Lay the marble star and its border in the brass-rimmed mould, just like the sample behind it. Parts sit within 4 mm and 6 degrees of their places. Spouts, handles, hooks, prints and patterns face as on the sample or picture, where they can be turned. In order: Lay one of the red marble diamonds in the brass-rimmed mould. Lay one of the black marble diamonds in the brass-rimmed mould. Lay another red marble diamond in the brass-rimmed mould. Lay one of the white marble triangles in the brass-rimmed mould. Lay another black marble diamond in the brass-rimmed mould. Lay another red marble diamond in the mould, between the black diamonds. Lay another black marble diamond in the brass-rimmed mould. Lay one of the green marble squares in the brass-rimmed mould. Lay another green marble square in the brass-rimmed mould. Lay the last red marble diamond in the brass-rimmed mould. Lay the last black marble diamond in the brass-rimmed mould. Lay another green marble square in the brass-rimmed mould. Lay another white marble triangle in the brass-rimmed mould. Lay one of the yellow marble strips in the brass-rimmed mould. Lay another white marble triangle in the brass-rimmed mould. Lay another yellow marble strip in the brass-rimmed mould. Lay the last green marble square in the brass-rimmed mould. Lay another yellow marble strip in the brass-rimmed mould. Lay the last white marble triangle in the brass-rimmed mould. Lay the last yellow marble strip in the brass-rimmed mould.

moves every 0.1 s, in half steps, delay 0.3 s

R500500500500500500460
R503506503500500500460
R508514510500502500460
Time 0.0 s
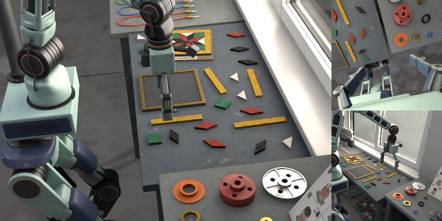C537 R486704529500600500510500400138e414601568

R519530520500504500460
R531550533500504500460
R539564542500506500460
R546572548500508500460
R547576552499508498500
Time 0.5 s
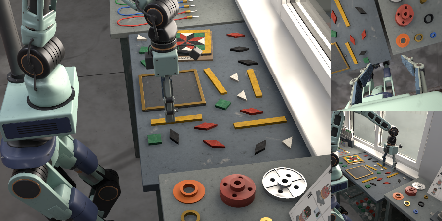C537 R488708532500600500508500400091e416602567

R549578551499508498500
R546576550501506497500
R548578549501506497500
R548576549499508498500
R547576552500508500500
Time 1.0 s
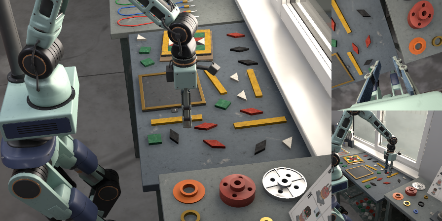C537 R501729546499600500501500400043e431607567

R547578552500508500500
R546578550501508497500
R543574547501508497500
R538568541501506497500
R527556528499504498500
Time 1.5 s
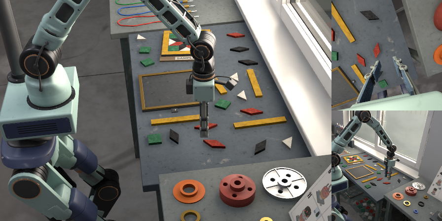C537 R514751560499600500493500400043e451618570

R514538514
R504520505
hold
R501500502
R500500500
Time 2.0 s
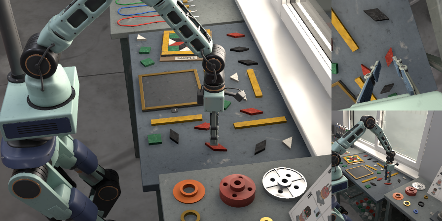C537 R521766567500600500489500401043e463630575

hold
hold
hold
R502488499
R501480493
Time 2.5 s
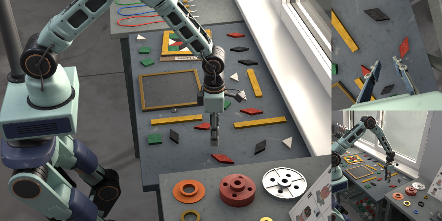C537 R521766568500600500489500401043e463630574

R508480467500502500500
R517490441500504500500
R520502427500504500500
R518510432500504500500
R512516454
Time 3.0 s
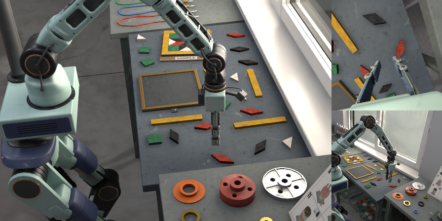C537 R523763563500600500488500401043e462629573

R506518478
R503512492
hold
hold
hold
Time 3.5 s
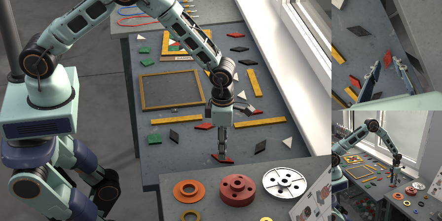C537 R526766550500600500486500401043e465633565

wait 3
R501510497
R501518497503502501500
R501522497
R499520498500500500500
R500512500
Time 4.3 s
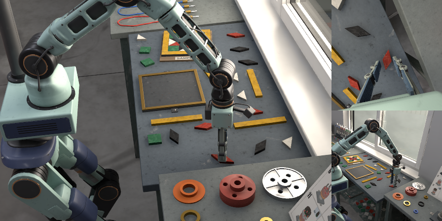C537 R526767550500600500486500401043e466634565

R500506500
hold
hold
R500500500500500500481
hold
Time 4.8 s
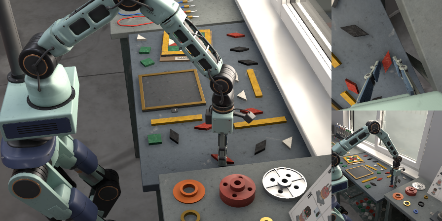C537 R526771550500600500486500401043e468637564

hold
hold
hold
hold
hold
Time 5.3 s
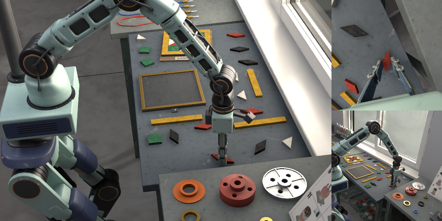C537 R526771550500600500486500401030e468637564

hold
R500488500
R499474503
R494456517500502500500
R485450536500506500500
R473466567500512500500
R465488588500516500500
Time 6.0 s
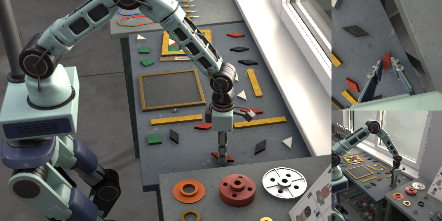C537 R526768550500600501486500401030e467635564

R462500598501516502500
R463500599501516502500
R463500599501518502500
R461500600500518500500
R460500598500516500500
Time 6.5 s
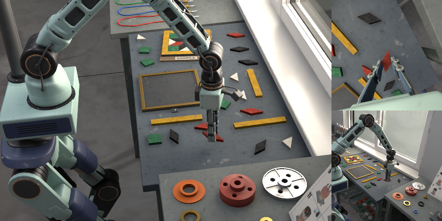C537 R519761568500600500475500403030e460626576

R460500598501516502500
R462500598501516502500
R462500598502516499500
R462498598502516499500
R461498600500518500500
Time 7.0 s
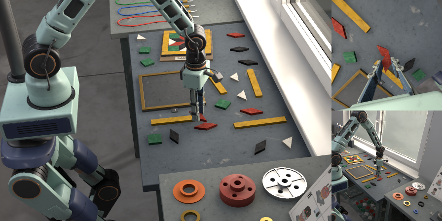C537 R508761596500600500459500409030e453622592

R463500599500518500500
R463502595500516500500
R466504585503516501500
R472508574503514501500
R481514549
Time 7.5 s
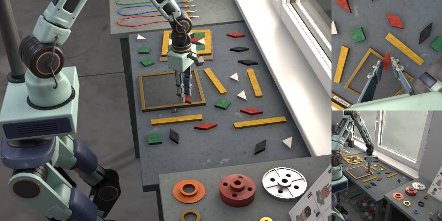C537 R497761623500600500445500417030e445622608

R491516525500502500500
R497510510
hold
hold
hold
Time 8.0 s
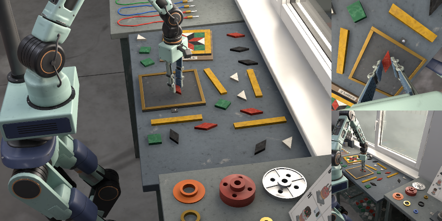C537 R491764639500600500437500422030e442624617

hold
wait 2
R499508498503500501500
R500516496
R501518497503500501500
R500514500
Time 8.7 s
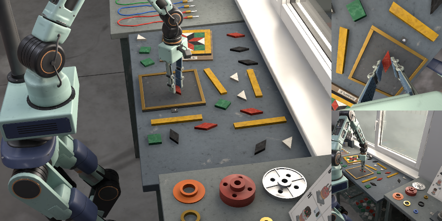C537 R491765639500600500437500422030e442625618

R500510500
R500506500
hold
R500500500
hold
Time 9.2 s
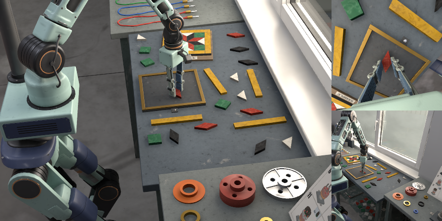C537 R491768639499600502437501422030e445626617

hold
R500500500500500500510
R500500500500500500506
hold
hold
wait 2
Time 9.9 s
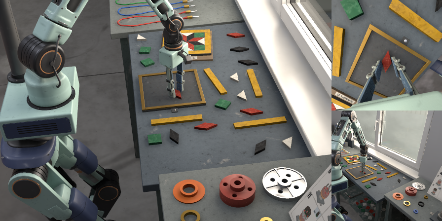C537 R491769639499600502437501422036e445627617

R500488500
R501476497500500500507
R511470485500494500500
R527474470500486500500
R547484446500476500500
R561494428500468500500
R568500418500464500500
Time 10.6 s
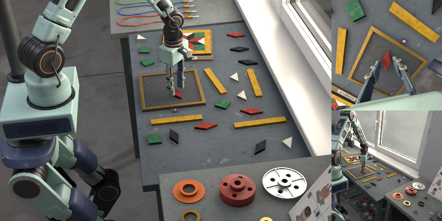C537 R492765637499600502439501421043e443624615

R571500419499462498500
R569500420497462499500
R569500420497464499500
R569502420500464500500
R567500421500464500500
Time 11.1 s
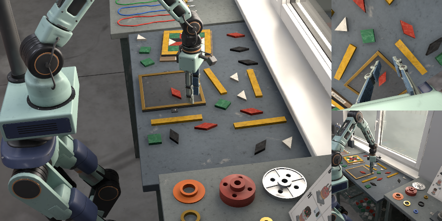C537 R508762619499600502464501407043e453626602

R567500421499464498500
R567500421499464498500
R569500420499464498500
R571500419499464498500
R568500423499464498500
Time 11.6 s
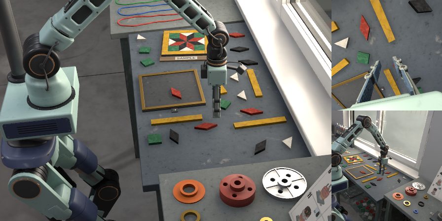C537 R527762597499600501498501400043e464632588

R565500422499464498500
R560500430499464498500
R554502437499466498500
R544506450499474498500
R535510458499482498500
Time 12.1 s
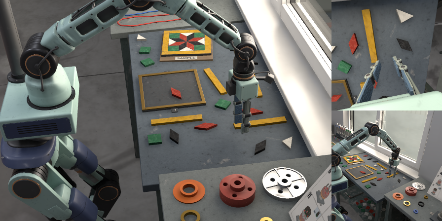C537 R546762575499600500532501405043e473643574

R524516473
R515518485
R509512494
hold
hold
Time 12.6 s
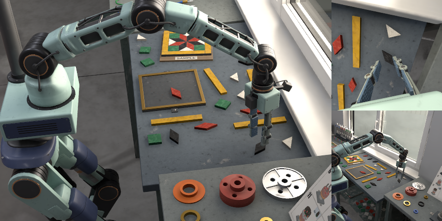C537 R556764563500600500552500414043e478655566

hold
R500500500
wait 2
R500510500500498500500
R500518500501498502500
R500522500
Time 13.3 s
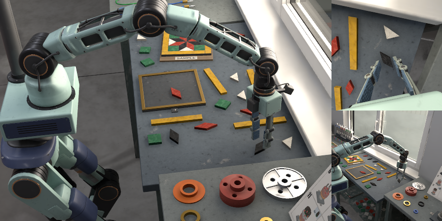C537 R558766561500600500552500414043e479657565

R500520500
R500512500
R500506500
hold
R500500500500500500481
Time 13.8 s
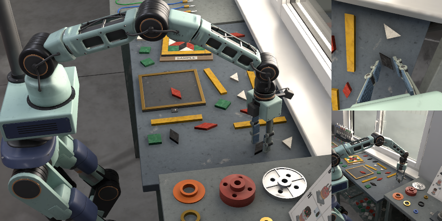C537 R558770561499600500552501415043e480660565

hold
hold
hold
hold
hold
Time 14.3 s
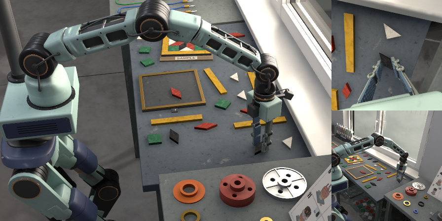C537 R558771561499600500552501415031e480660565

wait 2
R500488500
R497474503
R489458515
R477450533500498500500
R461464557500494500500
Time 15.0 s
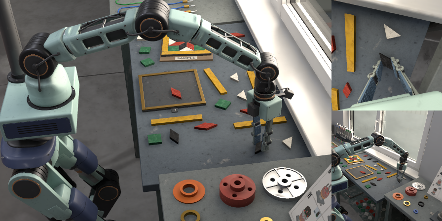C537 R558769561500600500552501415030e480660565

R445486577500492500500
R440500585498492501500
R440500585501490502500
R440500585501490502500
R440500585501492502500
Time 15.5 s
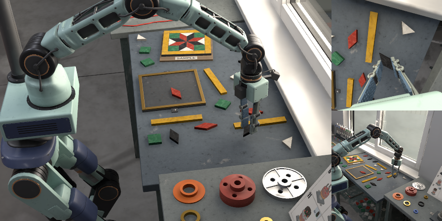C537 R548761575500600500556500417030e474645570

R439500588501492502500
R440500585500492500500
R439500583500492500500
R440498585501490502500
R440500587501490502500
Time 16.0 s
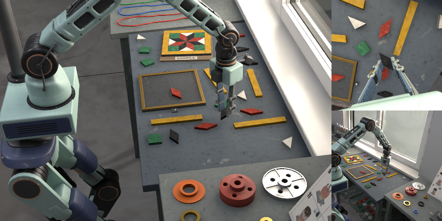C537 R531761599500600500563500422030e467635582

R440500585501492502500
R442500584500492500500
R442498584500492500500
R440500585501492502500
R440500585503490501500
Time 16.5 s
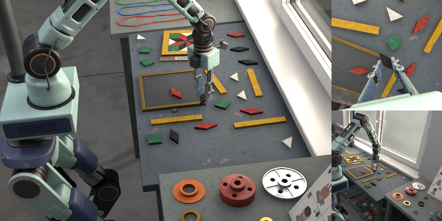C537 R514761622500600500569500428030e460629594

R440500585502490499500
R441500582500492500500
R445504577500492500500
R454510566501492502500
R469514545
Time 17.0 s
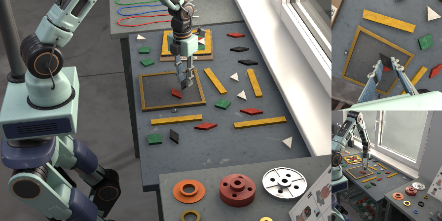C537 R498761645500600500575500434030e453626606

R484516524
R495510509
hold
hold
hold
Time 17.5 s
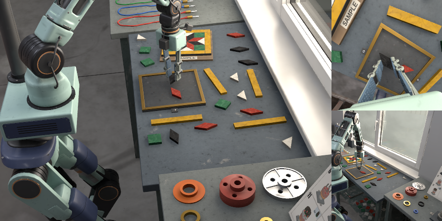C537 R488764658499600500578500437030e449628614

R500500500
R500500500499500498500
hold
hold
hold
R500504500
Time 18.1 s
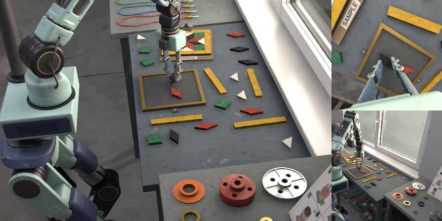C537 R489765658500600500578500437030e449629615

R500508500500498500500
R500510500
R500510500
R502514499
R502514499
R499510498
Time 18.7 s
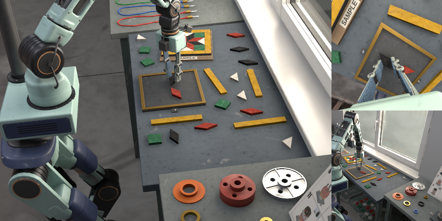C537 R488766658500600500578500437030e450629615

R499504498
hold
hold
R500500500500500500510
R500500500500500500506
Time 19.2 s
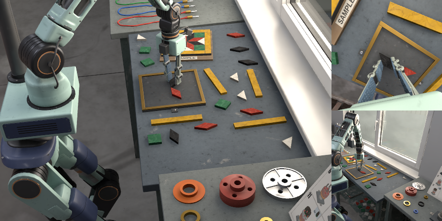C537 R489769658500600500578500437030e451631616

hold
hold
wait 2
R500492500
R500482500
R498470501
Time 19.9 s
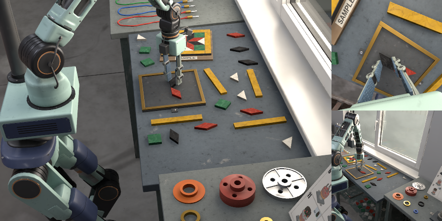C537 R489769658500600500578500437036e451631616

R500462500
R500464500
R499476498
R500490500
hold
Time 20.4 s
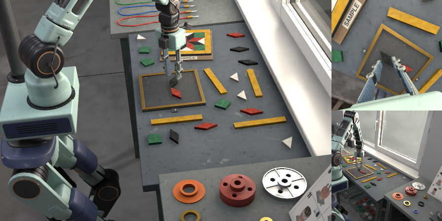C537 R489762658500600500578500437036e448627614

hold
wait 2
B500503500
B501506500
B502510500
B502513500
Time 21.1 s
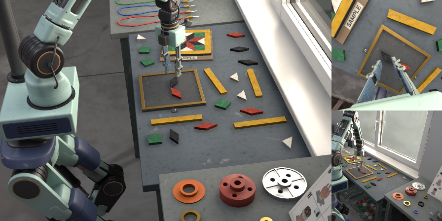C537 R489760658500600500578500437036e447626613

B502516500
B503519500
B504521500
B504524500
B504527500
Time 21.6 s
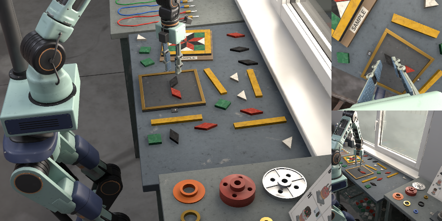C537 R489760662500600500578500437036e448626619

B504529500
B505531500
B505533500
B506535500
B506535500
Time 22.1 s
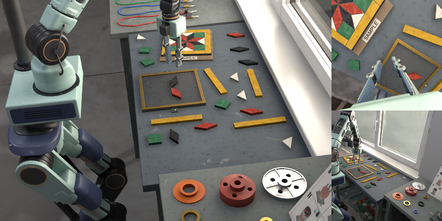C537 R490760677500600500578500437036e448626633

B506536500
B506538500
B506539500
B506539500
B506539500
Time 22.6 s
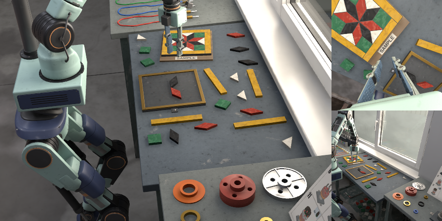C537 R491760696500600500578500437036e450626652

B506539500
B506539500
B506537500
B506537500
B505536500
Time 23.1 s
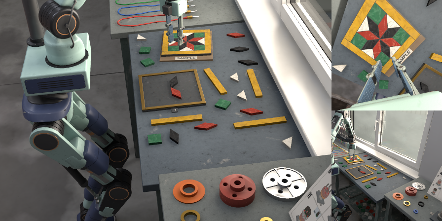C537 R492760716500600500578500437036e451626674

B505534500
B505532500
B505531500
B505528500
B504526500
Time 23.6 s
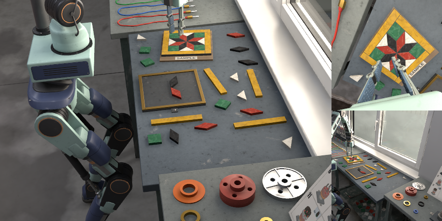C537 R493760737500600500578500437036e452626694

B503523500
B503521500
B503518500
B503515500
B502512500
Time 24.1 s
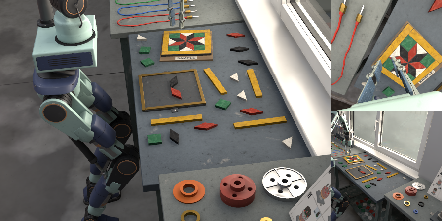C537 R494760754500600500578500437036e453626709

B501509500
B501505500
hold
hold
hold
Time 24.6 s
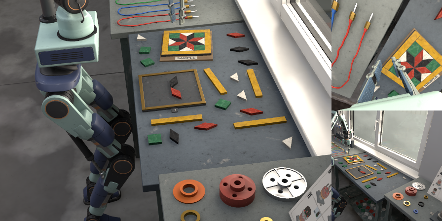C537 R495760761500600500578500437036e453626717

hold
R512500497500504500507
R525502492500508500500
R549504487500516500500
R570504482500524500500
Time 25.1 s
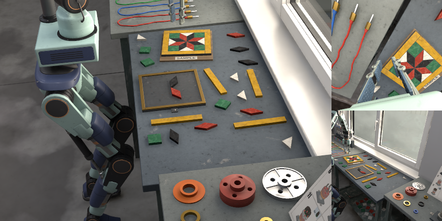C537 R495760762500600500578500437036e453626717

R588504477500530500500
R597504473500534500500
R601504472500534500500
R601504472502534499500
R599506473501534497500
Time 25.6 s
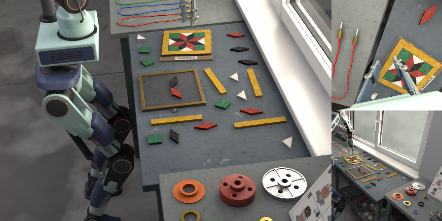C537 R510760758500600500566500425043e460631716

R598506475499534498500
R592506476499534498500
R585506476501534497500
R568506481501526497500
R553510487500518500500
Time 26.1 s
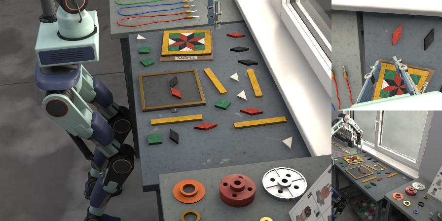C537 R537762751499600500538500407043e472645715

R537516491500510500500
R522518495
R510510498
hold
R500500500
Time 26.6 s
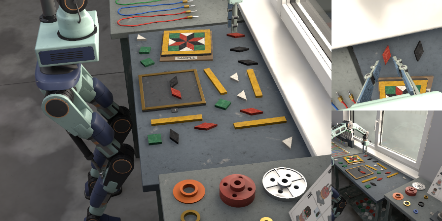C537 R554764746499600500517500401043e480661714

hold
hold
hold
hold
R500510500
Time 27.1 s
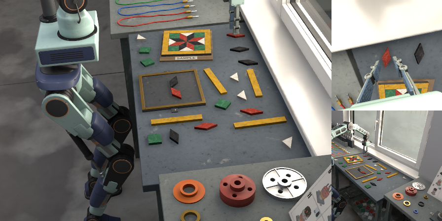C537 R555766746500600500517500401043e481663714

R499520498
R501524497
R502520499
R501512502
R500506500
R500502500
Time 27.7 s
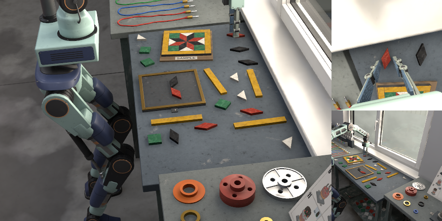C537 R556770745500600500517500401043e481665714

R500502500500500500481
hold
hold
hold
hold
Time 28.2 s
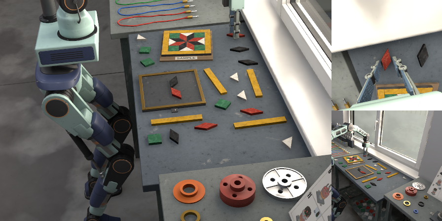C537 R556771745500600500517500401036e482666714

hold
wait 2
R500488500
R497474497
R488458486502502499500
R475452471500504500500
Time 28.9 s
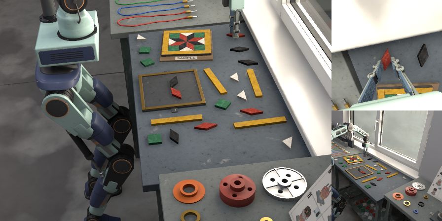C537 R556771745500600500517500401030e482666714

R456464451500512500500
R442486433500522500500
R434498423501524502500
R430500423499522503500
R429502421499522503500
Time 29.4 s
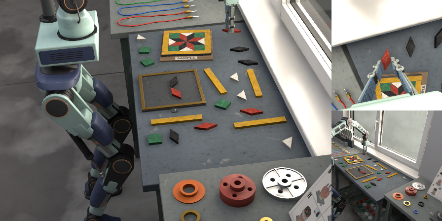C537 R548762737501600500510500401030e477651710

R428500419499524503500
R429500421499522503500
R430500423498522501500
R430500423499522503500
R432500422499522503500
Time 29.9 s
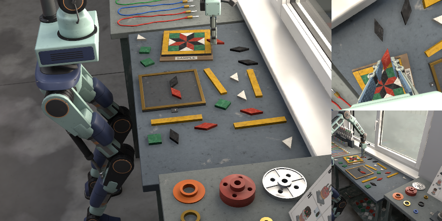C537 R530761716501600501488501401030e468632701

R432502422501522502500
R431500420500522500500
R432500422498522501500
R430500423499522503500
R430500423499522503500
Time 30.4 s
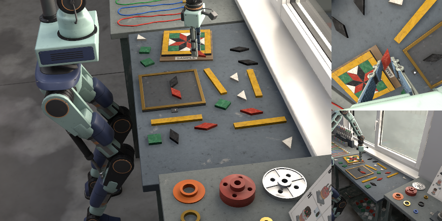C537 R511762694501600501468501405030e459621692

R432500422500522500500
R432500422500524500500
R433502426498524501500
R441506435499520503500
R454508450499514503500
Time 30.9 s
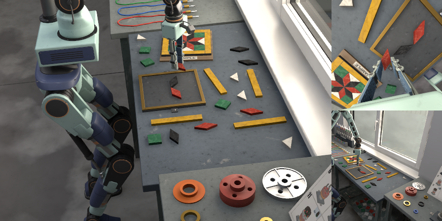C537 R491762673501600501448501414030e452614681

R471514466498508501500
R484516483
R493512492
hold
hold
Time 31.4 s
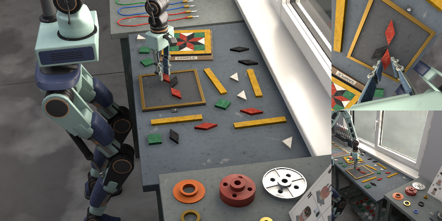C537 R479764659501600500437500423030e448612672

hold
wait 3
R504504500
R506508500
R504510498
R500510500
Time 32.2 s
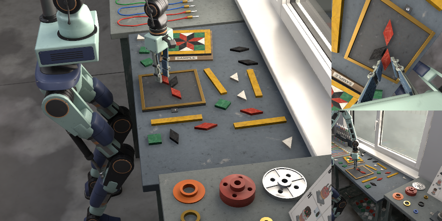C537 R479765658501600500437500422030e449613672

R502512499
R502512499
R503510501
hold
hold
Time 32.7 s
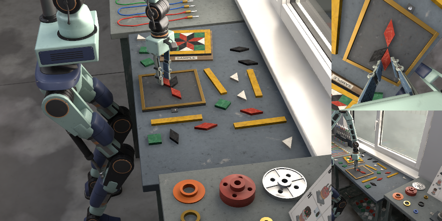C537 R480768658500600500437500422030e452615671

R500502500502500499510
R500502500502500499506
hold
hold
hold
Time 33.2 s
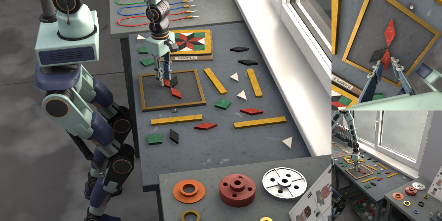C537 R480769658501600501437501422034e453616670

hold
R500486500
R498472505500500500507
R490470534500502500500
R483474565498504501500
R476484590498506501500
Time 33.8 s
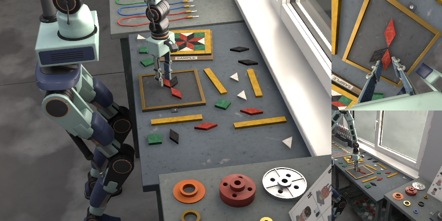C537 R480768658501600501437501422036e452615670

R471496605500506500500
R470502607500506500500
R471500609503506501500
R470498607503506501500
R468500608503506501500
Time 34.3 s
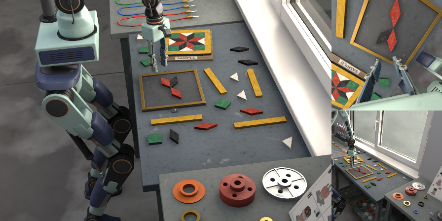C537 R475763676501600499434500425043e445610684

R467500611501506502500
R468500608500506500500
R467500609502506499500
R465500609503506501500
R467498609503506501500
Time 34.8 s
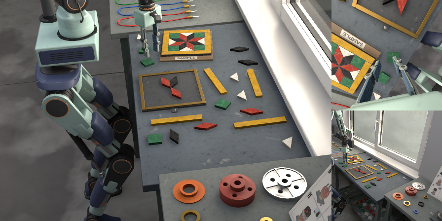C537 R466763706500600499429499429043e437610702

R465500605503506501500
R467504600502506499500
R471508587502506499500
R482514557503504501500
R491516530
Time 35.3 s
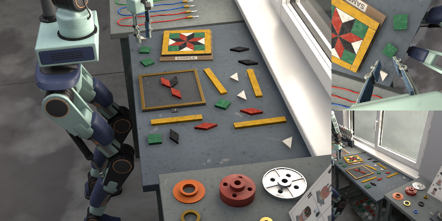C537 R457763735500600499425500434043e426612719

R498510512
R499504503
hold
hold
hold
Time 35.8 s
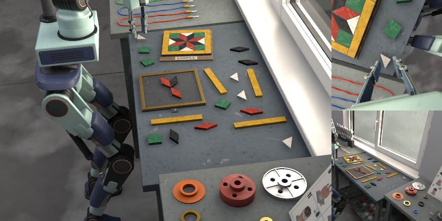C537 R452766749500600500423500436043e422616728

hold
hold
R500508500
R500516500
R501520502
R500518500
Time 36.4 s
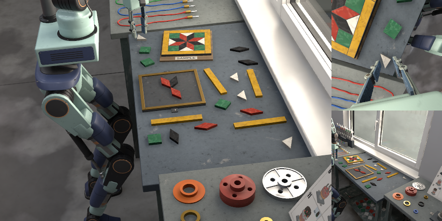C537 R452766749500600500423500436043e423616727

R500510500
R500504500
hold
hold
R500500500498500501481
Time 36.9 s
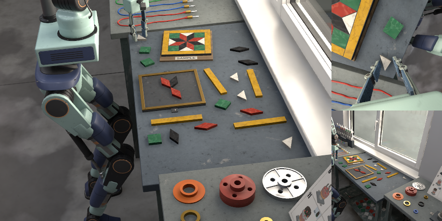C537 R452770749500600500423500436043e426618730

hold
R500500500500500500500
R500500500
hold
hold
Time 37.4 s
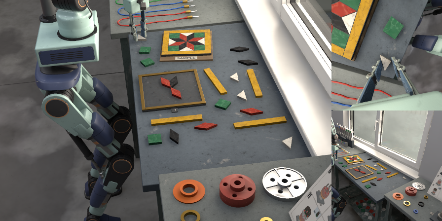C537 R452770749500600499423499436030e425619730

hold
hold
R500488500
R501474497
R504460483500498500500
R512454467500494500500
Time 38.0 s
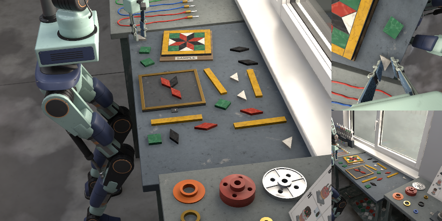C537 R452770749500600500423500436029e426619730

R522468443500482500500
R529486423500472500500
R534498408498468501500
R535500401498466501500
R536502399498466501500
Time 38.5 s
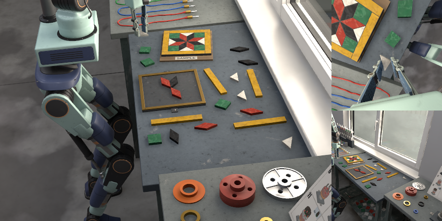C537 R456761740500600500430500429029e423612721

R536500399499468498500
R537500401499468498500
R537500401497466499500
R539500400498466501500
R538500398498468501500
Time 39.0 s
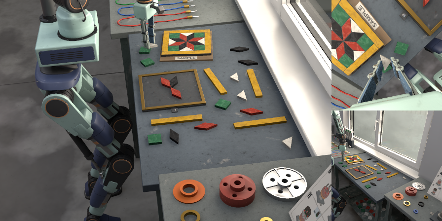C537 R466761713500600501455501410029e434609705

R536500399497468499500
R535500401497468499500
R534500404497466499500
R533502411500466500500
R526504427500474500500
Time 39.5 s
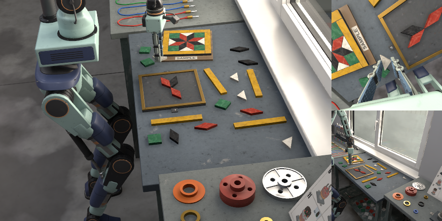C537 R476761686500600500485500401029e442609687

R520508444497482499500
R514514464497490499500
R509516479
R504512490
hold
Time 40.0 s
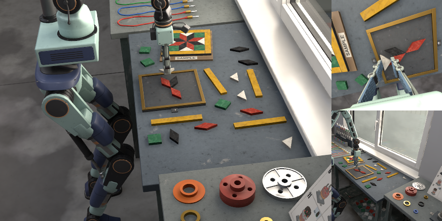C537 R484762666500600500510500400029e447612673

hold
hold
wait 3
R503504501501498502500
R503508501
R503510501501500502500
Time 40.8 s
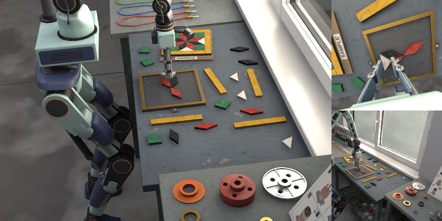C537 R484764664500600500510500401029e450613671

R500510500
R499508498
R498506496
hold
R499502498
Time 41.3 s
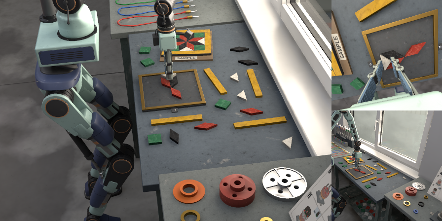C537 R485766664499600500511500401029e452615670

hold
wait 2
R500500500500500500510
R500500500500500500506
hold
hold
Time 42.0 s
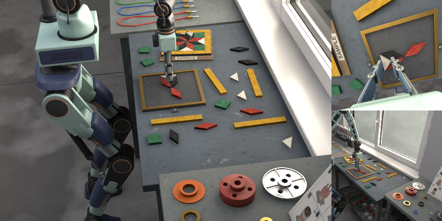C537 R485767663499600500511500401029e453616670

hold
hold
R501488502
R507478501500500500507
R530478509
R559484517
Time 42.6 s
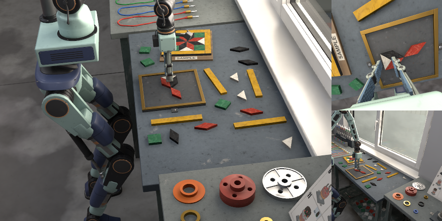C537 R485767663499600500511500401036e453616670

R580492526
R592496529
R597500532499502498500
R599500531
R597500532
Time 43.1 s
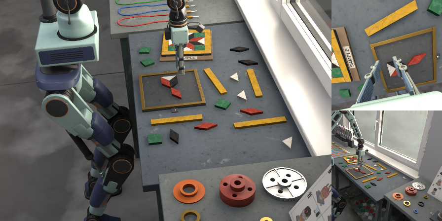C537 R498762668499600500511500401043e454616673

R596500530
R597500532
R596500530501502497500
R596500530
R598500529
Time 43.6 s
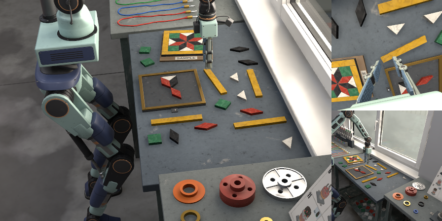C537 R525762676499600500510500400043e466626678

R597500532
R595500531
R589504528
R574510524
R550516516
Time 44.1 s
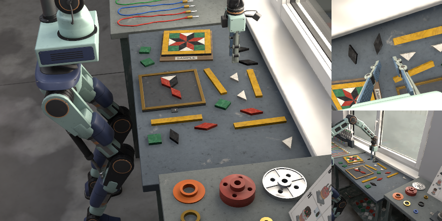C537 R551762685499600500509500400043e478641683

R527516508
R512510502
hold
R500498500499502498500
R500498500
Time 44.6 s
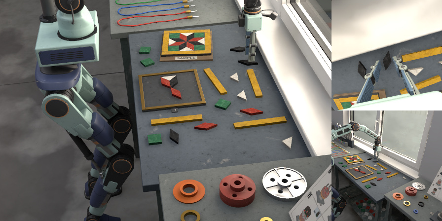C537 R566766689499600500509500400043e486659685

hold
hold
hold
R500510500
R502520499
R500524500
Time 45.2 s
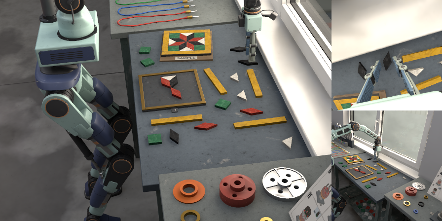C537 R566766689500600500508500400043e486659685

R500520500
R500512500
hold
R500502500
R500500500502500499482
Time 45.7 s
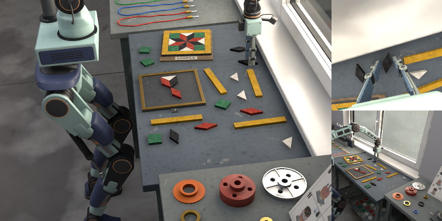C537 R566770689500600500508500400043e487661685

R500500500
hold
hold
hold
hold
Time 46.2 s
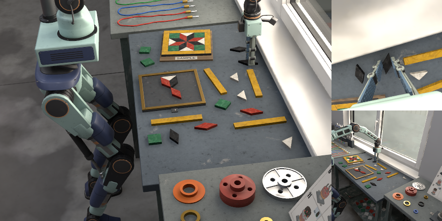C537 R566771689500600501508501400030e487661685

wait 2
R500488500
R497472497
R479456485
R456452471
R432466456
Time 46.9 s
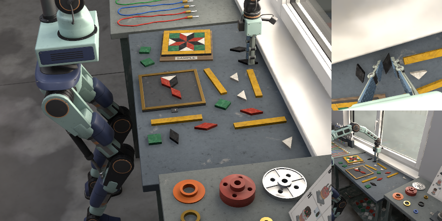C537 R566769689500600501508501400030e487661685

R415488444
R406500439499498503500
R403500438
R404500440
R406500439
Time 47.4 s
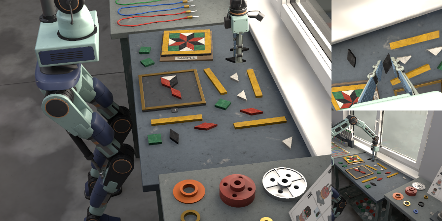C537 R550761678501600501508501400030e478642680

R406502439
R408502438499498503500
R406500439
R407500441
R412504443
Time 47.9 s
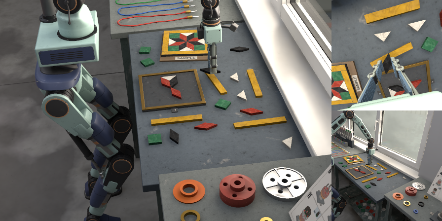C537 R526761663501600500509500400030e466627672

R423508449501498502500
R450514467
R474516483
R489512494
hold
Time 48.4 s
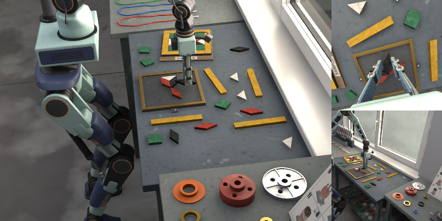C537 R501763647500600501511501401030e456619662

hold
R502500499
hold
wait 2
R500504500500500496500
R500508500501500493500
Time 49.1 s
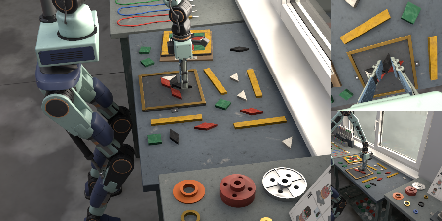C537 R499765645500600500511500401030e456620660

R500508500
R501510502
R498512501
R496514500
R496510500
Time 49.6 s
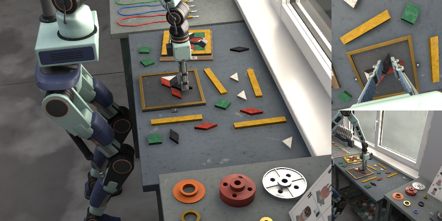C537 R499766645503600501511501401030e455620659

R498504501
R498502501
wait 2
R500502500502500499510
R500502500502500499506
hold
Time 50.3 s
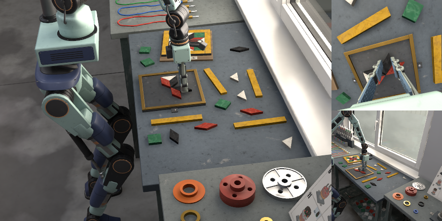C537 R498768645503600501511501401030e457621658

hold
hold
hold
R500486500
R505474496500500500507
R529472482
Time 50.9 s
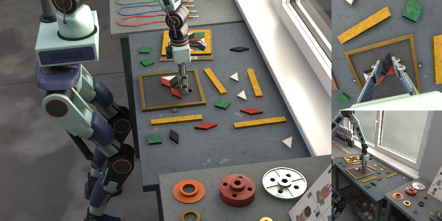C537 R498769645503600502511502401036e457621657

R557476464498498501500
R577486451499496503500
R588496445
R594500440498496501500
R594500440
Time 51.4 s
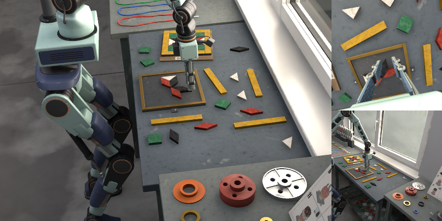C537 R507763640503600501512501401036e456621657

R593500443498496501500
R595500442
R595500442499496498500
R593500443499496498500
R590504444497496499500
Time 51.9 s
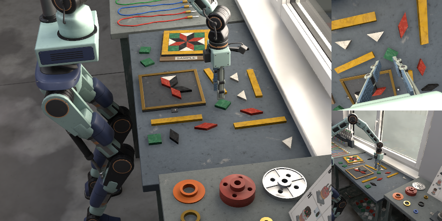C537 R532762624500600501515501401043e468635650

R580510452
R554514467
R529516482498498496500
R514508492
R506502498
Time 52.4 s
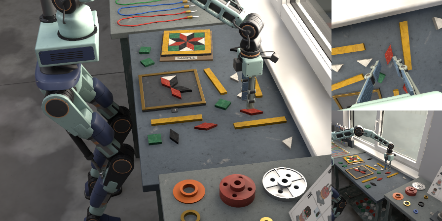C537 R555764610499600501518501402043e479661643

hold
hold
hold
hold
hold
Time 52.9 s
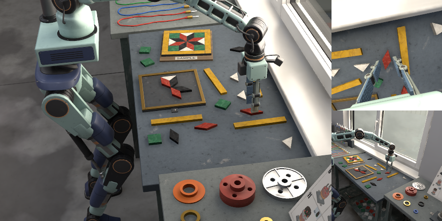C537 R557766609500600500519500402043e481668642

R500508500
R500516500
R500520500501500502500
R500518500
R500512500
R500506500
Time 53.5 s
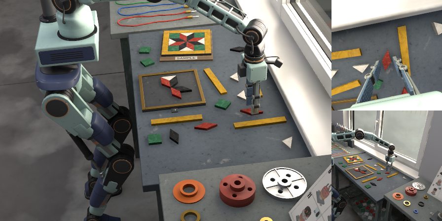C537 R557768609500600500519500402043e481668642

hold
hold
R500500500500500500481
hold
hold
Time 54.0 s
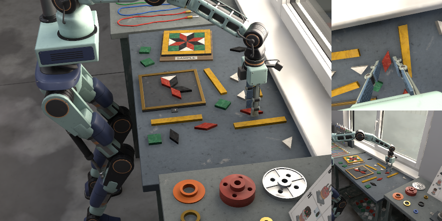C537 R557771609500600500519501402043e482671642

hold
hold
hold
hold
hold
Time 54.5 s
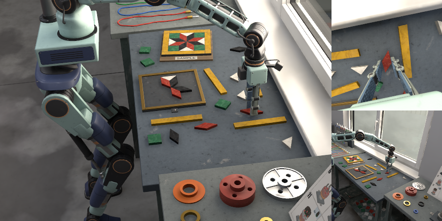C537 R557770609500600501519501402030e482671642

R500486500
R498470501
R485456511500496500500
R467452524500490500500
R442468543500482500500
R421488560500474500500
R409498567501470502500
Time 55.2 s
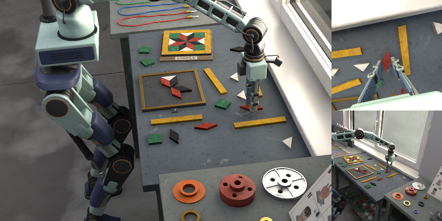C537 R556765609500600500520500402030e480665643

R407500568501470502500
R407502568502470504500
R409502567502470504500
R411502567501470502500
R407502568501470502500
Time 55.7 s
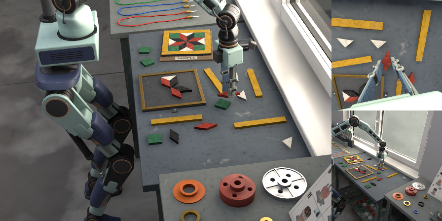C537 R536761625502600500542499409030e469637649

R409500567501468502500
R412502566502470504500
R426504556502474504500
R444508542501478502500
R463514526501486502500
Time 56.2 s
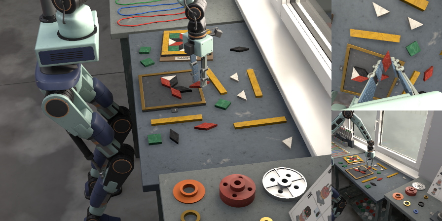C537 R511761643502600500567499425030e456622655

R478518515
R490512508
hold
hold
hold
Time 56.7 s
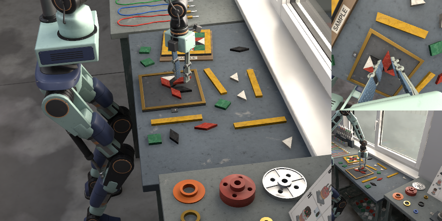C537 R497764653500600500578500437030e453618659

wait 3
R500504500
R500508500
R500510500
R500510500
R497508499
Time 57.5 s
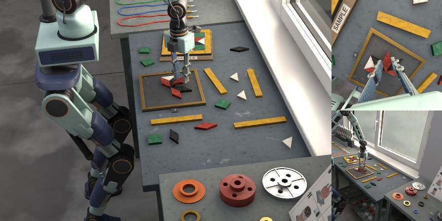C537 R497765653500600500578500437030e453618659

R492506497
hold
R497502499
hold
hold
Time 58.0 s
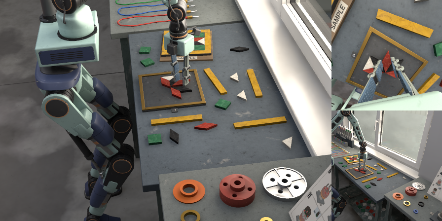C537 R496767653500600500578500437030e454619658

hold
R500500500500500500510
R500500500500500500506
hold
R500498500
hold
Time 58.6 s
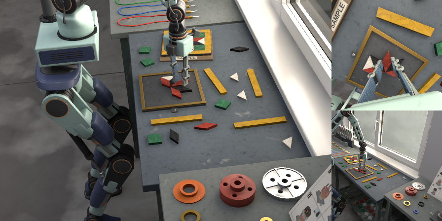C537 R496767653500600500578500437030e455619658

hold
hold
R500490500
R504478505500502500507
R522478523500506500500
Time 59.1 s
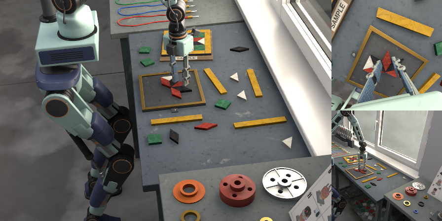C537 R496767653500600500578500437036e454619658

R544484545500510500500
R562492561500516500500
R570498571500518500500
R573502574500518500500
R576500575502518499500
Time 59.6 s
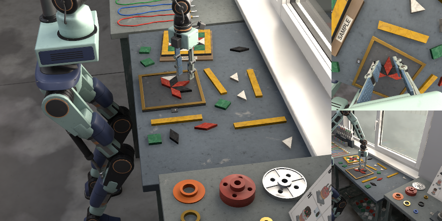C537 R502763660500600500574500433043e454618662

R573500574502518499500
R573500574500518500500
R573500574499518498500
R573500574499518498500
R573500574501520497500
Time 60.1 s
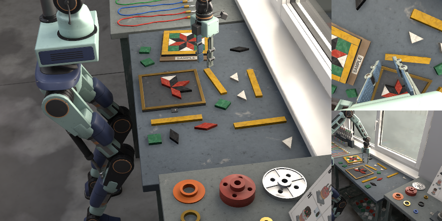C537 R520763678500600500562501422043e464625674

R574500576501520497500
R573500574499518498500
R573502572500518500500
R565506564502516499500
R553510552501514497500
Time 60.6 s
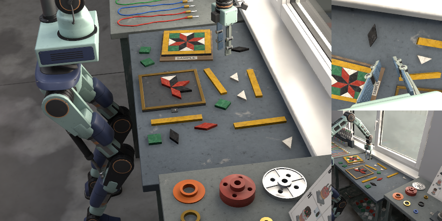C537 R542762701500600500546500411043e474636687

R535512533
R518516518
R509510505501502497500
R503504501
R500500500500500500500
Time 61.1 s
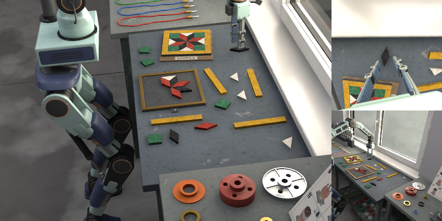C537 R556765714500600500535500406043e481651696

R500500500
hold
hold
hold
R500510500
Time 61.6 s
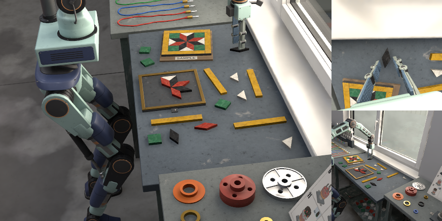C537 R557766715500600500534500406043e482653697

R498518501
R498522501
R500518500
R500512500
R500506500
hold
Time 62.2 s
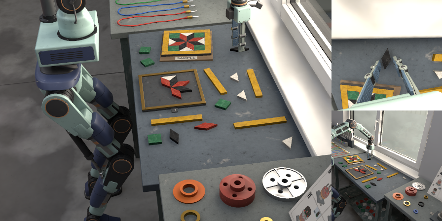C537 R556770715500600500534500406043e483654697

R500500500500500500481
hold
hold
hold
hold
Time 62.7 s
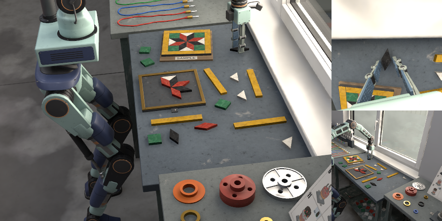C537 R557771715500600500534500406036e483656697

hold
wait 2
R500488500
R497472497
R481456484500502500500
R459452469500504500500
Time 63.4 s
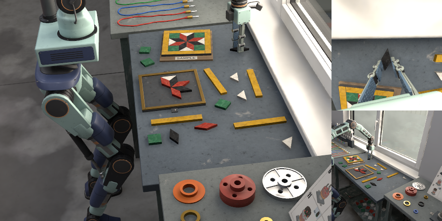C537 R556771715500600500534500406030e483656697

R437466450501506502500
R420488436501506502500
R411500430501506502500
R411500430498508501500
R412500432498508501500
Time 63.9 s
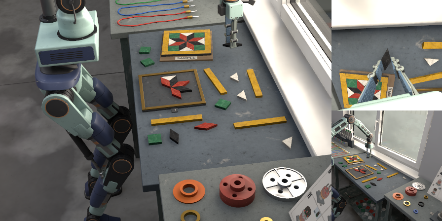C537 R546761707500600500531500405030e477642693

R412502432499508503500
R411502430499508503500
R411500430501508502500
R412500432501508502500
R412500432499508503500
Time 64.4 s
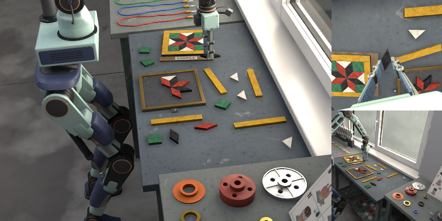C537 R522761688501600500524500403030e465626684

R412500432499508503500
R412500432499506503500
R411500430500506500500
R414500431500508500500
R419504438499508503500
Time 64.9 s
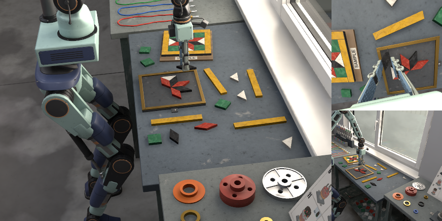C537 R498761669500600500517500401030e454616675

R429508447499508503500
R452514461
R474516478
R491512493
hold
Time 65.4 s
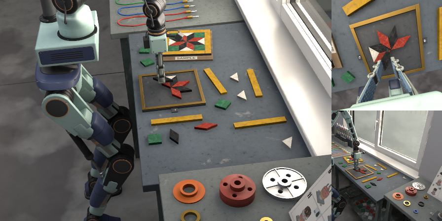C537 R476763652501600501510501401030e444611664

hold
hold
hold
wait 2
R500504500
R500508500502500499500
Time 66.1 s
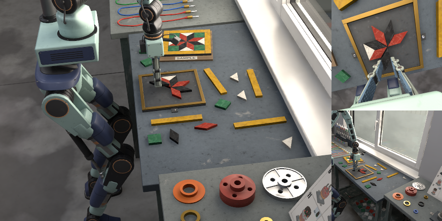C537 R474765650500600500510500401030e445612662

R500510500
R500510500
R501512502
R503514501
R502510499
R500504500
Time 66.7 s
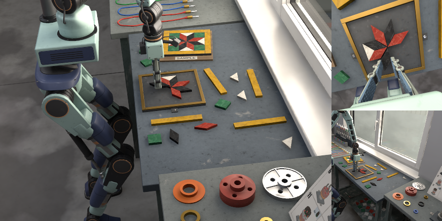C537 R474766650500600501510501401030e447614660

hold
hold
R500500500500500500510
R500500500500500500506
hold
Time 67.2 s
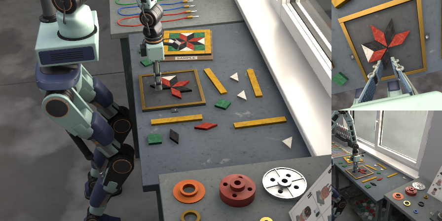C537 R474769651501600501510501401030e449615660

hold
hold
hold
R500490500
R500478506500500500520
R499472530500502500500
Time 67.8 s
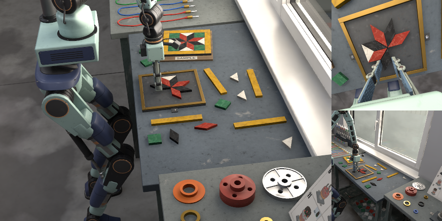C537 R474769651500600501510501401036e449615660

R497474557500506500500
R495484582500508500500
R494494597500510500500
R495500604500510500500
R494500606500510500500
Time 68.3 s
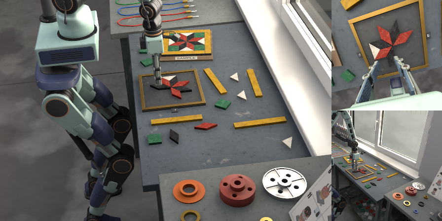C537 R474763657501600501508501400056e444611666

R491500605500510500500
R486500603501510502500
R479502602503510501500
R472500602502510499500
R465500601502508499500
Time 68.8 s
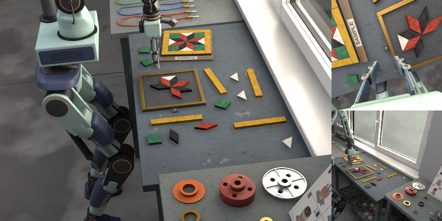C537 R472763685501600499499499400056e443609685

R464500597503508501500
R465504588503508501500
R468510576502508499500
R478514552
R491516525503502501500
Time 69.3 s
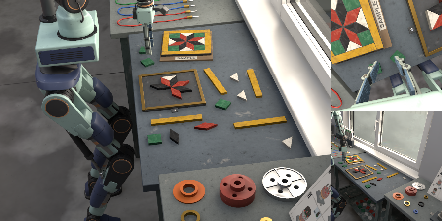C537 R465763709501600499491499400056e437610703

R497510508
R499504503
hold
hold
hold
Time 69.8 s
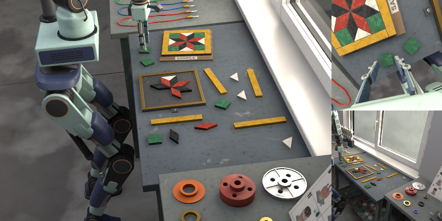C537 R459766724500600500485500401056e435612711

hold
hold
R502508499
R502516499498500501500
R500518500
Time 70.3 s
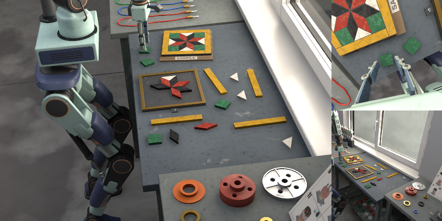C537 R459766724500600500485500401056e436612711

R500516500
R499512498
hold
R500502500
R500500500500500500482
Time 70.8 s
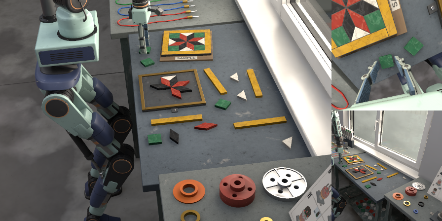C537 R459770723500600499486499401056e439615713

hold
hold
hold
hold
hold
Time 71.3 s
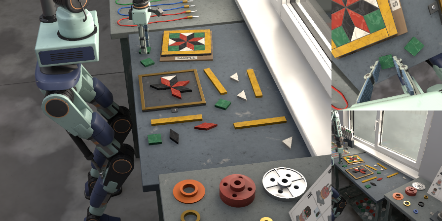C537 R459770724500600500486500401043e440615714

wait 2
R500488500
R501474497
R509458479500498500500
R519452456500494500500
R531468429500492500500
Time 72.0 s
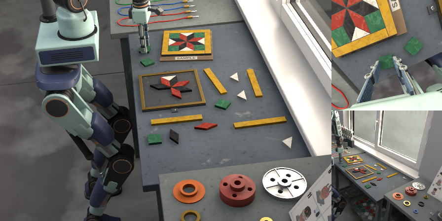C537 R459769723500600500485500401043e439614713

R538488409500490500500
R538500398500488500500
R533502396497488499500
R524500395497488499500
R518500391497488499500
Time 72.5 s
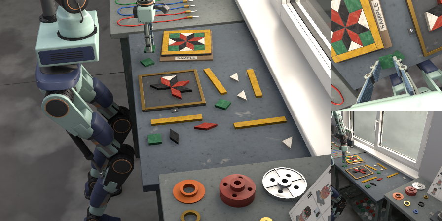C537 R467761706500600501493501400043e436608699

R509500389498488501500
R501502392498488501500
R496504400497488499500
R495508413497490499500
R497514441498494501500
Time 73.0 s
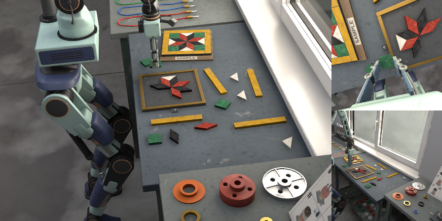C537 R472761680500600501503501400043e441608681

R499516470
R500512489
hold
hold
hold
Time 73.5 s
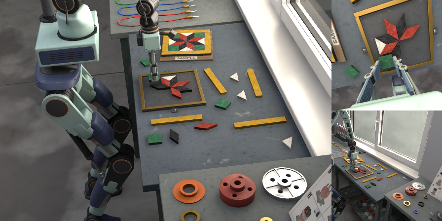C537 R471764660500600500510500401043e444610668

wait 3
R500504500
R500508500
R502510499502500499500
R502510499
hold
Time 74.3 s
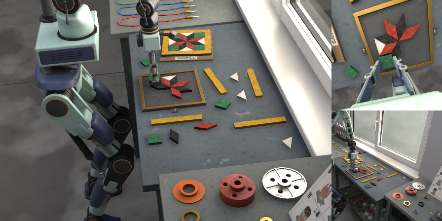C537 R471764660500600500510500401043e445611668

R500504500
R499504498
hold
hold
hold
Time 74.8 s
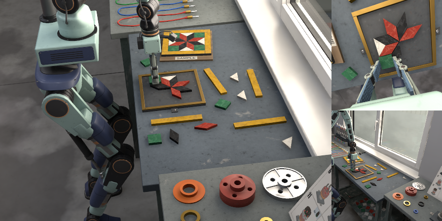C537 R471767660500600501510501401043e447612667

R500500500500500500510
R500500500500500500506
hold
hold
hold
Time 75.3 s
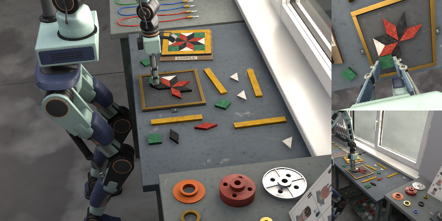C537 R471767660500600501510501401046e447613666

hold
R500488500
R501476491500500500507
R500476459
R502486426
R501494402e493506455
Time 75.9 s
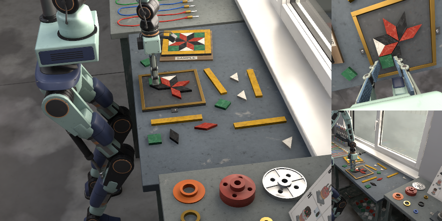C537 R471766660500600501510501401049e446612667

R502498393498500501500e497510451
R500500390e497514445
R501500387e494518444
R500500388e495520446
R502500389
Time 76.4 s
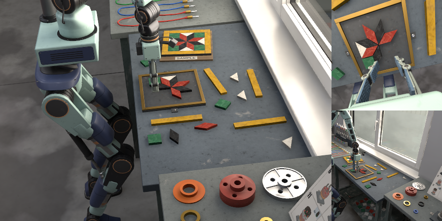C537 R472762640500600501510501401056e442612657

R502500389
R502500389
R500500390
R500502390
R502504398
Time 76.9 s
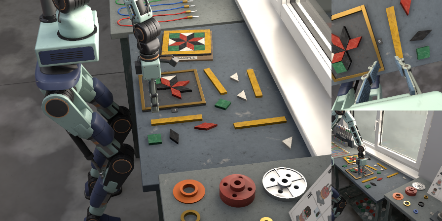C537 R472762609500600501511501401056e440617641

R502508410
R501514439
R500518468
R500512489
hold
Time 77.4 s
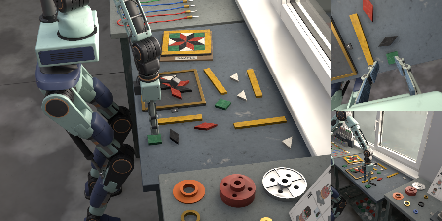C537 R473763581500600501510501401056e439626627

hold
hold
hold
hold
hold
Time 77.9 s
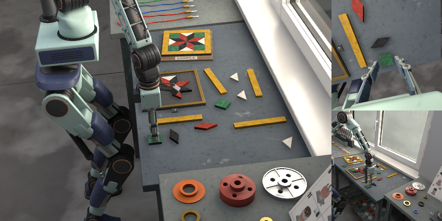C537 R473766577500600500510500401056e440629624

R501508502
R501518502500498500500
R501522502
R500518500
R500512500
hold
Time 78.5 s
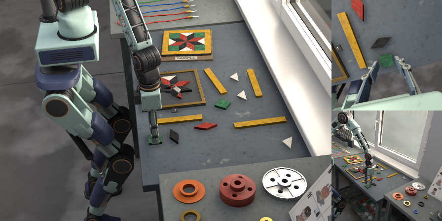C537 R473768577500600500511500401056e440630623

hold
R500500500500500500481
hold
hold
hold
hold
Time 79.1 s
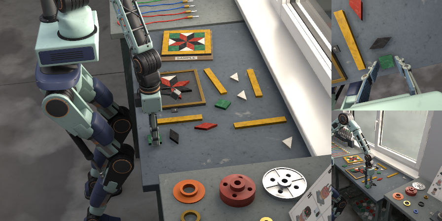C537 R473770577500600500511500401056e441632622

hold
hold
hold
R500488500
R502472504
R510458520
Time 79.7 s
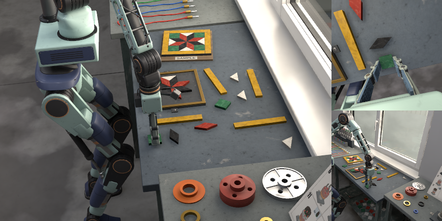C537 R473770577500600500511500401043e441632622

R520452544
R535466570
R544488588
R550500596
R551500598
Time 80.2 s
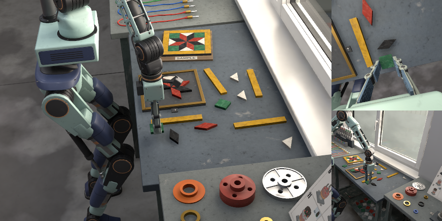C537 R476761583501600500511500401043e440626628

R551500598
R550500596500502500500
R548500597
R547502595
R545504590
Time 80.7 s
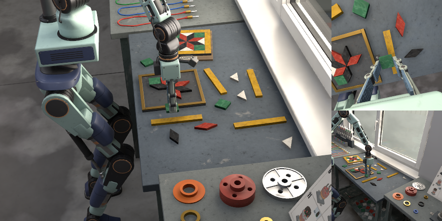C537 R489761610500600500511500401043e447621642

R541508578
R526514552
R513516527
R506512509
hold
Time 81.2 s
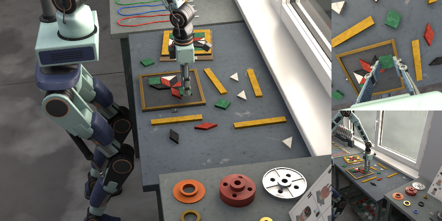C537 R501762634500600499510499401043e455620655

hold
hold
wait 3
R498502501499500498500
R498506501
R498508501
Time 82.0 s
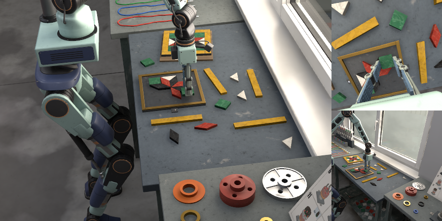C537 R502764635500600500510500401043e457622656

R500510500
R498508501
R497506503
R497504503
hold
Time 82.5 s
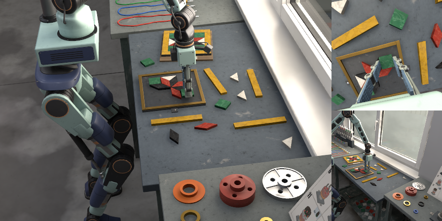C537 R502766636501600499510499401043e457622656

hold
hold
R500500500500500500510
R500500500500500500506
hold
hold
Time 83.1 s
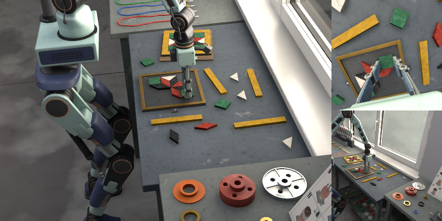C537 R501767636501600499510499401043e458623656

hold
hold
R500490500
R500480496500498500494
R507478474500494500500
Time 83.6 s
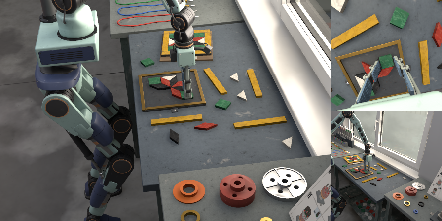C537 R501767636501600499510499401049e458623656

R515482446500488500500
R521492424500480500500
R526498410500476500500
R527500403500476500500
R527500403500476500500
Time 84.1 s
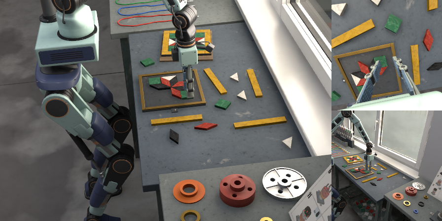C537 R504762628501600499517499401043e456622654

R526500405500474500500
R526502410498474501500
R522506422498480501500
R518510439499484498500
R512514461
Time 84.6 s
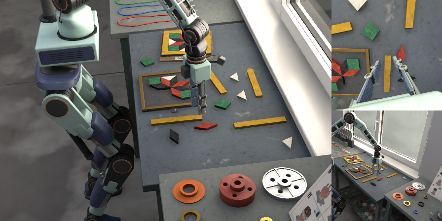C537 R511762602500600500540500408043e457631638

R506516478
R503510492
R499504498498500501500
hold
hold
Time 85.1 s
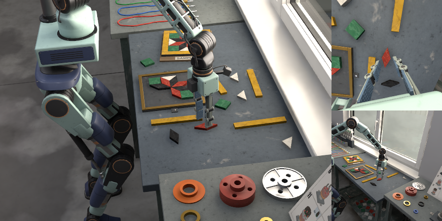C537 R515765590500600500549500413043e458640629

hold
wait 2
R501510502
R501520502
R500522500503500501500
R502518499
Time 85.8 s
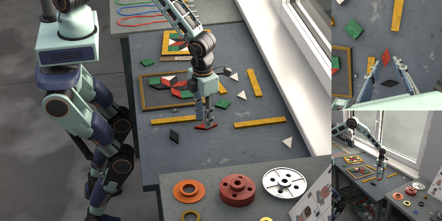C537 R514766590500600500549500413043e459640630

R500514500500500500500
hold
hold
hold
R502500499500500500481
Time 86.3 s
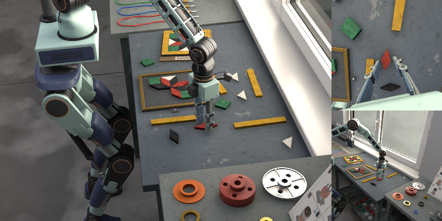C537 R515771590500600501549501413043e460644628

hold
hold
hold
hold
hold
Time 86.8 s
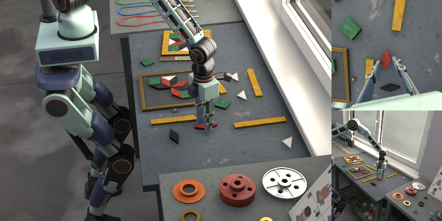C537 R515771590500600500549501413033e460644628

hold
hold
R500488500
R497474503
R487456516500496500500
R473452535500492500500
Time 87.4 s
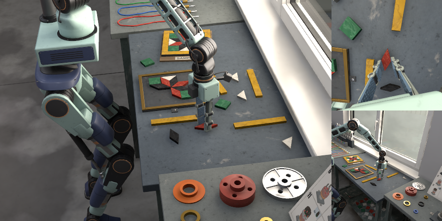C537 R515771590500600500549501413030e460644628

R455466559500488500500
R441488578500484500500
R436500587501482502500
R435500589501480502500
R436500587501480502500
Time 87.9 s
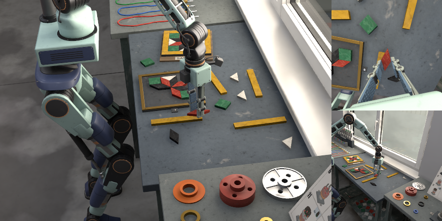C537 R507761600501600500555499416030e454632634

R435500585503482501500
R434502587503482501500
R436502587501482502500
R443504577501482502500
R451508565501484502500
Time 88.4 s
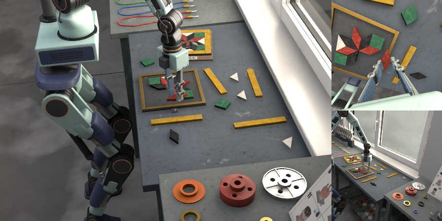C537 R491761621501600500568499426030e446619644

R468514543
R483516522502498499500
R493512509
hold
hold
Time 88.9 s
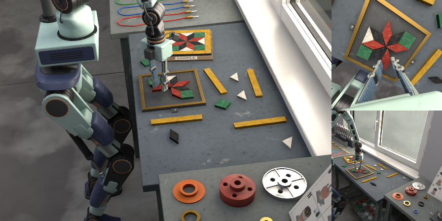C537 R476764640500600499578499437030e442613653

hold
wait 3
R500504500499500503500
R499508498
R500510500
R500510500
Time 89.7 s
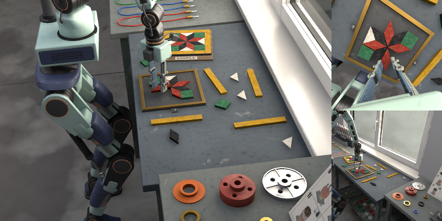C537 R476765641500600500578500437030e443614652

R501512502
R502514504
R499510503
hold
R500500500
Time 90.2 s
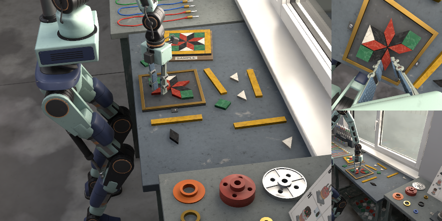C537 R476768641499600500578500437030e446616652

hold
hold
R500502500501500502510
R500502500501500502506
R500502500500500500500
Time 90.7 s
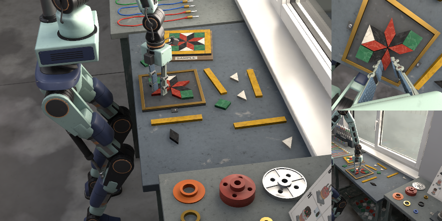C537 R476769642499600500578500437030e447616651

hold
hold
hold
R500486500
R500474496500498500507
R505470474500492500500
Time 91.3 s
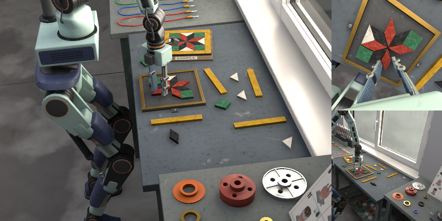C537 R476769642499600500578501437036e447617651

R510474446500486500500
R517486420500478500500
R520496401500472500500
R523500393500470500500
R523500391500468500500
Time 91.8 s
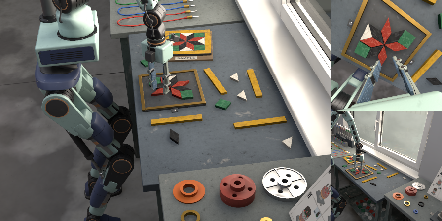C537 R477764638499600500580500440043e441614649

R521500392499468498500
R521500392499468498500
R522500394499468498500
R521502398499470498500
R517506415499474498500
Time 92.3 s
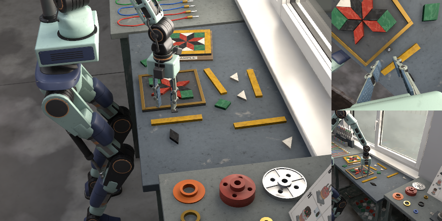C537 R483762607499600500594501467043e438621632

R514510434497478499500
R509514459497488499500
R506516478
R503512490
hold
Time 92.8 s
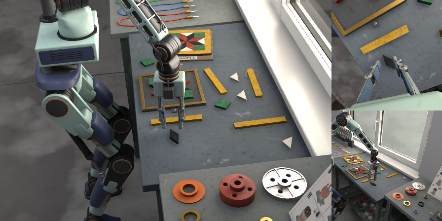C537 R488764582500600501600500493043e436633618

hold
hold
hold
hold
hold
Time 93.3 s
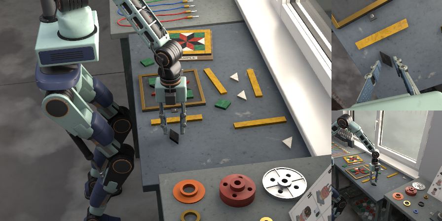C537 R489766580500600500600500494043e436635616

R500508500
R500516500
R500520500503498501500
R500518500
R500512500500500500500
R500506500
hold
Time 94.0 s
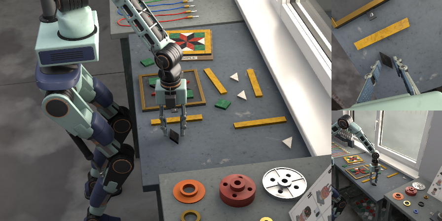C537 R489768580500600500600500494043e437637615

hold
R500500500500500500481
hold
hold
hold
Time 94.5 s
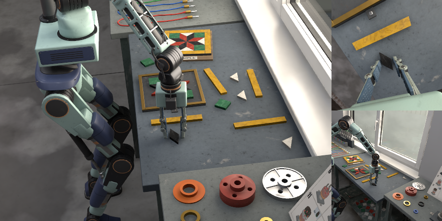C537 R489771580500600501600500495043e438638614

hold
hold
hold
hold
R500486500
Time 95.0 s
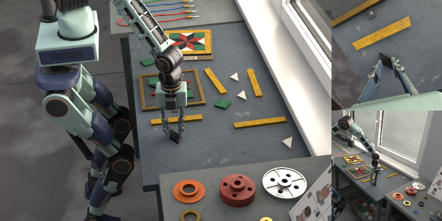C537 R489771580500600501600500495030e438638614

R500472504
R499458518500504500500
R497456534500508500500
R494468561500518500500
R492488587500530500500
R490498601501534502500
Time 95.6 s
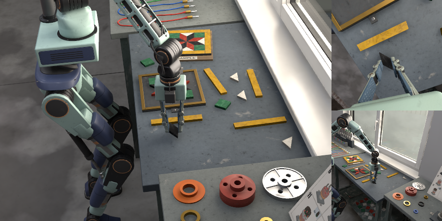C537 R489764582500600500600500493030e436634617

R489498606501534502500
R489500606503534501500
R489500606502534499500
R488500604500534500500
R490500597501532502500
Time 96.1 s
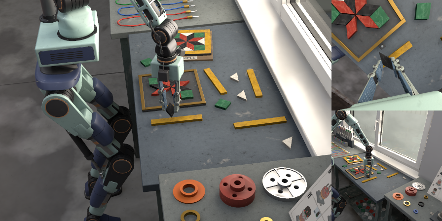C537 R486761607500600500594500466030e438622631

R492504581503528501500
R496508560502522499500
R497514540
R496516523501504502500
R498512512
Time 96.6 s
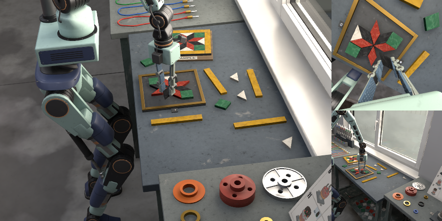C537 R483762632500600500580500440030e442615647

R502504504500500500500
hold
hold
hold
hold
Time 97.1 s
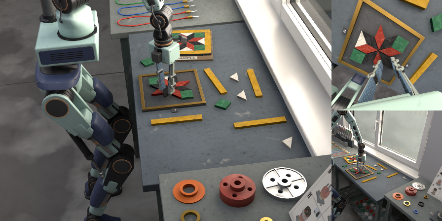C537 R483764637500600500578500437030e445616649

hold
R499504498503498497500
R497508497
R497510497503500497500
R500510500
R502508504
R501504508
R500502506
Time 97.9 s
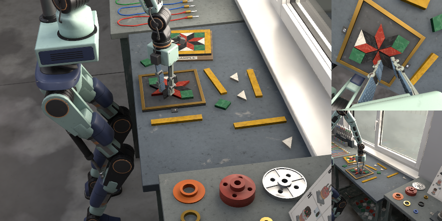C537 R483766636502600502578500438030e444617647

R501502502
hold
hold
hold
R500500500500500500510
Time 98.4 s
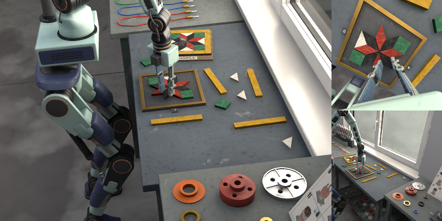C537 R483767638502600502578499438030e445617647

R500498500500500500506
hold
hold
hold
hold
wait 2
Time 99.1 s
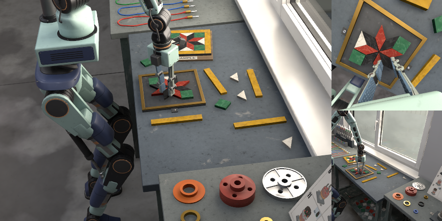C537 R483767638502600502578499438030e445617647

hold
hold
R500488500
R506478500500500500520
R531480492500498500500
R561486480498496501500
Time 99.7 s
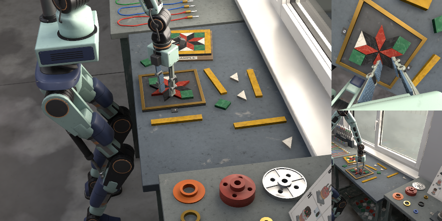C537 R483767638502600502578499438036e445617647

R581494471499494503500
R593498469499494503500
R599500468500494500500e547540489
R599500468499494498500e548542491
R597500467497494499500e547546487
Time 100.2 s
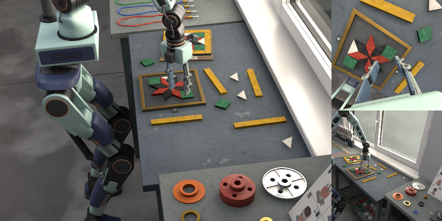C537 R495763634501600501580500440056e447619646

R595500468498494501500
R587504471498494501500
R574510474497494499500
R550514484
R527516491
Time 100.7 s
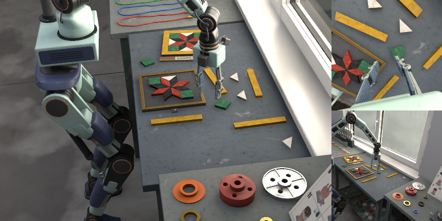C537 R524763624499600501583501445056e460632642

R509512496
hold
hold
hold
hold
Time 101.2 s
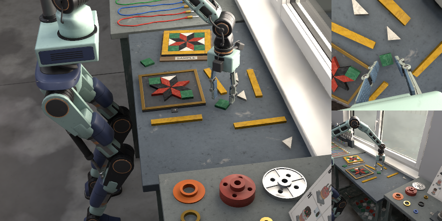C537 R533766621500600500585500447056e467641641

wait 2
R500508500
R500516500500498500500
R500520500
R500518500
R500512500
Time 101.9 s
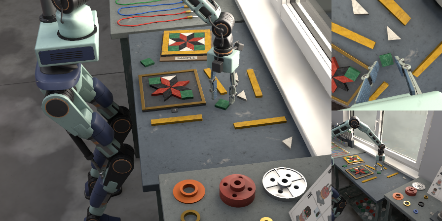C537 R533767621500600500585500447056e467641641

hold
R500502500
R500500500500500500482
R500500500
hold
hold
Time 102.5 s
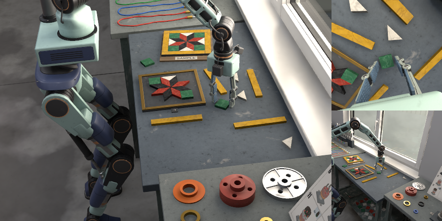C537 R533770621500600500585500447056e469643640

hold
hold
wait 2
R500488500
R499474503
R490458513500498500500
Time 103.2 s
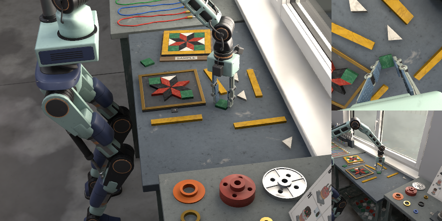C537 R533770621500600500585500447043e469643640

R478452526501492502500
R462466546500480500500
R450488562500470500500
R441498574501464502500
R437498580501462502500
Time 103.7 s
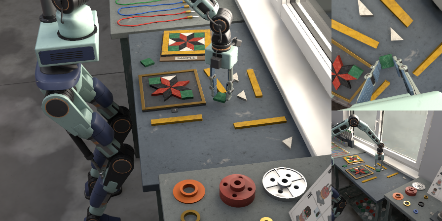C537 R531762624500600500586500450043e465637642

R434500581501464502500
R436500580501464502500
R438500577501464502500
R443502571501464502500
R454504557501470502500
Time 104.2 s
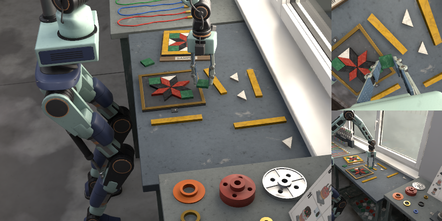C537 R515761644500600500598500480043e457624649

R464508545503478501500
R477514529502490499500
R485516517
R493510509
R499504503
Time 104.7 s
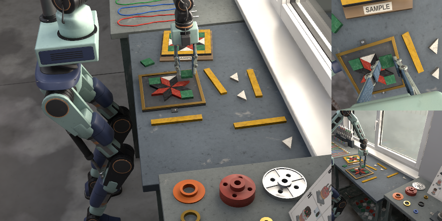C537 R501762661500600500600500509043e452618656

hold
hold
hold
hold
hold
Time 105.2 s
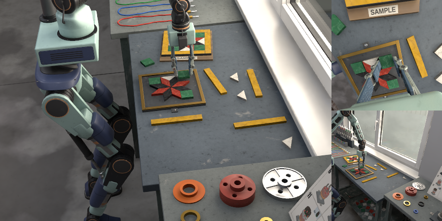C537 R499764663500600500599500510043e453619657

R500504500
R499508498
R499510498
R500508500
R497506499
R497506497
hold
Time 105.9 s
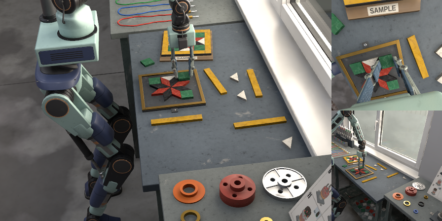C537 R499766663500600500599500510043e454620657

R500502500
R500502500
hold
hold
hold
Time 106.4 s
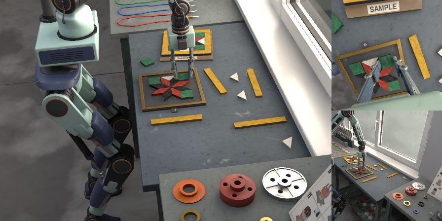C537 R498767663500600500599500510043e455620657

R500498500500500500510
R500498500500500500506
hold
hold
hold
hold
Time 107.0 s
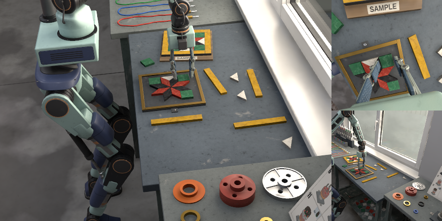C537 R498767663500600500599500510049e455620657

R500490500
R504480500498500501493
R528478499498502501500
R556484501500504500500
R578492501500504500500
R593498501500506500500
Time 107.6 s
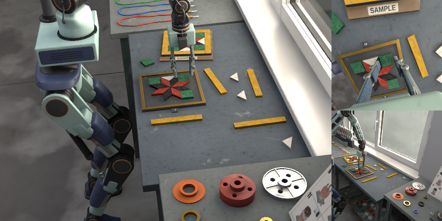C537 R499764663500600499600500510045e454619657

R600500500500506500500
R599502499500506500500
R597500499501508497500
R595502500501508497500
R584506500499506498500
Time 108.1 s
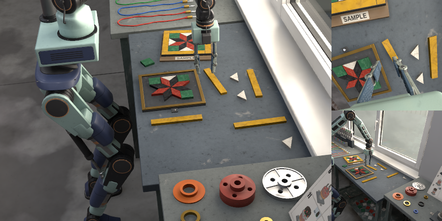C537 R520762663499600500600501505042e462627656

R572510501499504498500
R548514500
R523516499
R508510499
hold
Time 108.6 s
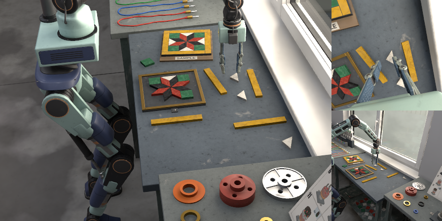C537 R545764663499600500600501499042e474641657

hold
hold
hold
hold
hold
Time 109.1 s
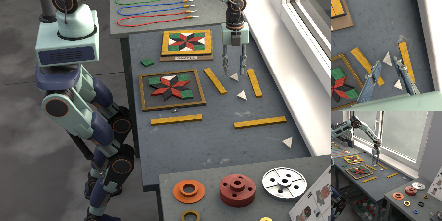C537 R547766663500600500600500499042e476644657

R500510500
R500518500501502502500
R500520500
R500516500500500500500
R498512501
hold
R500502500
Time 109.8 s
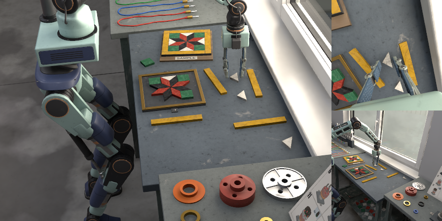C537 R547769663499600500600501498042e477646657

hold
R500500500500500500482
hold
hold
hold
hold
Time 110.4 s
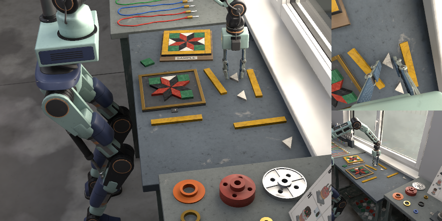C537 R547770663500600500600500499040e478647657

hold
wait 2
R500490500
R498478501
R486460497
R468450489500498500500
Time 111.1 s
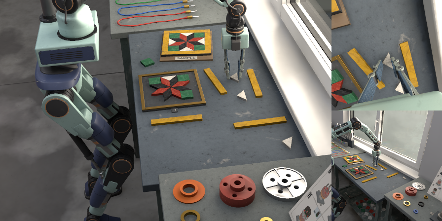C537 R547770663500600500600500499029e478646657

R440464479500496500500
R416486474501494502500
R404498472501492502500
R404498472501492502500
R404500472501492502500
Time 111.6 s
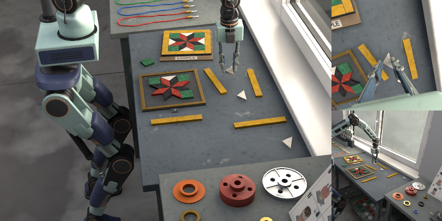C537 R540761661500600500600500500029e471636656

R406502471501492502500
R414504475498494501500
R429508479498494501500
R453514487
R477516492
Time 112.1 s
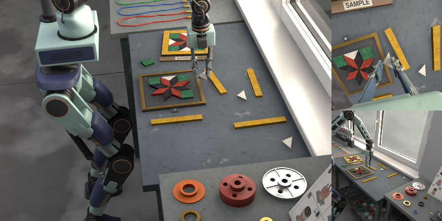C537 R514761653500600501600500508029e457624651

R492512497
hold
hold
hold
hold
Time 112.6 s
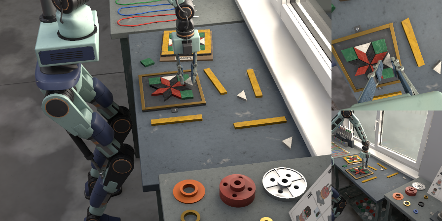C537 R502764650500600500599500511029e453621649

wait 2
R498504501
R498508501
R500510500
R500510500
R497508499
R496504500
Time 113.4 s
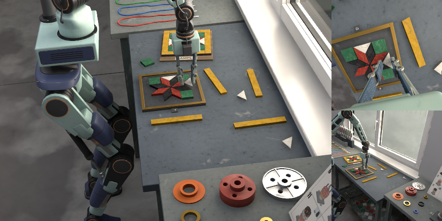C537 R502765650500600500599500511029e453622649

R496502500
R498502501
hold
hold
hold
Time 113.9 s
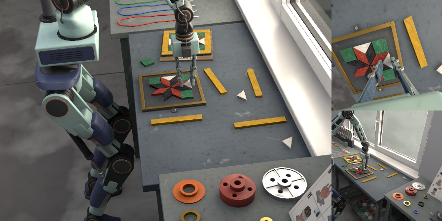C537 R502767649500600500599500511029e454622649

R500500500501500502510
R500500500501500502506
hold
R500500500
hold
hold
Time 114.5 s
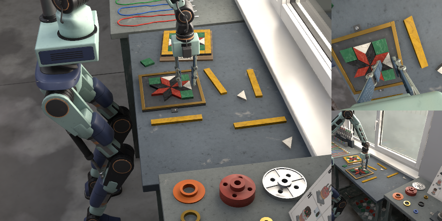C537 R502767650499600500599501511036e455623649

R500488500
R506478500
R533478502
R562484503500502500500
R586492504
R597498504500502500500
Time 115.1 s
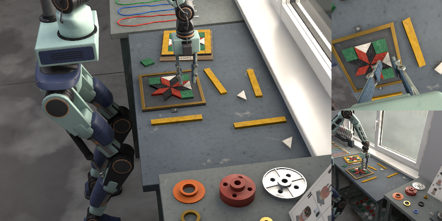C537 R503764650499600500599501511036e453622649

R603502503
R604500505499502498500
R602500506
R601500504
R603500503499502498500
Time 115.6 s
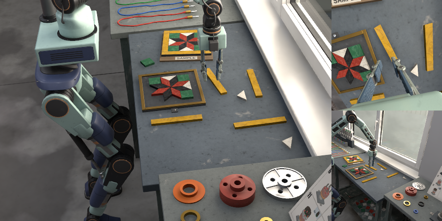C537 R528763651499600500600501509036e463631649

R604500505
R595506505
R583510503500502496500
R554514500
R526516500
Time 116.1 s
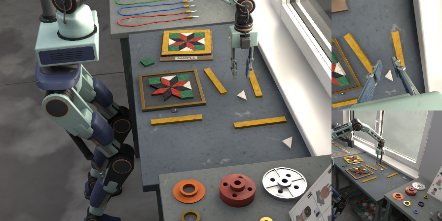C537 R555763652498600500600501508036e477649652

R511510500499500498500
hold
hold
hold
hold
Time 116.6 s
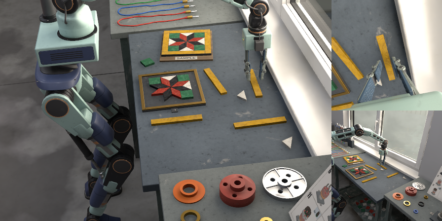C537 R565766653500600500600500507036e484662655

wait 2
R500508500
R499518498
R499522498
R502516499
R501510502
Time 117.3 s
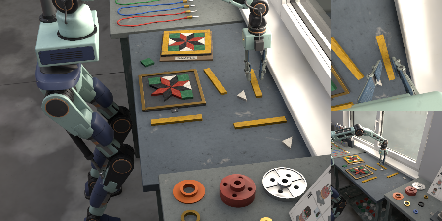C537 R565766653500600500600500507036e484662655

R500506500
R500504500501500502500
hold
hold
R500498500
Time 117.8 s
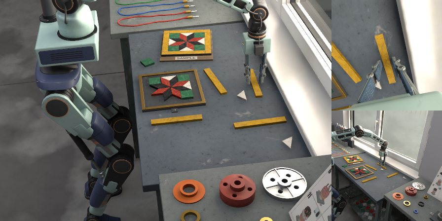C537 R565770652500600500600500507036e485665655

R500498500499500498483
hold
R500500500500500500500
hold
hold
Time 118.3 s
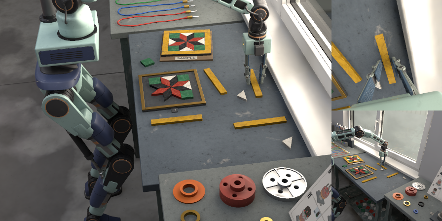C537 R565771653500600500600500507034e485665655

hold
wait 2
R500488500
R496472500
R475454497
R448448495
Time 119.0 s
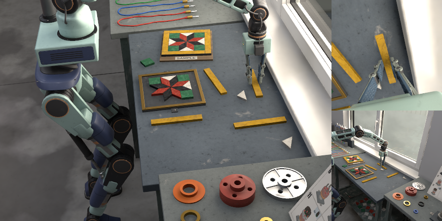C537 R565770653500600500600500507024e485665655

R418464490500498500500
R397488490
R390500489501498502500
R388500490
R386500490502498504500
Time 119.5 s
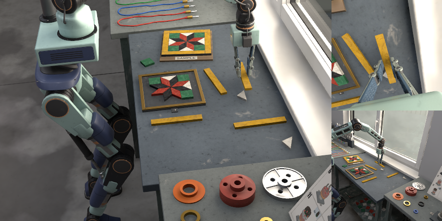C537 R555761651501600500600499507024e477648652

R389500491
R397502492501498502500
R410508491499496503500
R438514495499498503500
R467516498
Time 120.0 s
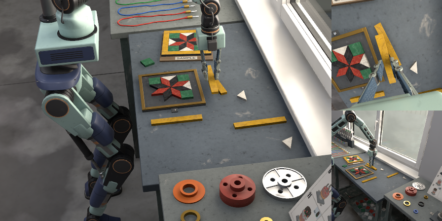C537 R522761648501600501600499509024e461629648

R487512499
hold
hold
hold
hold
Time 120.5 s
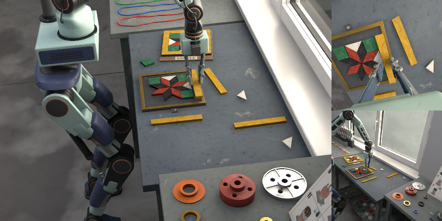C537 R510764647500600500599500510024e456624648

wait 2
R500504500
R499508498
R499508498
R500508500
R498506501
R496506500
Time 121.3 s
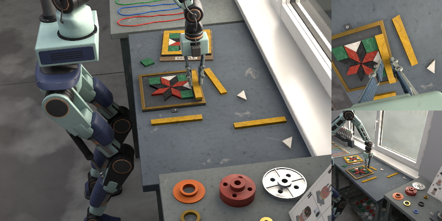C537 R510765647500600500599500510024e456625648

hold
R498502501
hold
R500500500
hold
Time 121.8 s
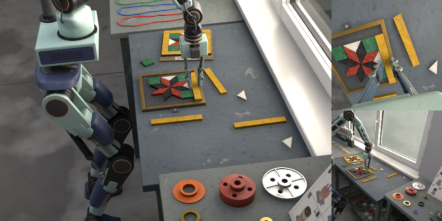C537 R509767647500600500599500510024e457626647

hold
R500500500501500502510
R500500500501500502505
R500500500500500500500
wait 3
R502488499
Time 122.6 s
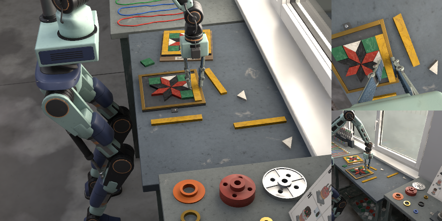C537 R509767647499600500599501510030e457626647

R507476497500500500513
R534476488
R564484478500502500500
R587494469500504500500
R596500465500504500500
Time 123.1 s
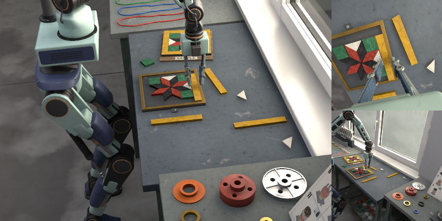C537 R510764647499600500599501510035e456625647

R600502466500504500500
R602502465499504498500
R594504466498504496500
R581508471498504496500
R555514482
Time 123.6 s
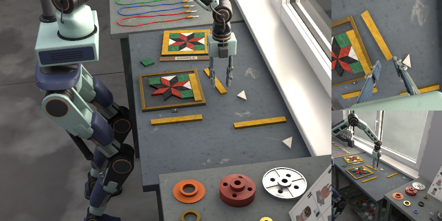C537 R535763638498600501600502507043e466637644

R528518489
R509510496499500498500
R502502499
hold
hold
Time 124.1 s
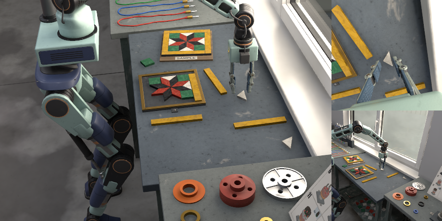C537 R550766632499600500600501505043e475652643

hold
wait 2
R502510499
R502518499
R500520500
R500516500
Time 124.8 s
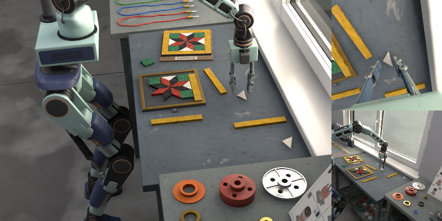C537 R551766632500600500600500505043e475652643

R500512500
R500508500
hold
hold
R500498500500500500482
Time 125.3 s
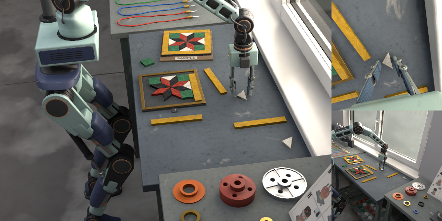C537 R551770632500600500600500505043e476655642

hold
R500500500
hold
hold
hold
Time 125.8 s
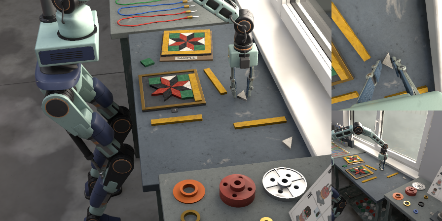C537 R551770632500600500600500505033e476655642

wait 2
R500488500
R497474499
R485460500500504500500
R474454500500508500500
R468466500501520502500
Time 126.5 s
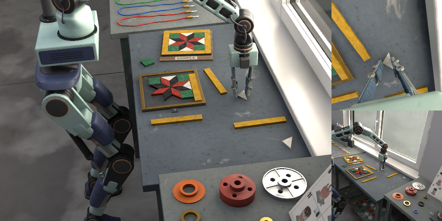C537 R551770632500600500600500505029e476654642

R468486500501532502500
R461498499501536502500
R452498500500536500500
R446500500500536500500
R448500500500536500500
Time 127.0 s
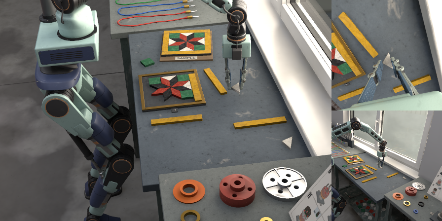C537 R544761632500600500599500490029e471644643

R448500500501538502500
R446500500501538502500
R446500500501536502500
R448500500500536500500
R448500500500536500500
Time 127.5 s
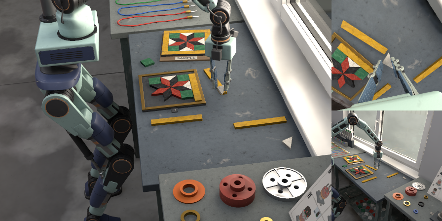C537 R530761632500600500590500456029e464634645

R449498501501536502500
R448498500501536502500
R448500500500536500500
R448500500500536500500
R448500500501536502500
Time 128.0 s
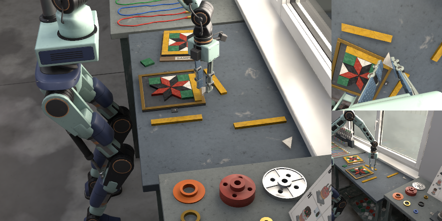C537 R516761632500600501569500428029e458626648

R450500499501536502500
R452500500501536502500
R461500501498536501500
R470502501498536501500
R468504500501530502500
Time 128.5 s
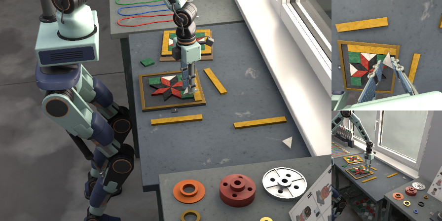C537 R502761632500600501541501409029e453620651

R463508500501522502500
R468512500500512500500
R478516500
R488512498
hold
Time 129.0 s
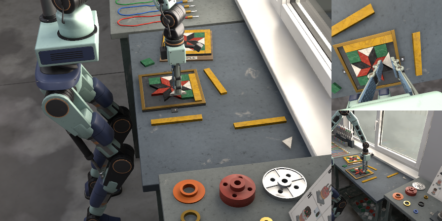C537 R493762632499600501514501401029e450618654

hold
hold
hold
hold
hold
R500504500
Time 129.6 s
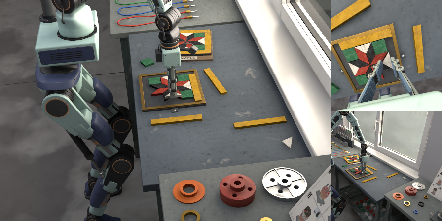C537 R489764632500600500510500401029e450618653

R498508501501500502500
R498510501
R498510501
R499508503
R499504503
R499502503
hold
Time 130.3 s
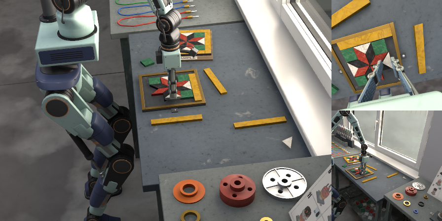C537 R488766632499600501510501401029e452619652

hold
hold
R500500500500500500510
R500500500500500500506
hold
hold
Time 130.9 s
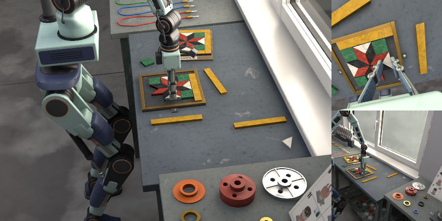C537 R488767633499600501510501401029e452619652

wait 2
R500494500
R500486500
R500476500
R500468500
R500472500
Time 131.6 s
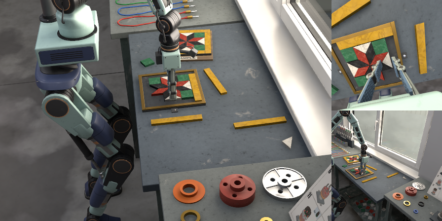C537 R488766633499600501510501401036e452619652

R500482500
R500492500
hold
hold
hold
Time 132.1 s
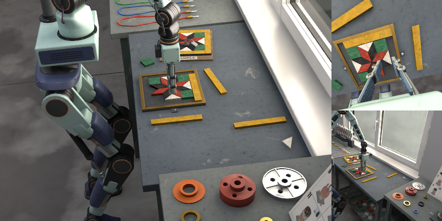C537 R488760633499600501511501401036e447615655

B500498500
B500495500
B500491500
B500488500
B500485500
B500482500
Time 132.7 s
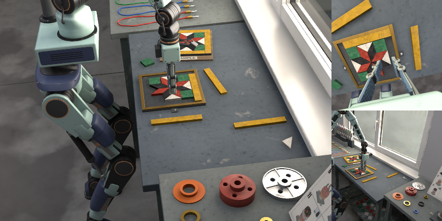C537 R488760631499600501511501401036e447615654

B500479500
B500476500
B500473500
B500470500
B500468501
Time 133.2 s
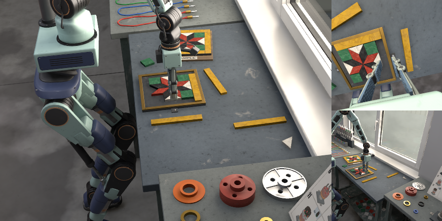C537 R489760622499600501511501401036e448615645

B500467501
B500465500
B500464500
B501463500
B501462500
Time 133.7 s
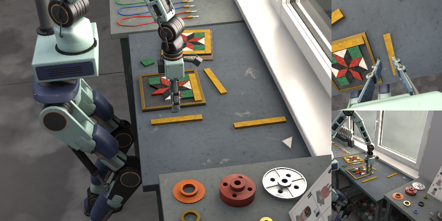C537 R491760605499600501511501401036e450615629

B500461500
B500461500
R500498500 B500461500
B500462501
B500463501
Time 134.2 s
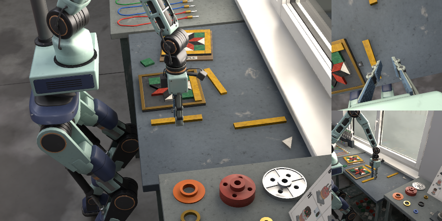C537 R493760584499600501511501401036e452615608

B500464500
B500465500
B500467500
B500470500
B500472500
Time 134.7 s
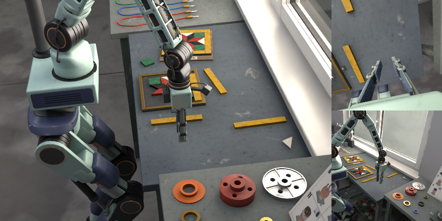C537 R495759564499600501511501401036e454615588

B500474500
B500476500
B500479500
B500482500
B500486500
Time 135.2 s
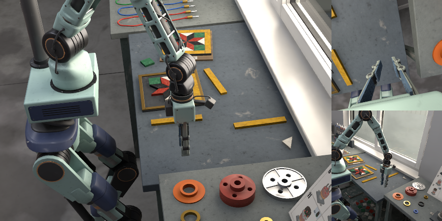C537 R497759548499600501511501401036e456615571

B500489500
B500493500
B500496500
hold
hold
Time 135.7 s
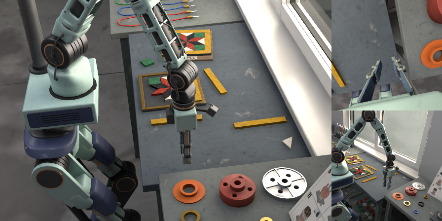C537 R498759540499600501511501401036e457615562

hold
R509500507
R522502517
R542502535
R561502549
R574502560
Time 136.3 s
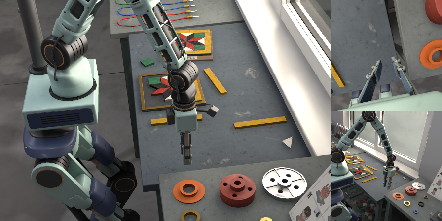C537 R498759540499600501511501401036e457615562

R581504566499498498500
R582504568
R584504567
R584504567
R583504566
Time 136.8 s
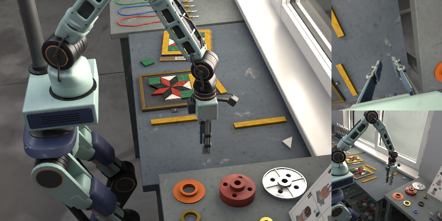C537 R515760554499600500511500401036e466619569

R584504567
R584504567501498497500
R584504567
R580504564
R575508562
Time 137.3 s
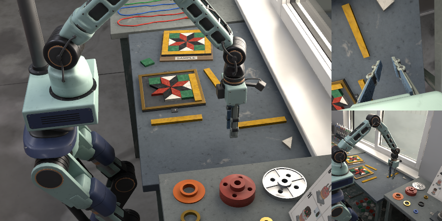C537 R538761572499600500512500401036e477628579

R565514553499498498500
R545518536
R524518516
R509510505
hold
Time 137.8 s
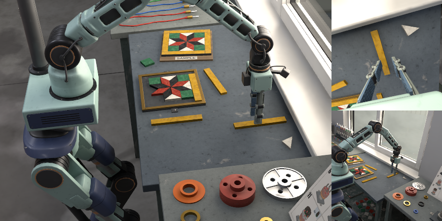C537 R559763589499600500513500401036e488642588

hold
hold
hold
R500500500
hold
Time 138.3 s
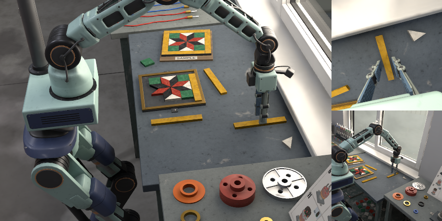C537 R562766592500600500513500401036e490645589

hold
R499510503
R500518504
R500522504
R501518502
R500512500
R500506500
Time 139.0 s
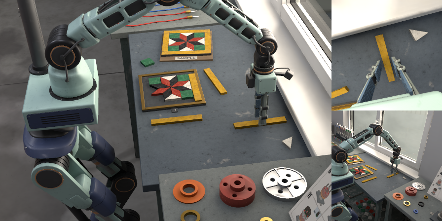C537 R562768592500600500513500401036e490646589

hold
R500500500500502500483
R500500500
hold
hold
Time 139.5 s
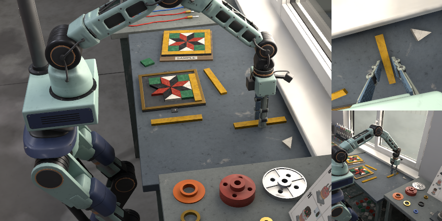C537 R562771592500600500513500401036e491648589

hold
hold
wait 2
R500488500
R497474503
R486456514
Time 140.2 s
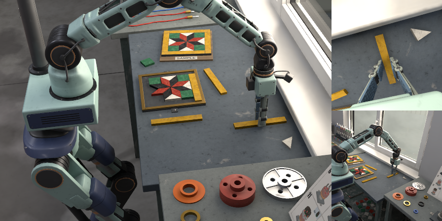C537 R562771592500600500512500401024e491648589

R469452530
R450466553
R435488570
R430498576
R428498577
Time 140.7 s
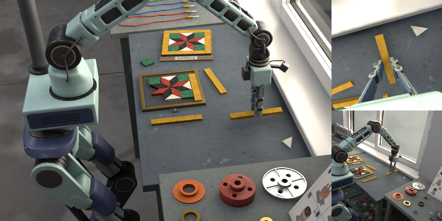C537 R557762597500600500512500401024e487641591

R426500578
R428500577
R428500577
R428500577503502501500
R428500577
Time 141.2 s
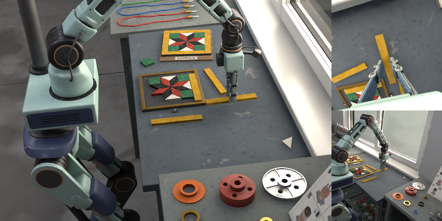C537 R537761618500600500512500401024e477630602

R429498574
R428498577
R426500578
R428500577
R428500577500500500500
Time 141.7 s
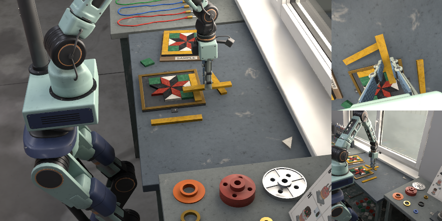C537 R520761636500600500511500401024e467624613

R427500575
R429500574
R435502570501502502500
R444508559
R462514539
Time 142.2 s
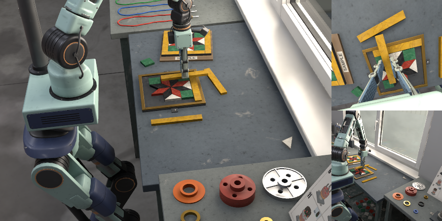C537 R497761660501600500511500401024e457622624

R482516520
R494510507
hold
hold
hold
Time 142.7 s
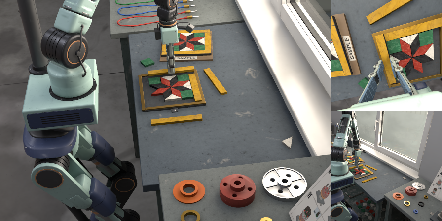C537 R487764671500600500510500401024e451623633

R500500500
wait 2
R500502500
R501508502
R501510502
R500508500
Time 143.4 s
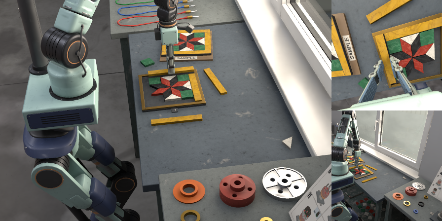C537 R486765671500600500510500401024e451623633

R501506497
R500506496
hold
hold
hold
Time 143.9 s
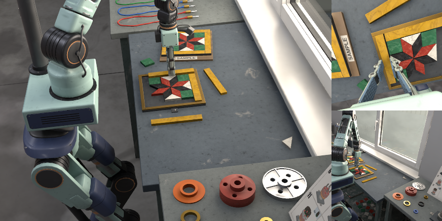C537 R487767671500600500510500401024e452625634

R500500500500500500510
R500500500500500500505
hold
hold
hold
hold
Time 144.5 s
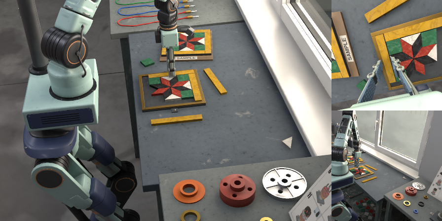C537 R487767671500600500510500401029e453625634

R500488500
R497478503500500500527
R482476520500492500500
R463484541500482500500
R446492563499474498500
R436498576499468498500
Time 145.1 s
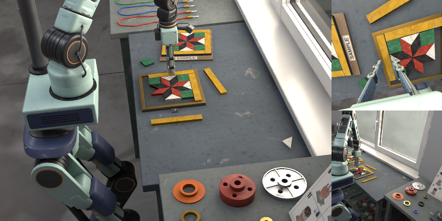C537 R486764671500600500511500401033e451623633

R435500578500466500500
R439502572500466500500
R447506561500470500500
R460510544500478500500
R475514530
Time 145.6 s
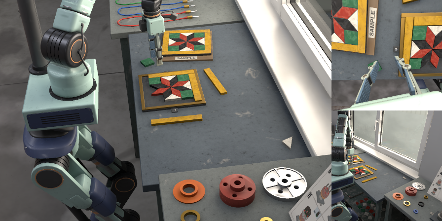C537 R470763689501600500538500407057e444624639

R485516517501496502500
R495510509
hold
R500500500
hold
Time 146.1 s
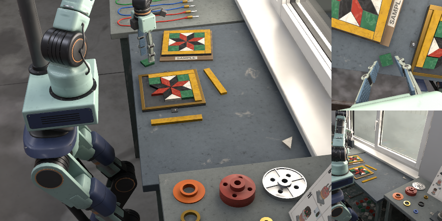C537 R462766699500600499550499413057e441628646

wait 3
R500510500
R500518500
R500520500
R500516500
R499512498
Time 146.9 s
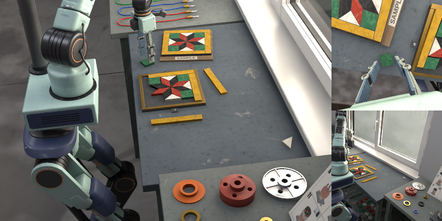C537 R462766699500600500550500413056e441629646

R500506500
hold
R500500500500500500481
hold
hold
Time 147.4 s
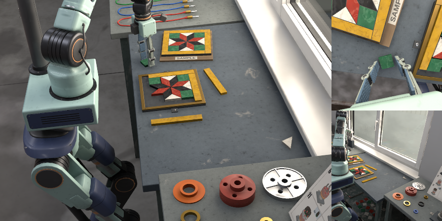C537 R462771698500600500550500413057e442631648

hold
hold
hold
hold
hold
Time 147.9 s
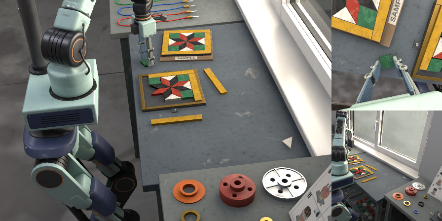C537 R462771698500600500550500413043e442631648

R500488500
R501476497
R502460484500502500500
R505454465500504500500
R510466440500510500500
R515486414500518500500
R516498403500520500500
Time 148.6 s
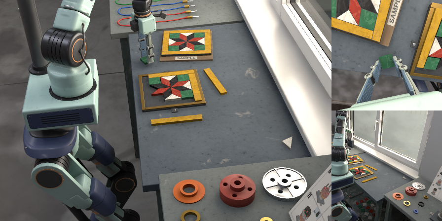C537 R462766697500600500550500413043e441628645

R516500401498518501500
R516500401498518501500
R516500401498518501500
R515500399498518501500
R516500401500518500500
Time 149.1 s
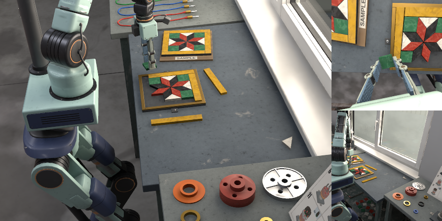C537 R466761675500600501537500407043e441618632

R516500401500518500500
R516500403498518501500
R514504417497516499500
R511510433497514499500
R505514455
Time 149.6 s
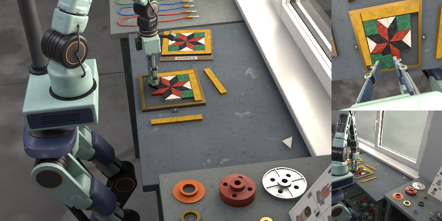C537 R470761648500600501520501402043e444612619

R504516477
R501510491
hold
R500500500
hold
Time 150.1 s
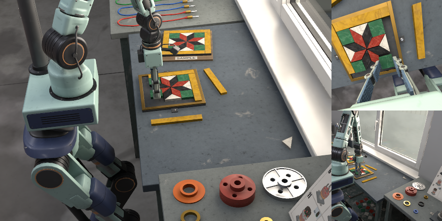C537 R473764632500600500511500401043e448612614

hold
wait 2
R501504502
R502508504501502502500
R502510504
R502508499
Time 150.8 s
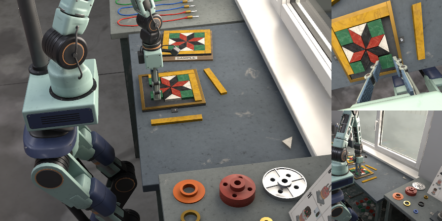C537 R473765632501600500511500401043e448612614

R501506502
R502504504
hold
hold
R500500500
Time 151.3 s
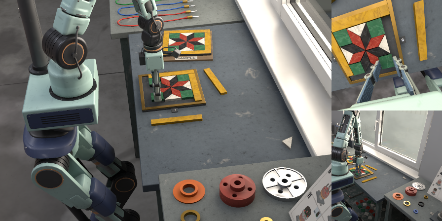C537 R473767632500600500510500400043e451614615

hold
hold
R500500500500500500510
R500500500500500500506
hold
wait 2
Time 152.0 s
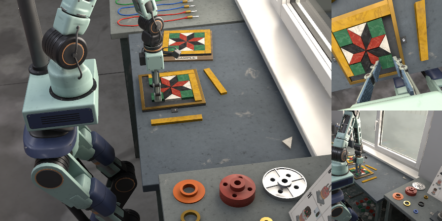C537 R474767633500600500510500400047e451614616

hold
R500492500
R503482497500500500488
R512478478
R522480454
R534490434
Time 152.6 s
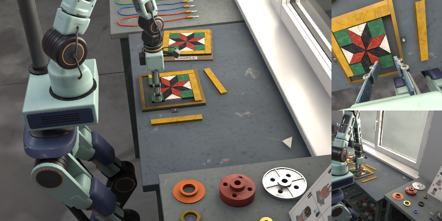C537 R474766633500600500510500400049e450613615

R542496422
R546500417
R544502417
R537506427
R532510440
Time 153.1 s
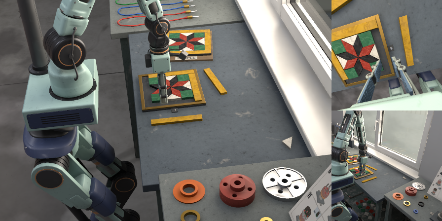C537 R481763620500600501510501400037e452611605

R521514461
R510516481
R504510494
R502504499499502498500
R500500500
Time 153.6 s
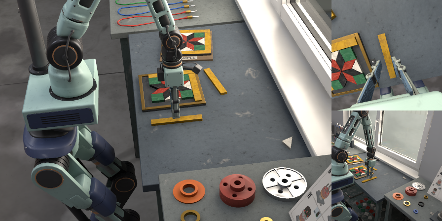C537 R490765602499600501510501400037e459613594

hold
hold
hold
hold
R501508502
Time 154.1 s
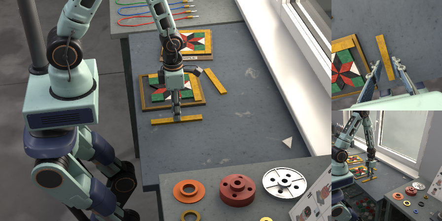C537 R491766601500600501509501400037e460614594

R501516502
R501520502
R500516500
R500510500
R500506500
hold
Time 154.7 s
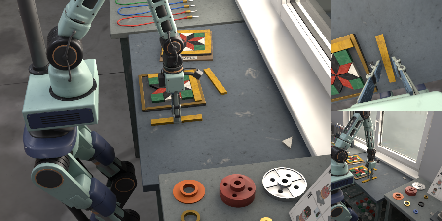C537 R491769601500600500509500400037e463616595

hold
R500500500500500500481
hold
hold
hold
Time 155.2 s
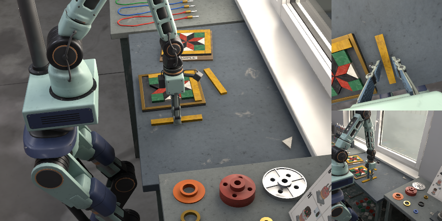C537 R491770601500600500509500400037e464617595

hold
hold
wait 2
R500488500
R499476503
R495460515
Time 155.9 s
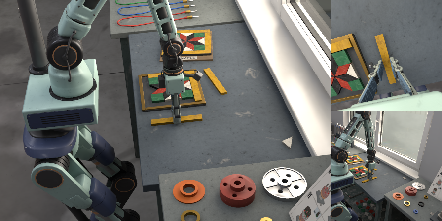C537 R491770601500600500509500400024e464617595

R491452532
R485466558498498501500
R479488580
R478504584500498500500
R481510570
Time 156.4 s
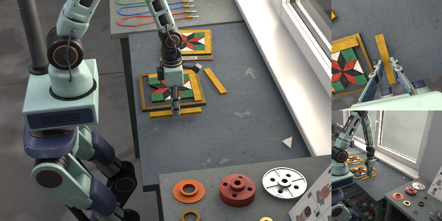C537 R490763605500600500509500400024e456612596

R488514546
R496516523
R499510509
hold
hold
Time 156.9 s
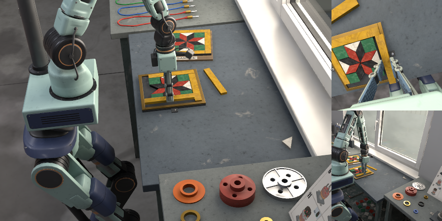C537 R485763623501600499510499401024e453612608

hold
hold
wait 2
R500504500
R500508500502500499500
R500510500
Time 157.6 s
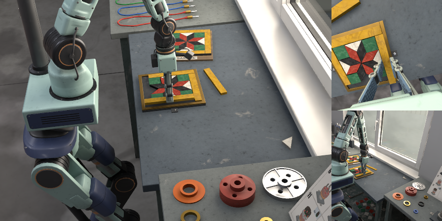C537 R485764624500600500510500401024e454613608

R500508500
R499506503
R500504504
hold
R501500502
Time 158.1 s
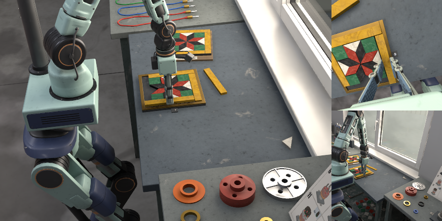C537 R485767624501600501510501401024e456614609

hold
hold
R500500500500500500510
R500500500500500500505
hold
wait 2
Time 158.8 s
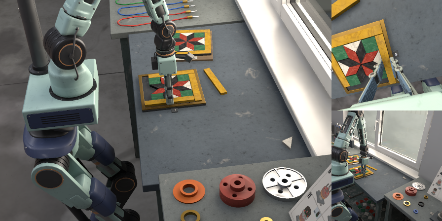C537 R485767625501600501510501401025e457615609

hold
R502488499
R507476495500498500509
R527476482500490500500
R549486467500482500500
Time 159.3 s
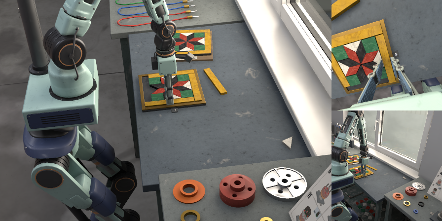C537 R485767625501600501510501401029e457615609

R574494453500474500500
R587498443500468500500
R592500441498466501500
R594500440497468499500
R594500440499468498500
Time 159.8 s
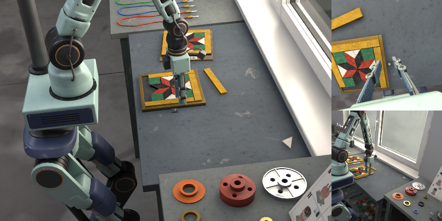C537 R497762617501600501526501403038e458614602

R594500438499466498500
R592500439499466498500
R591500443499466498500
R591500441500466500500
R592500441500468500500
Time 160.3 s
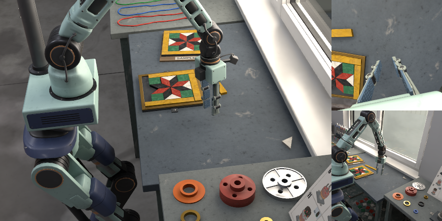C537 R523762600500600500555500416038e470621588

R592500441499468498500
R591500441499466498500
R592500441499466498500
R594500440499466498500
R590500444499466498500
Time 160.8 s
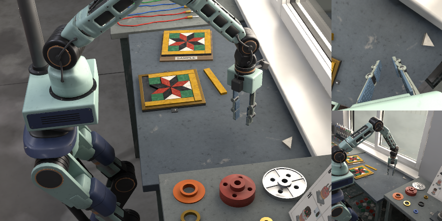C537 R548762584499600501578501438038e481634576

R581502450498468496500
R568504459498474496500
R555508467499480498500
R538512478499488498500
R523516486
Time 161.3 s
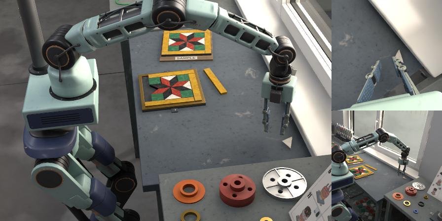C537 R572763570499600500594501465038e492653567

R511510495
hold
hold
hold
hold
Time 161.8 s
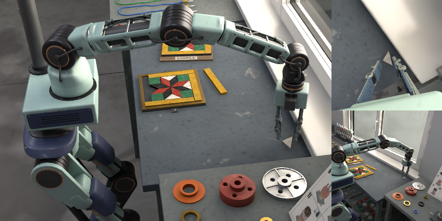C537 R579766565500600500596500472038e496666567

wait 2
R501510502
R501518502
R501522502
R500518500
R500512500
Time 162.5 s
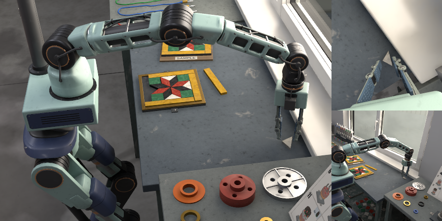C537 R579766565500600500596500472038e496667567

hold
R502502499
R500500500500500500486
R500500500
hold
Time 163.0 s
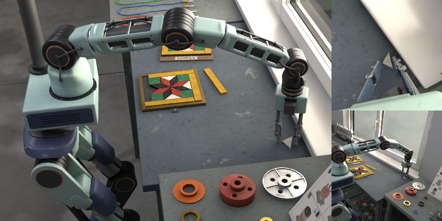C537 R579770565500600500596500472038e497669567

hold
hold
hold
R500486500
R497472503
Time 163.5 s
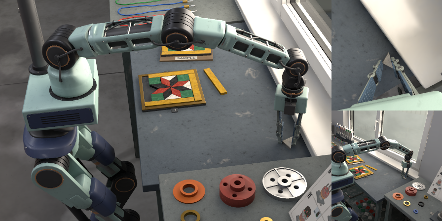C537 R579770565500600500596500472029e497669567

R485458511500504500500
R473456519501510502500
R468468522500522500500
R465488525500532500500
R458498530501536502500
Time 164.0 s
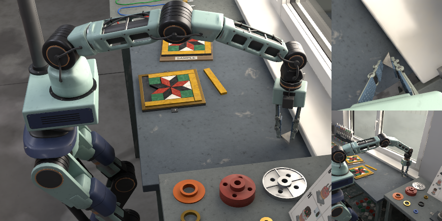C537 R578765566500600500596500471029e496664567

R452500537503538501500
R447500539500540500500
R447500539501538502500
R448498541501538502500
R447500539501538502500
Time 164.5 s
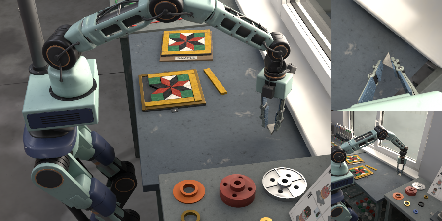C537 R566761575501600500581500441029e490649570

R447500539501538502500
R447500539501538502500
R447500539500538500500
R447500539500538500500
R447500539501538502500
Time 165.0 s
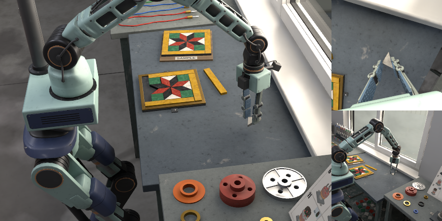C537 R551761586500600501555500416029e484636577

R447498539501538502500
R447500539501540502500
R448500541500538500500
R448500541500538500500
R447498539501538502500
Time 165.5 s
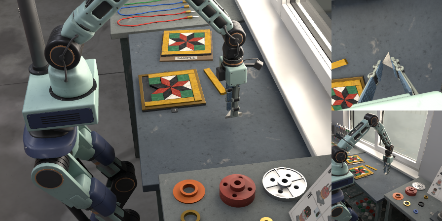C537 R537761597500600501521500402029e477628586

R447500539501538502500
R447500539501538502500
R448500541501538502500
R448500541500538500500
R447500539500538500500
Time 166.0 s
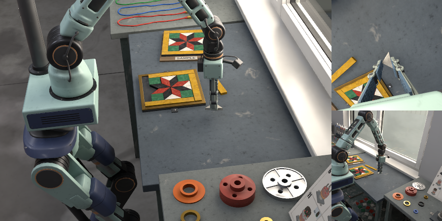C537 R522761607500600501485501401029e470621596

R449500538501538502500
R449500538501538502500
R448500541500538500500
R445500540500538500500
R447500539500538500500
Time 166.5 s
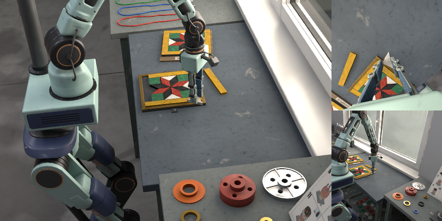C537 R508761618500600501450501413029e462617605

R447500539501538502500
R448500541501538502500
R449500540501538502500
R447500539500538500500
R447500539500538500500
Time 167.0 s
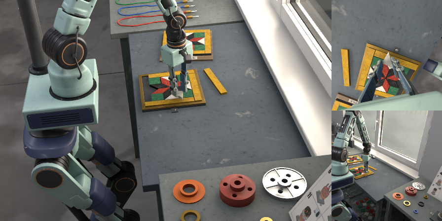C537 R493761629500600501422501437029e453614614

R450498537500538500500
R460500529501538502500
R470502523501538502500
R469504524501530502500
R465506525500520500500
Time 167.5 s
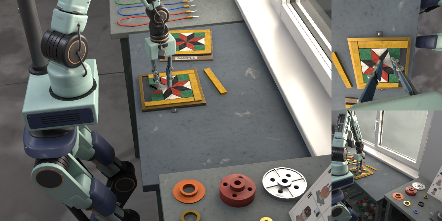C537 R479761639501600500405501469029e442613622

R472512520500510500500
R480518515500504500500
R490512508
R497504503
hold
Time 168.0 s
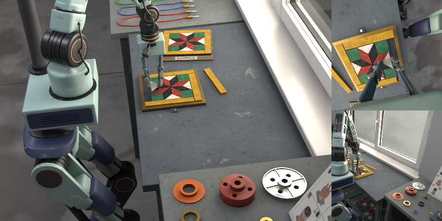C537 R471763645500600500401500489029e437613628

hold
hold
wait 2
R500504500
R500508500
R500510500503500501500
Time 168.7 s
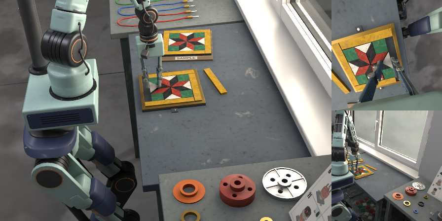C537 R470764646500600500401500489029e437614629

R500508500
R502506499
R503506501
hold
R503502501
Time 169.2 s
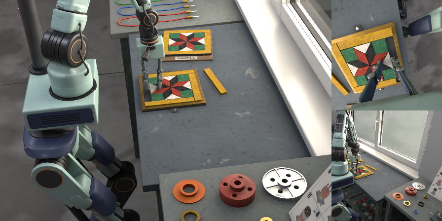C537 R470766646500600501401500489029e440615629

hold
hold
hold
R500500500499500498510
R500500500500500500506
hold
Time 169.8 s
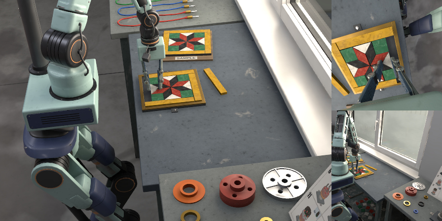C537 R471767646500600501401500489029e441616630

R500500500
hold
hold
hold
R502488499
R509476501
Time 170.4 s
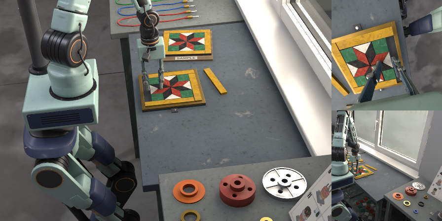C537 R470767646500600501401500489036e441616630

R536478509499496498500
R570486517497492499500
R594494520498490501500
R605498520500490500500
R608500521500490500500
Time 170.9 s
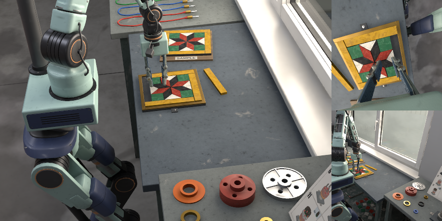C537 R476763647500600501401501487036e439615628

R607500523500490500500
R609500525499488498500
R607500523501488497500
R597500521501488497500
R587502518499490498500
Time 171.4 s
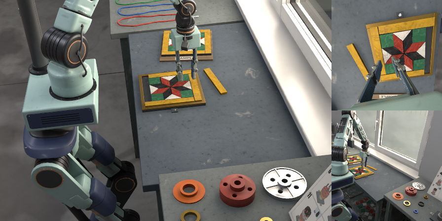C537 R502762653499600500402499479036e452623632

R562506514499494498500
R538508508
R517506504
hold
hold
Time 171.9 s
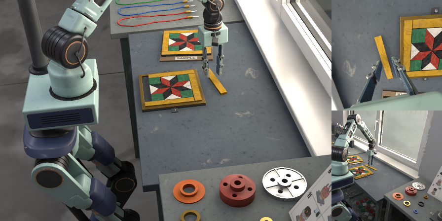C537 R526763658499600499405499470036e464635635

hold
hold
hold
hold
R498512501
R498526501
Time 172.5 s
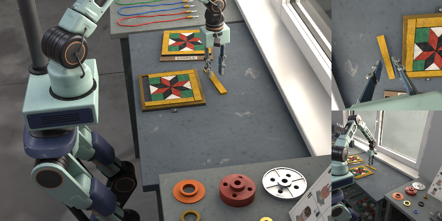C537 R528764659500600500405500470036e465637635

R498530501
R501526502
R500516500
R500508500
hold
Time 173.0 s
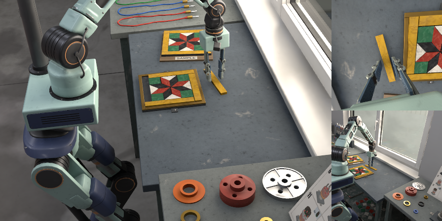C537 R528768659500600500405500470036e467639636

hold
R500500500500500500483
hold
hold
hold
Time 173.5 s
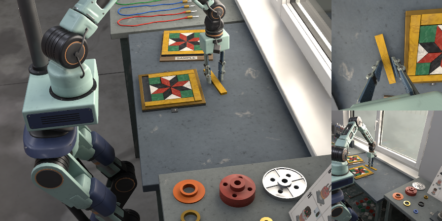C537 R528771659500600500405500470036e467640637

hold
hold
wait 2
R500486500
R496472500
R477456496
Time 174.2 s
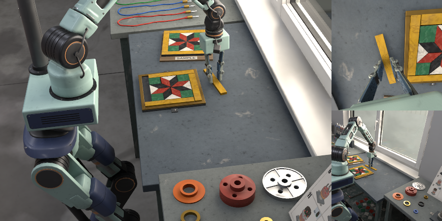C537 R528771659500600500405500470024e467640637

R451452492501504502500
R422466489500508500500
R400488487500510500500
R391500486498510501500
R392500484499510503500
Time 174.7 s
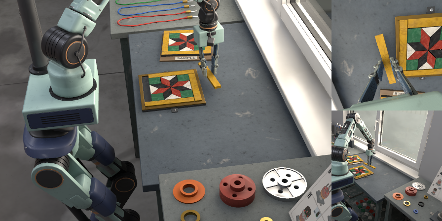C537 R521761658500600501404500472024e462633635

R390500484499510503500
R390500484501510502500
R393500485501510502500
R394500485499510503500
R400502487498510501500
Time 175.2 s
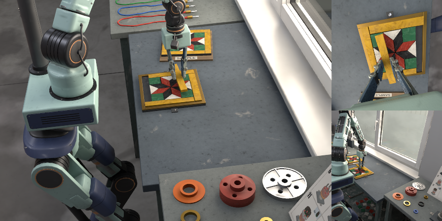C537 R491761653501600500402501481024e446620632

R413508488498508501500
R440514490
R468516496501502502500
R488510498
R497504499
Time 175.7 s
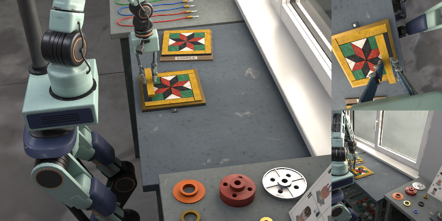C537 R464762649501600500401501489024e432613630

hold
hold
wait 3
R500504500
R501508497
R501508497
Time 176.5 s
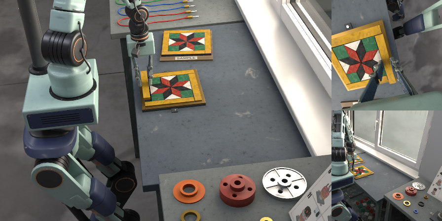C537 R462764649500600500401500490024e432613630

R500508500
R504506498
R506504498
R504502498
R502502499
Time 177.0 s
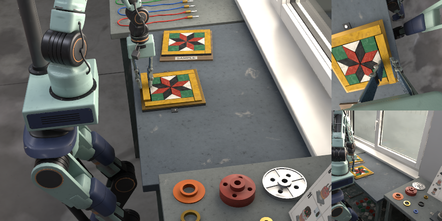C537 R462766649500600500401500490024e434615631

hold
hold
hold
R500500500498500501510
R500500500498500501505
hold
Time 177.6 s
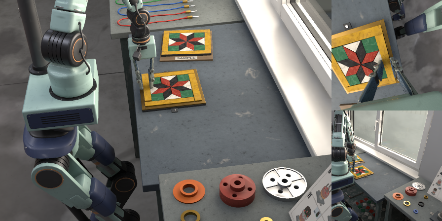C537 R463767648500600500401500490024e435615632

hold
hold
hold
R500486500
R500476500
R498482501e500486478
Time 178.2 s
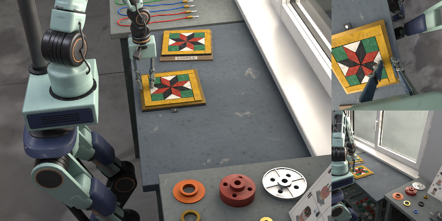C537 R463767648500600499401500490029e435615632

Re519492477
Re526496479
Re524498479
R500490500500500500540e514492475
R500456500500500500540e484474457
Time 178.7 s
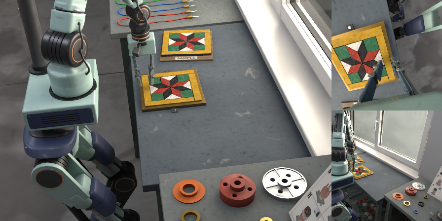C537 R463764648500600499401500490030e435613628

R500422500500500500540e456458440
R500408500500500500539
R500414500
R500436500
R498460501
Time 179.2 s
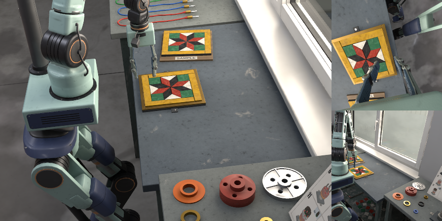C537 R463755649501600500401501490054e433608618

R498484501
hold
hold
hold
hold
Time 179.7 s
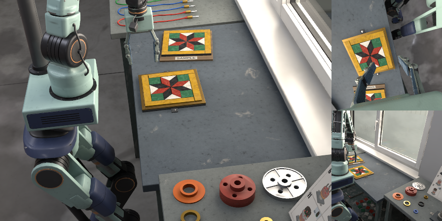C537 R463740649501600499401501490080e425602606

hold
hold
hold
hold
hold
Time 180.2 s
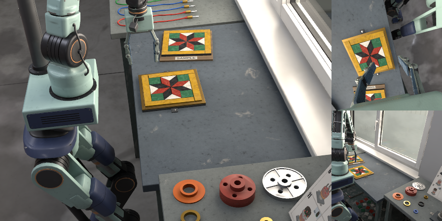C537 R463740649500600499401500490080e425602607

hold
hold
hold
hold
hold
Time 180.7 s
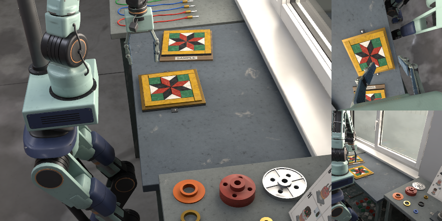C537 R463740649500600499401500490080e425602607

done
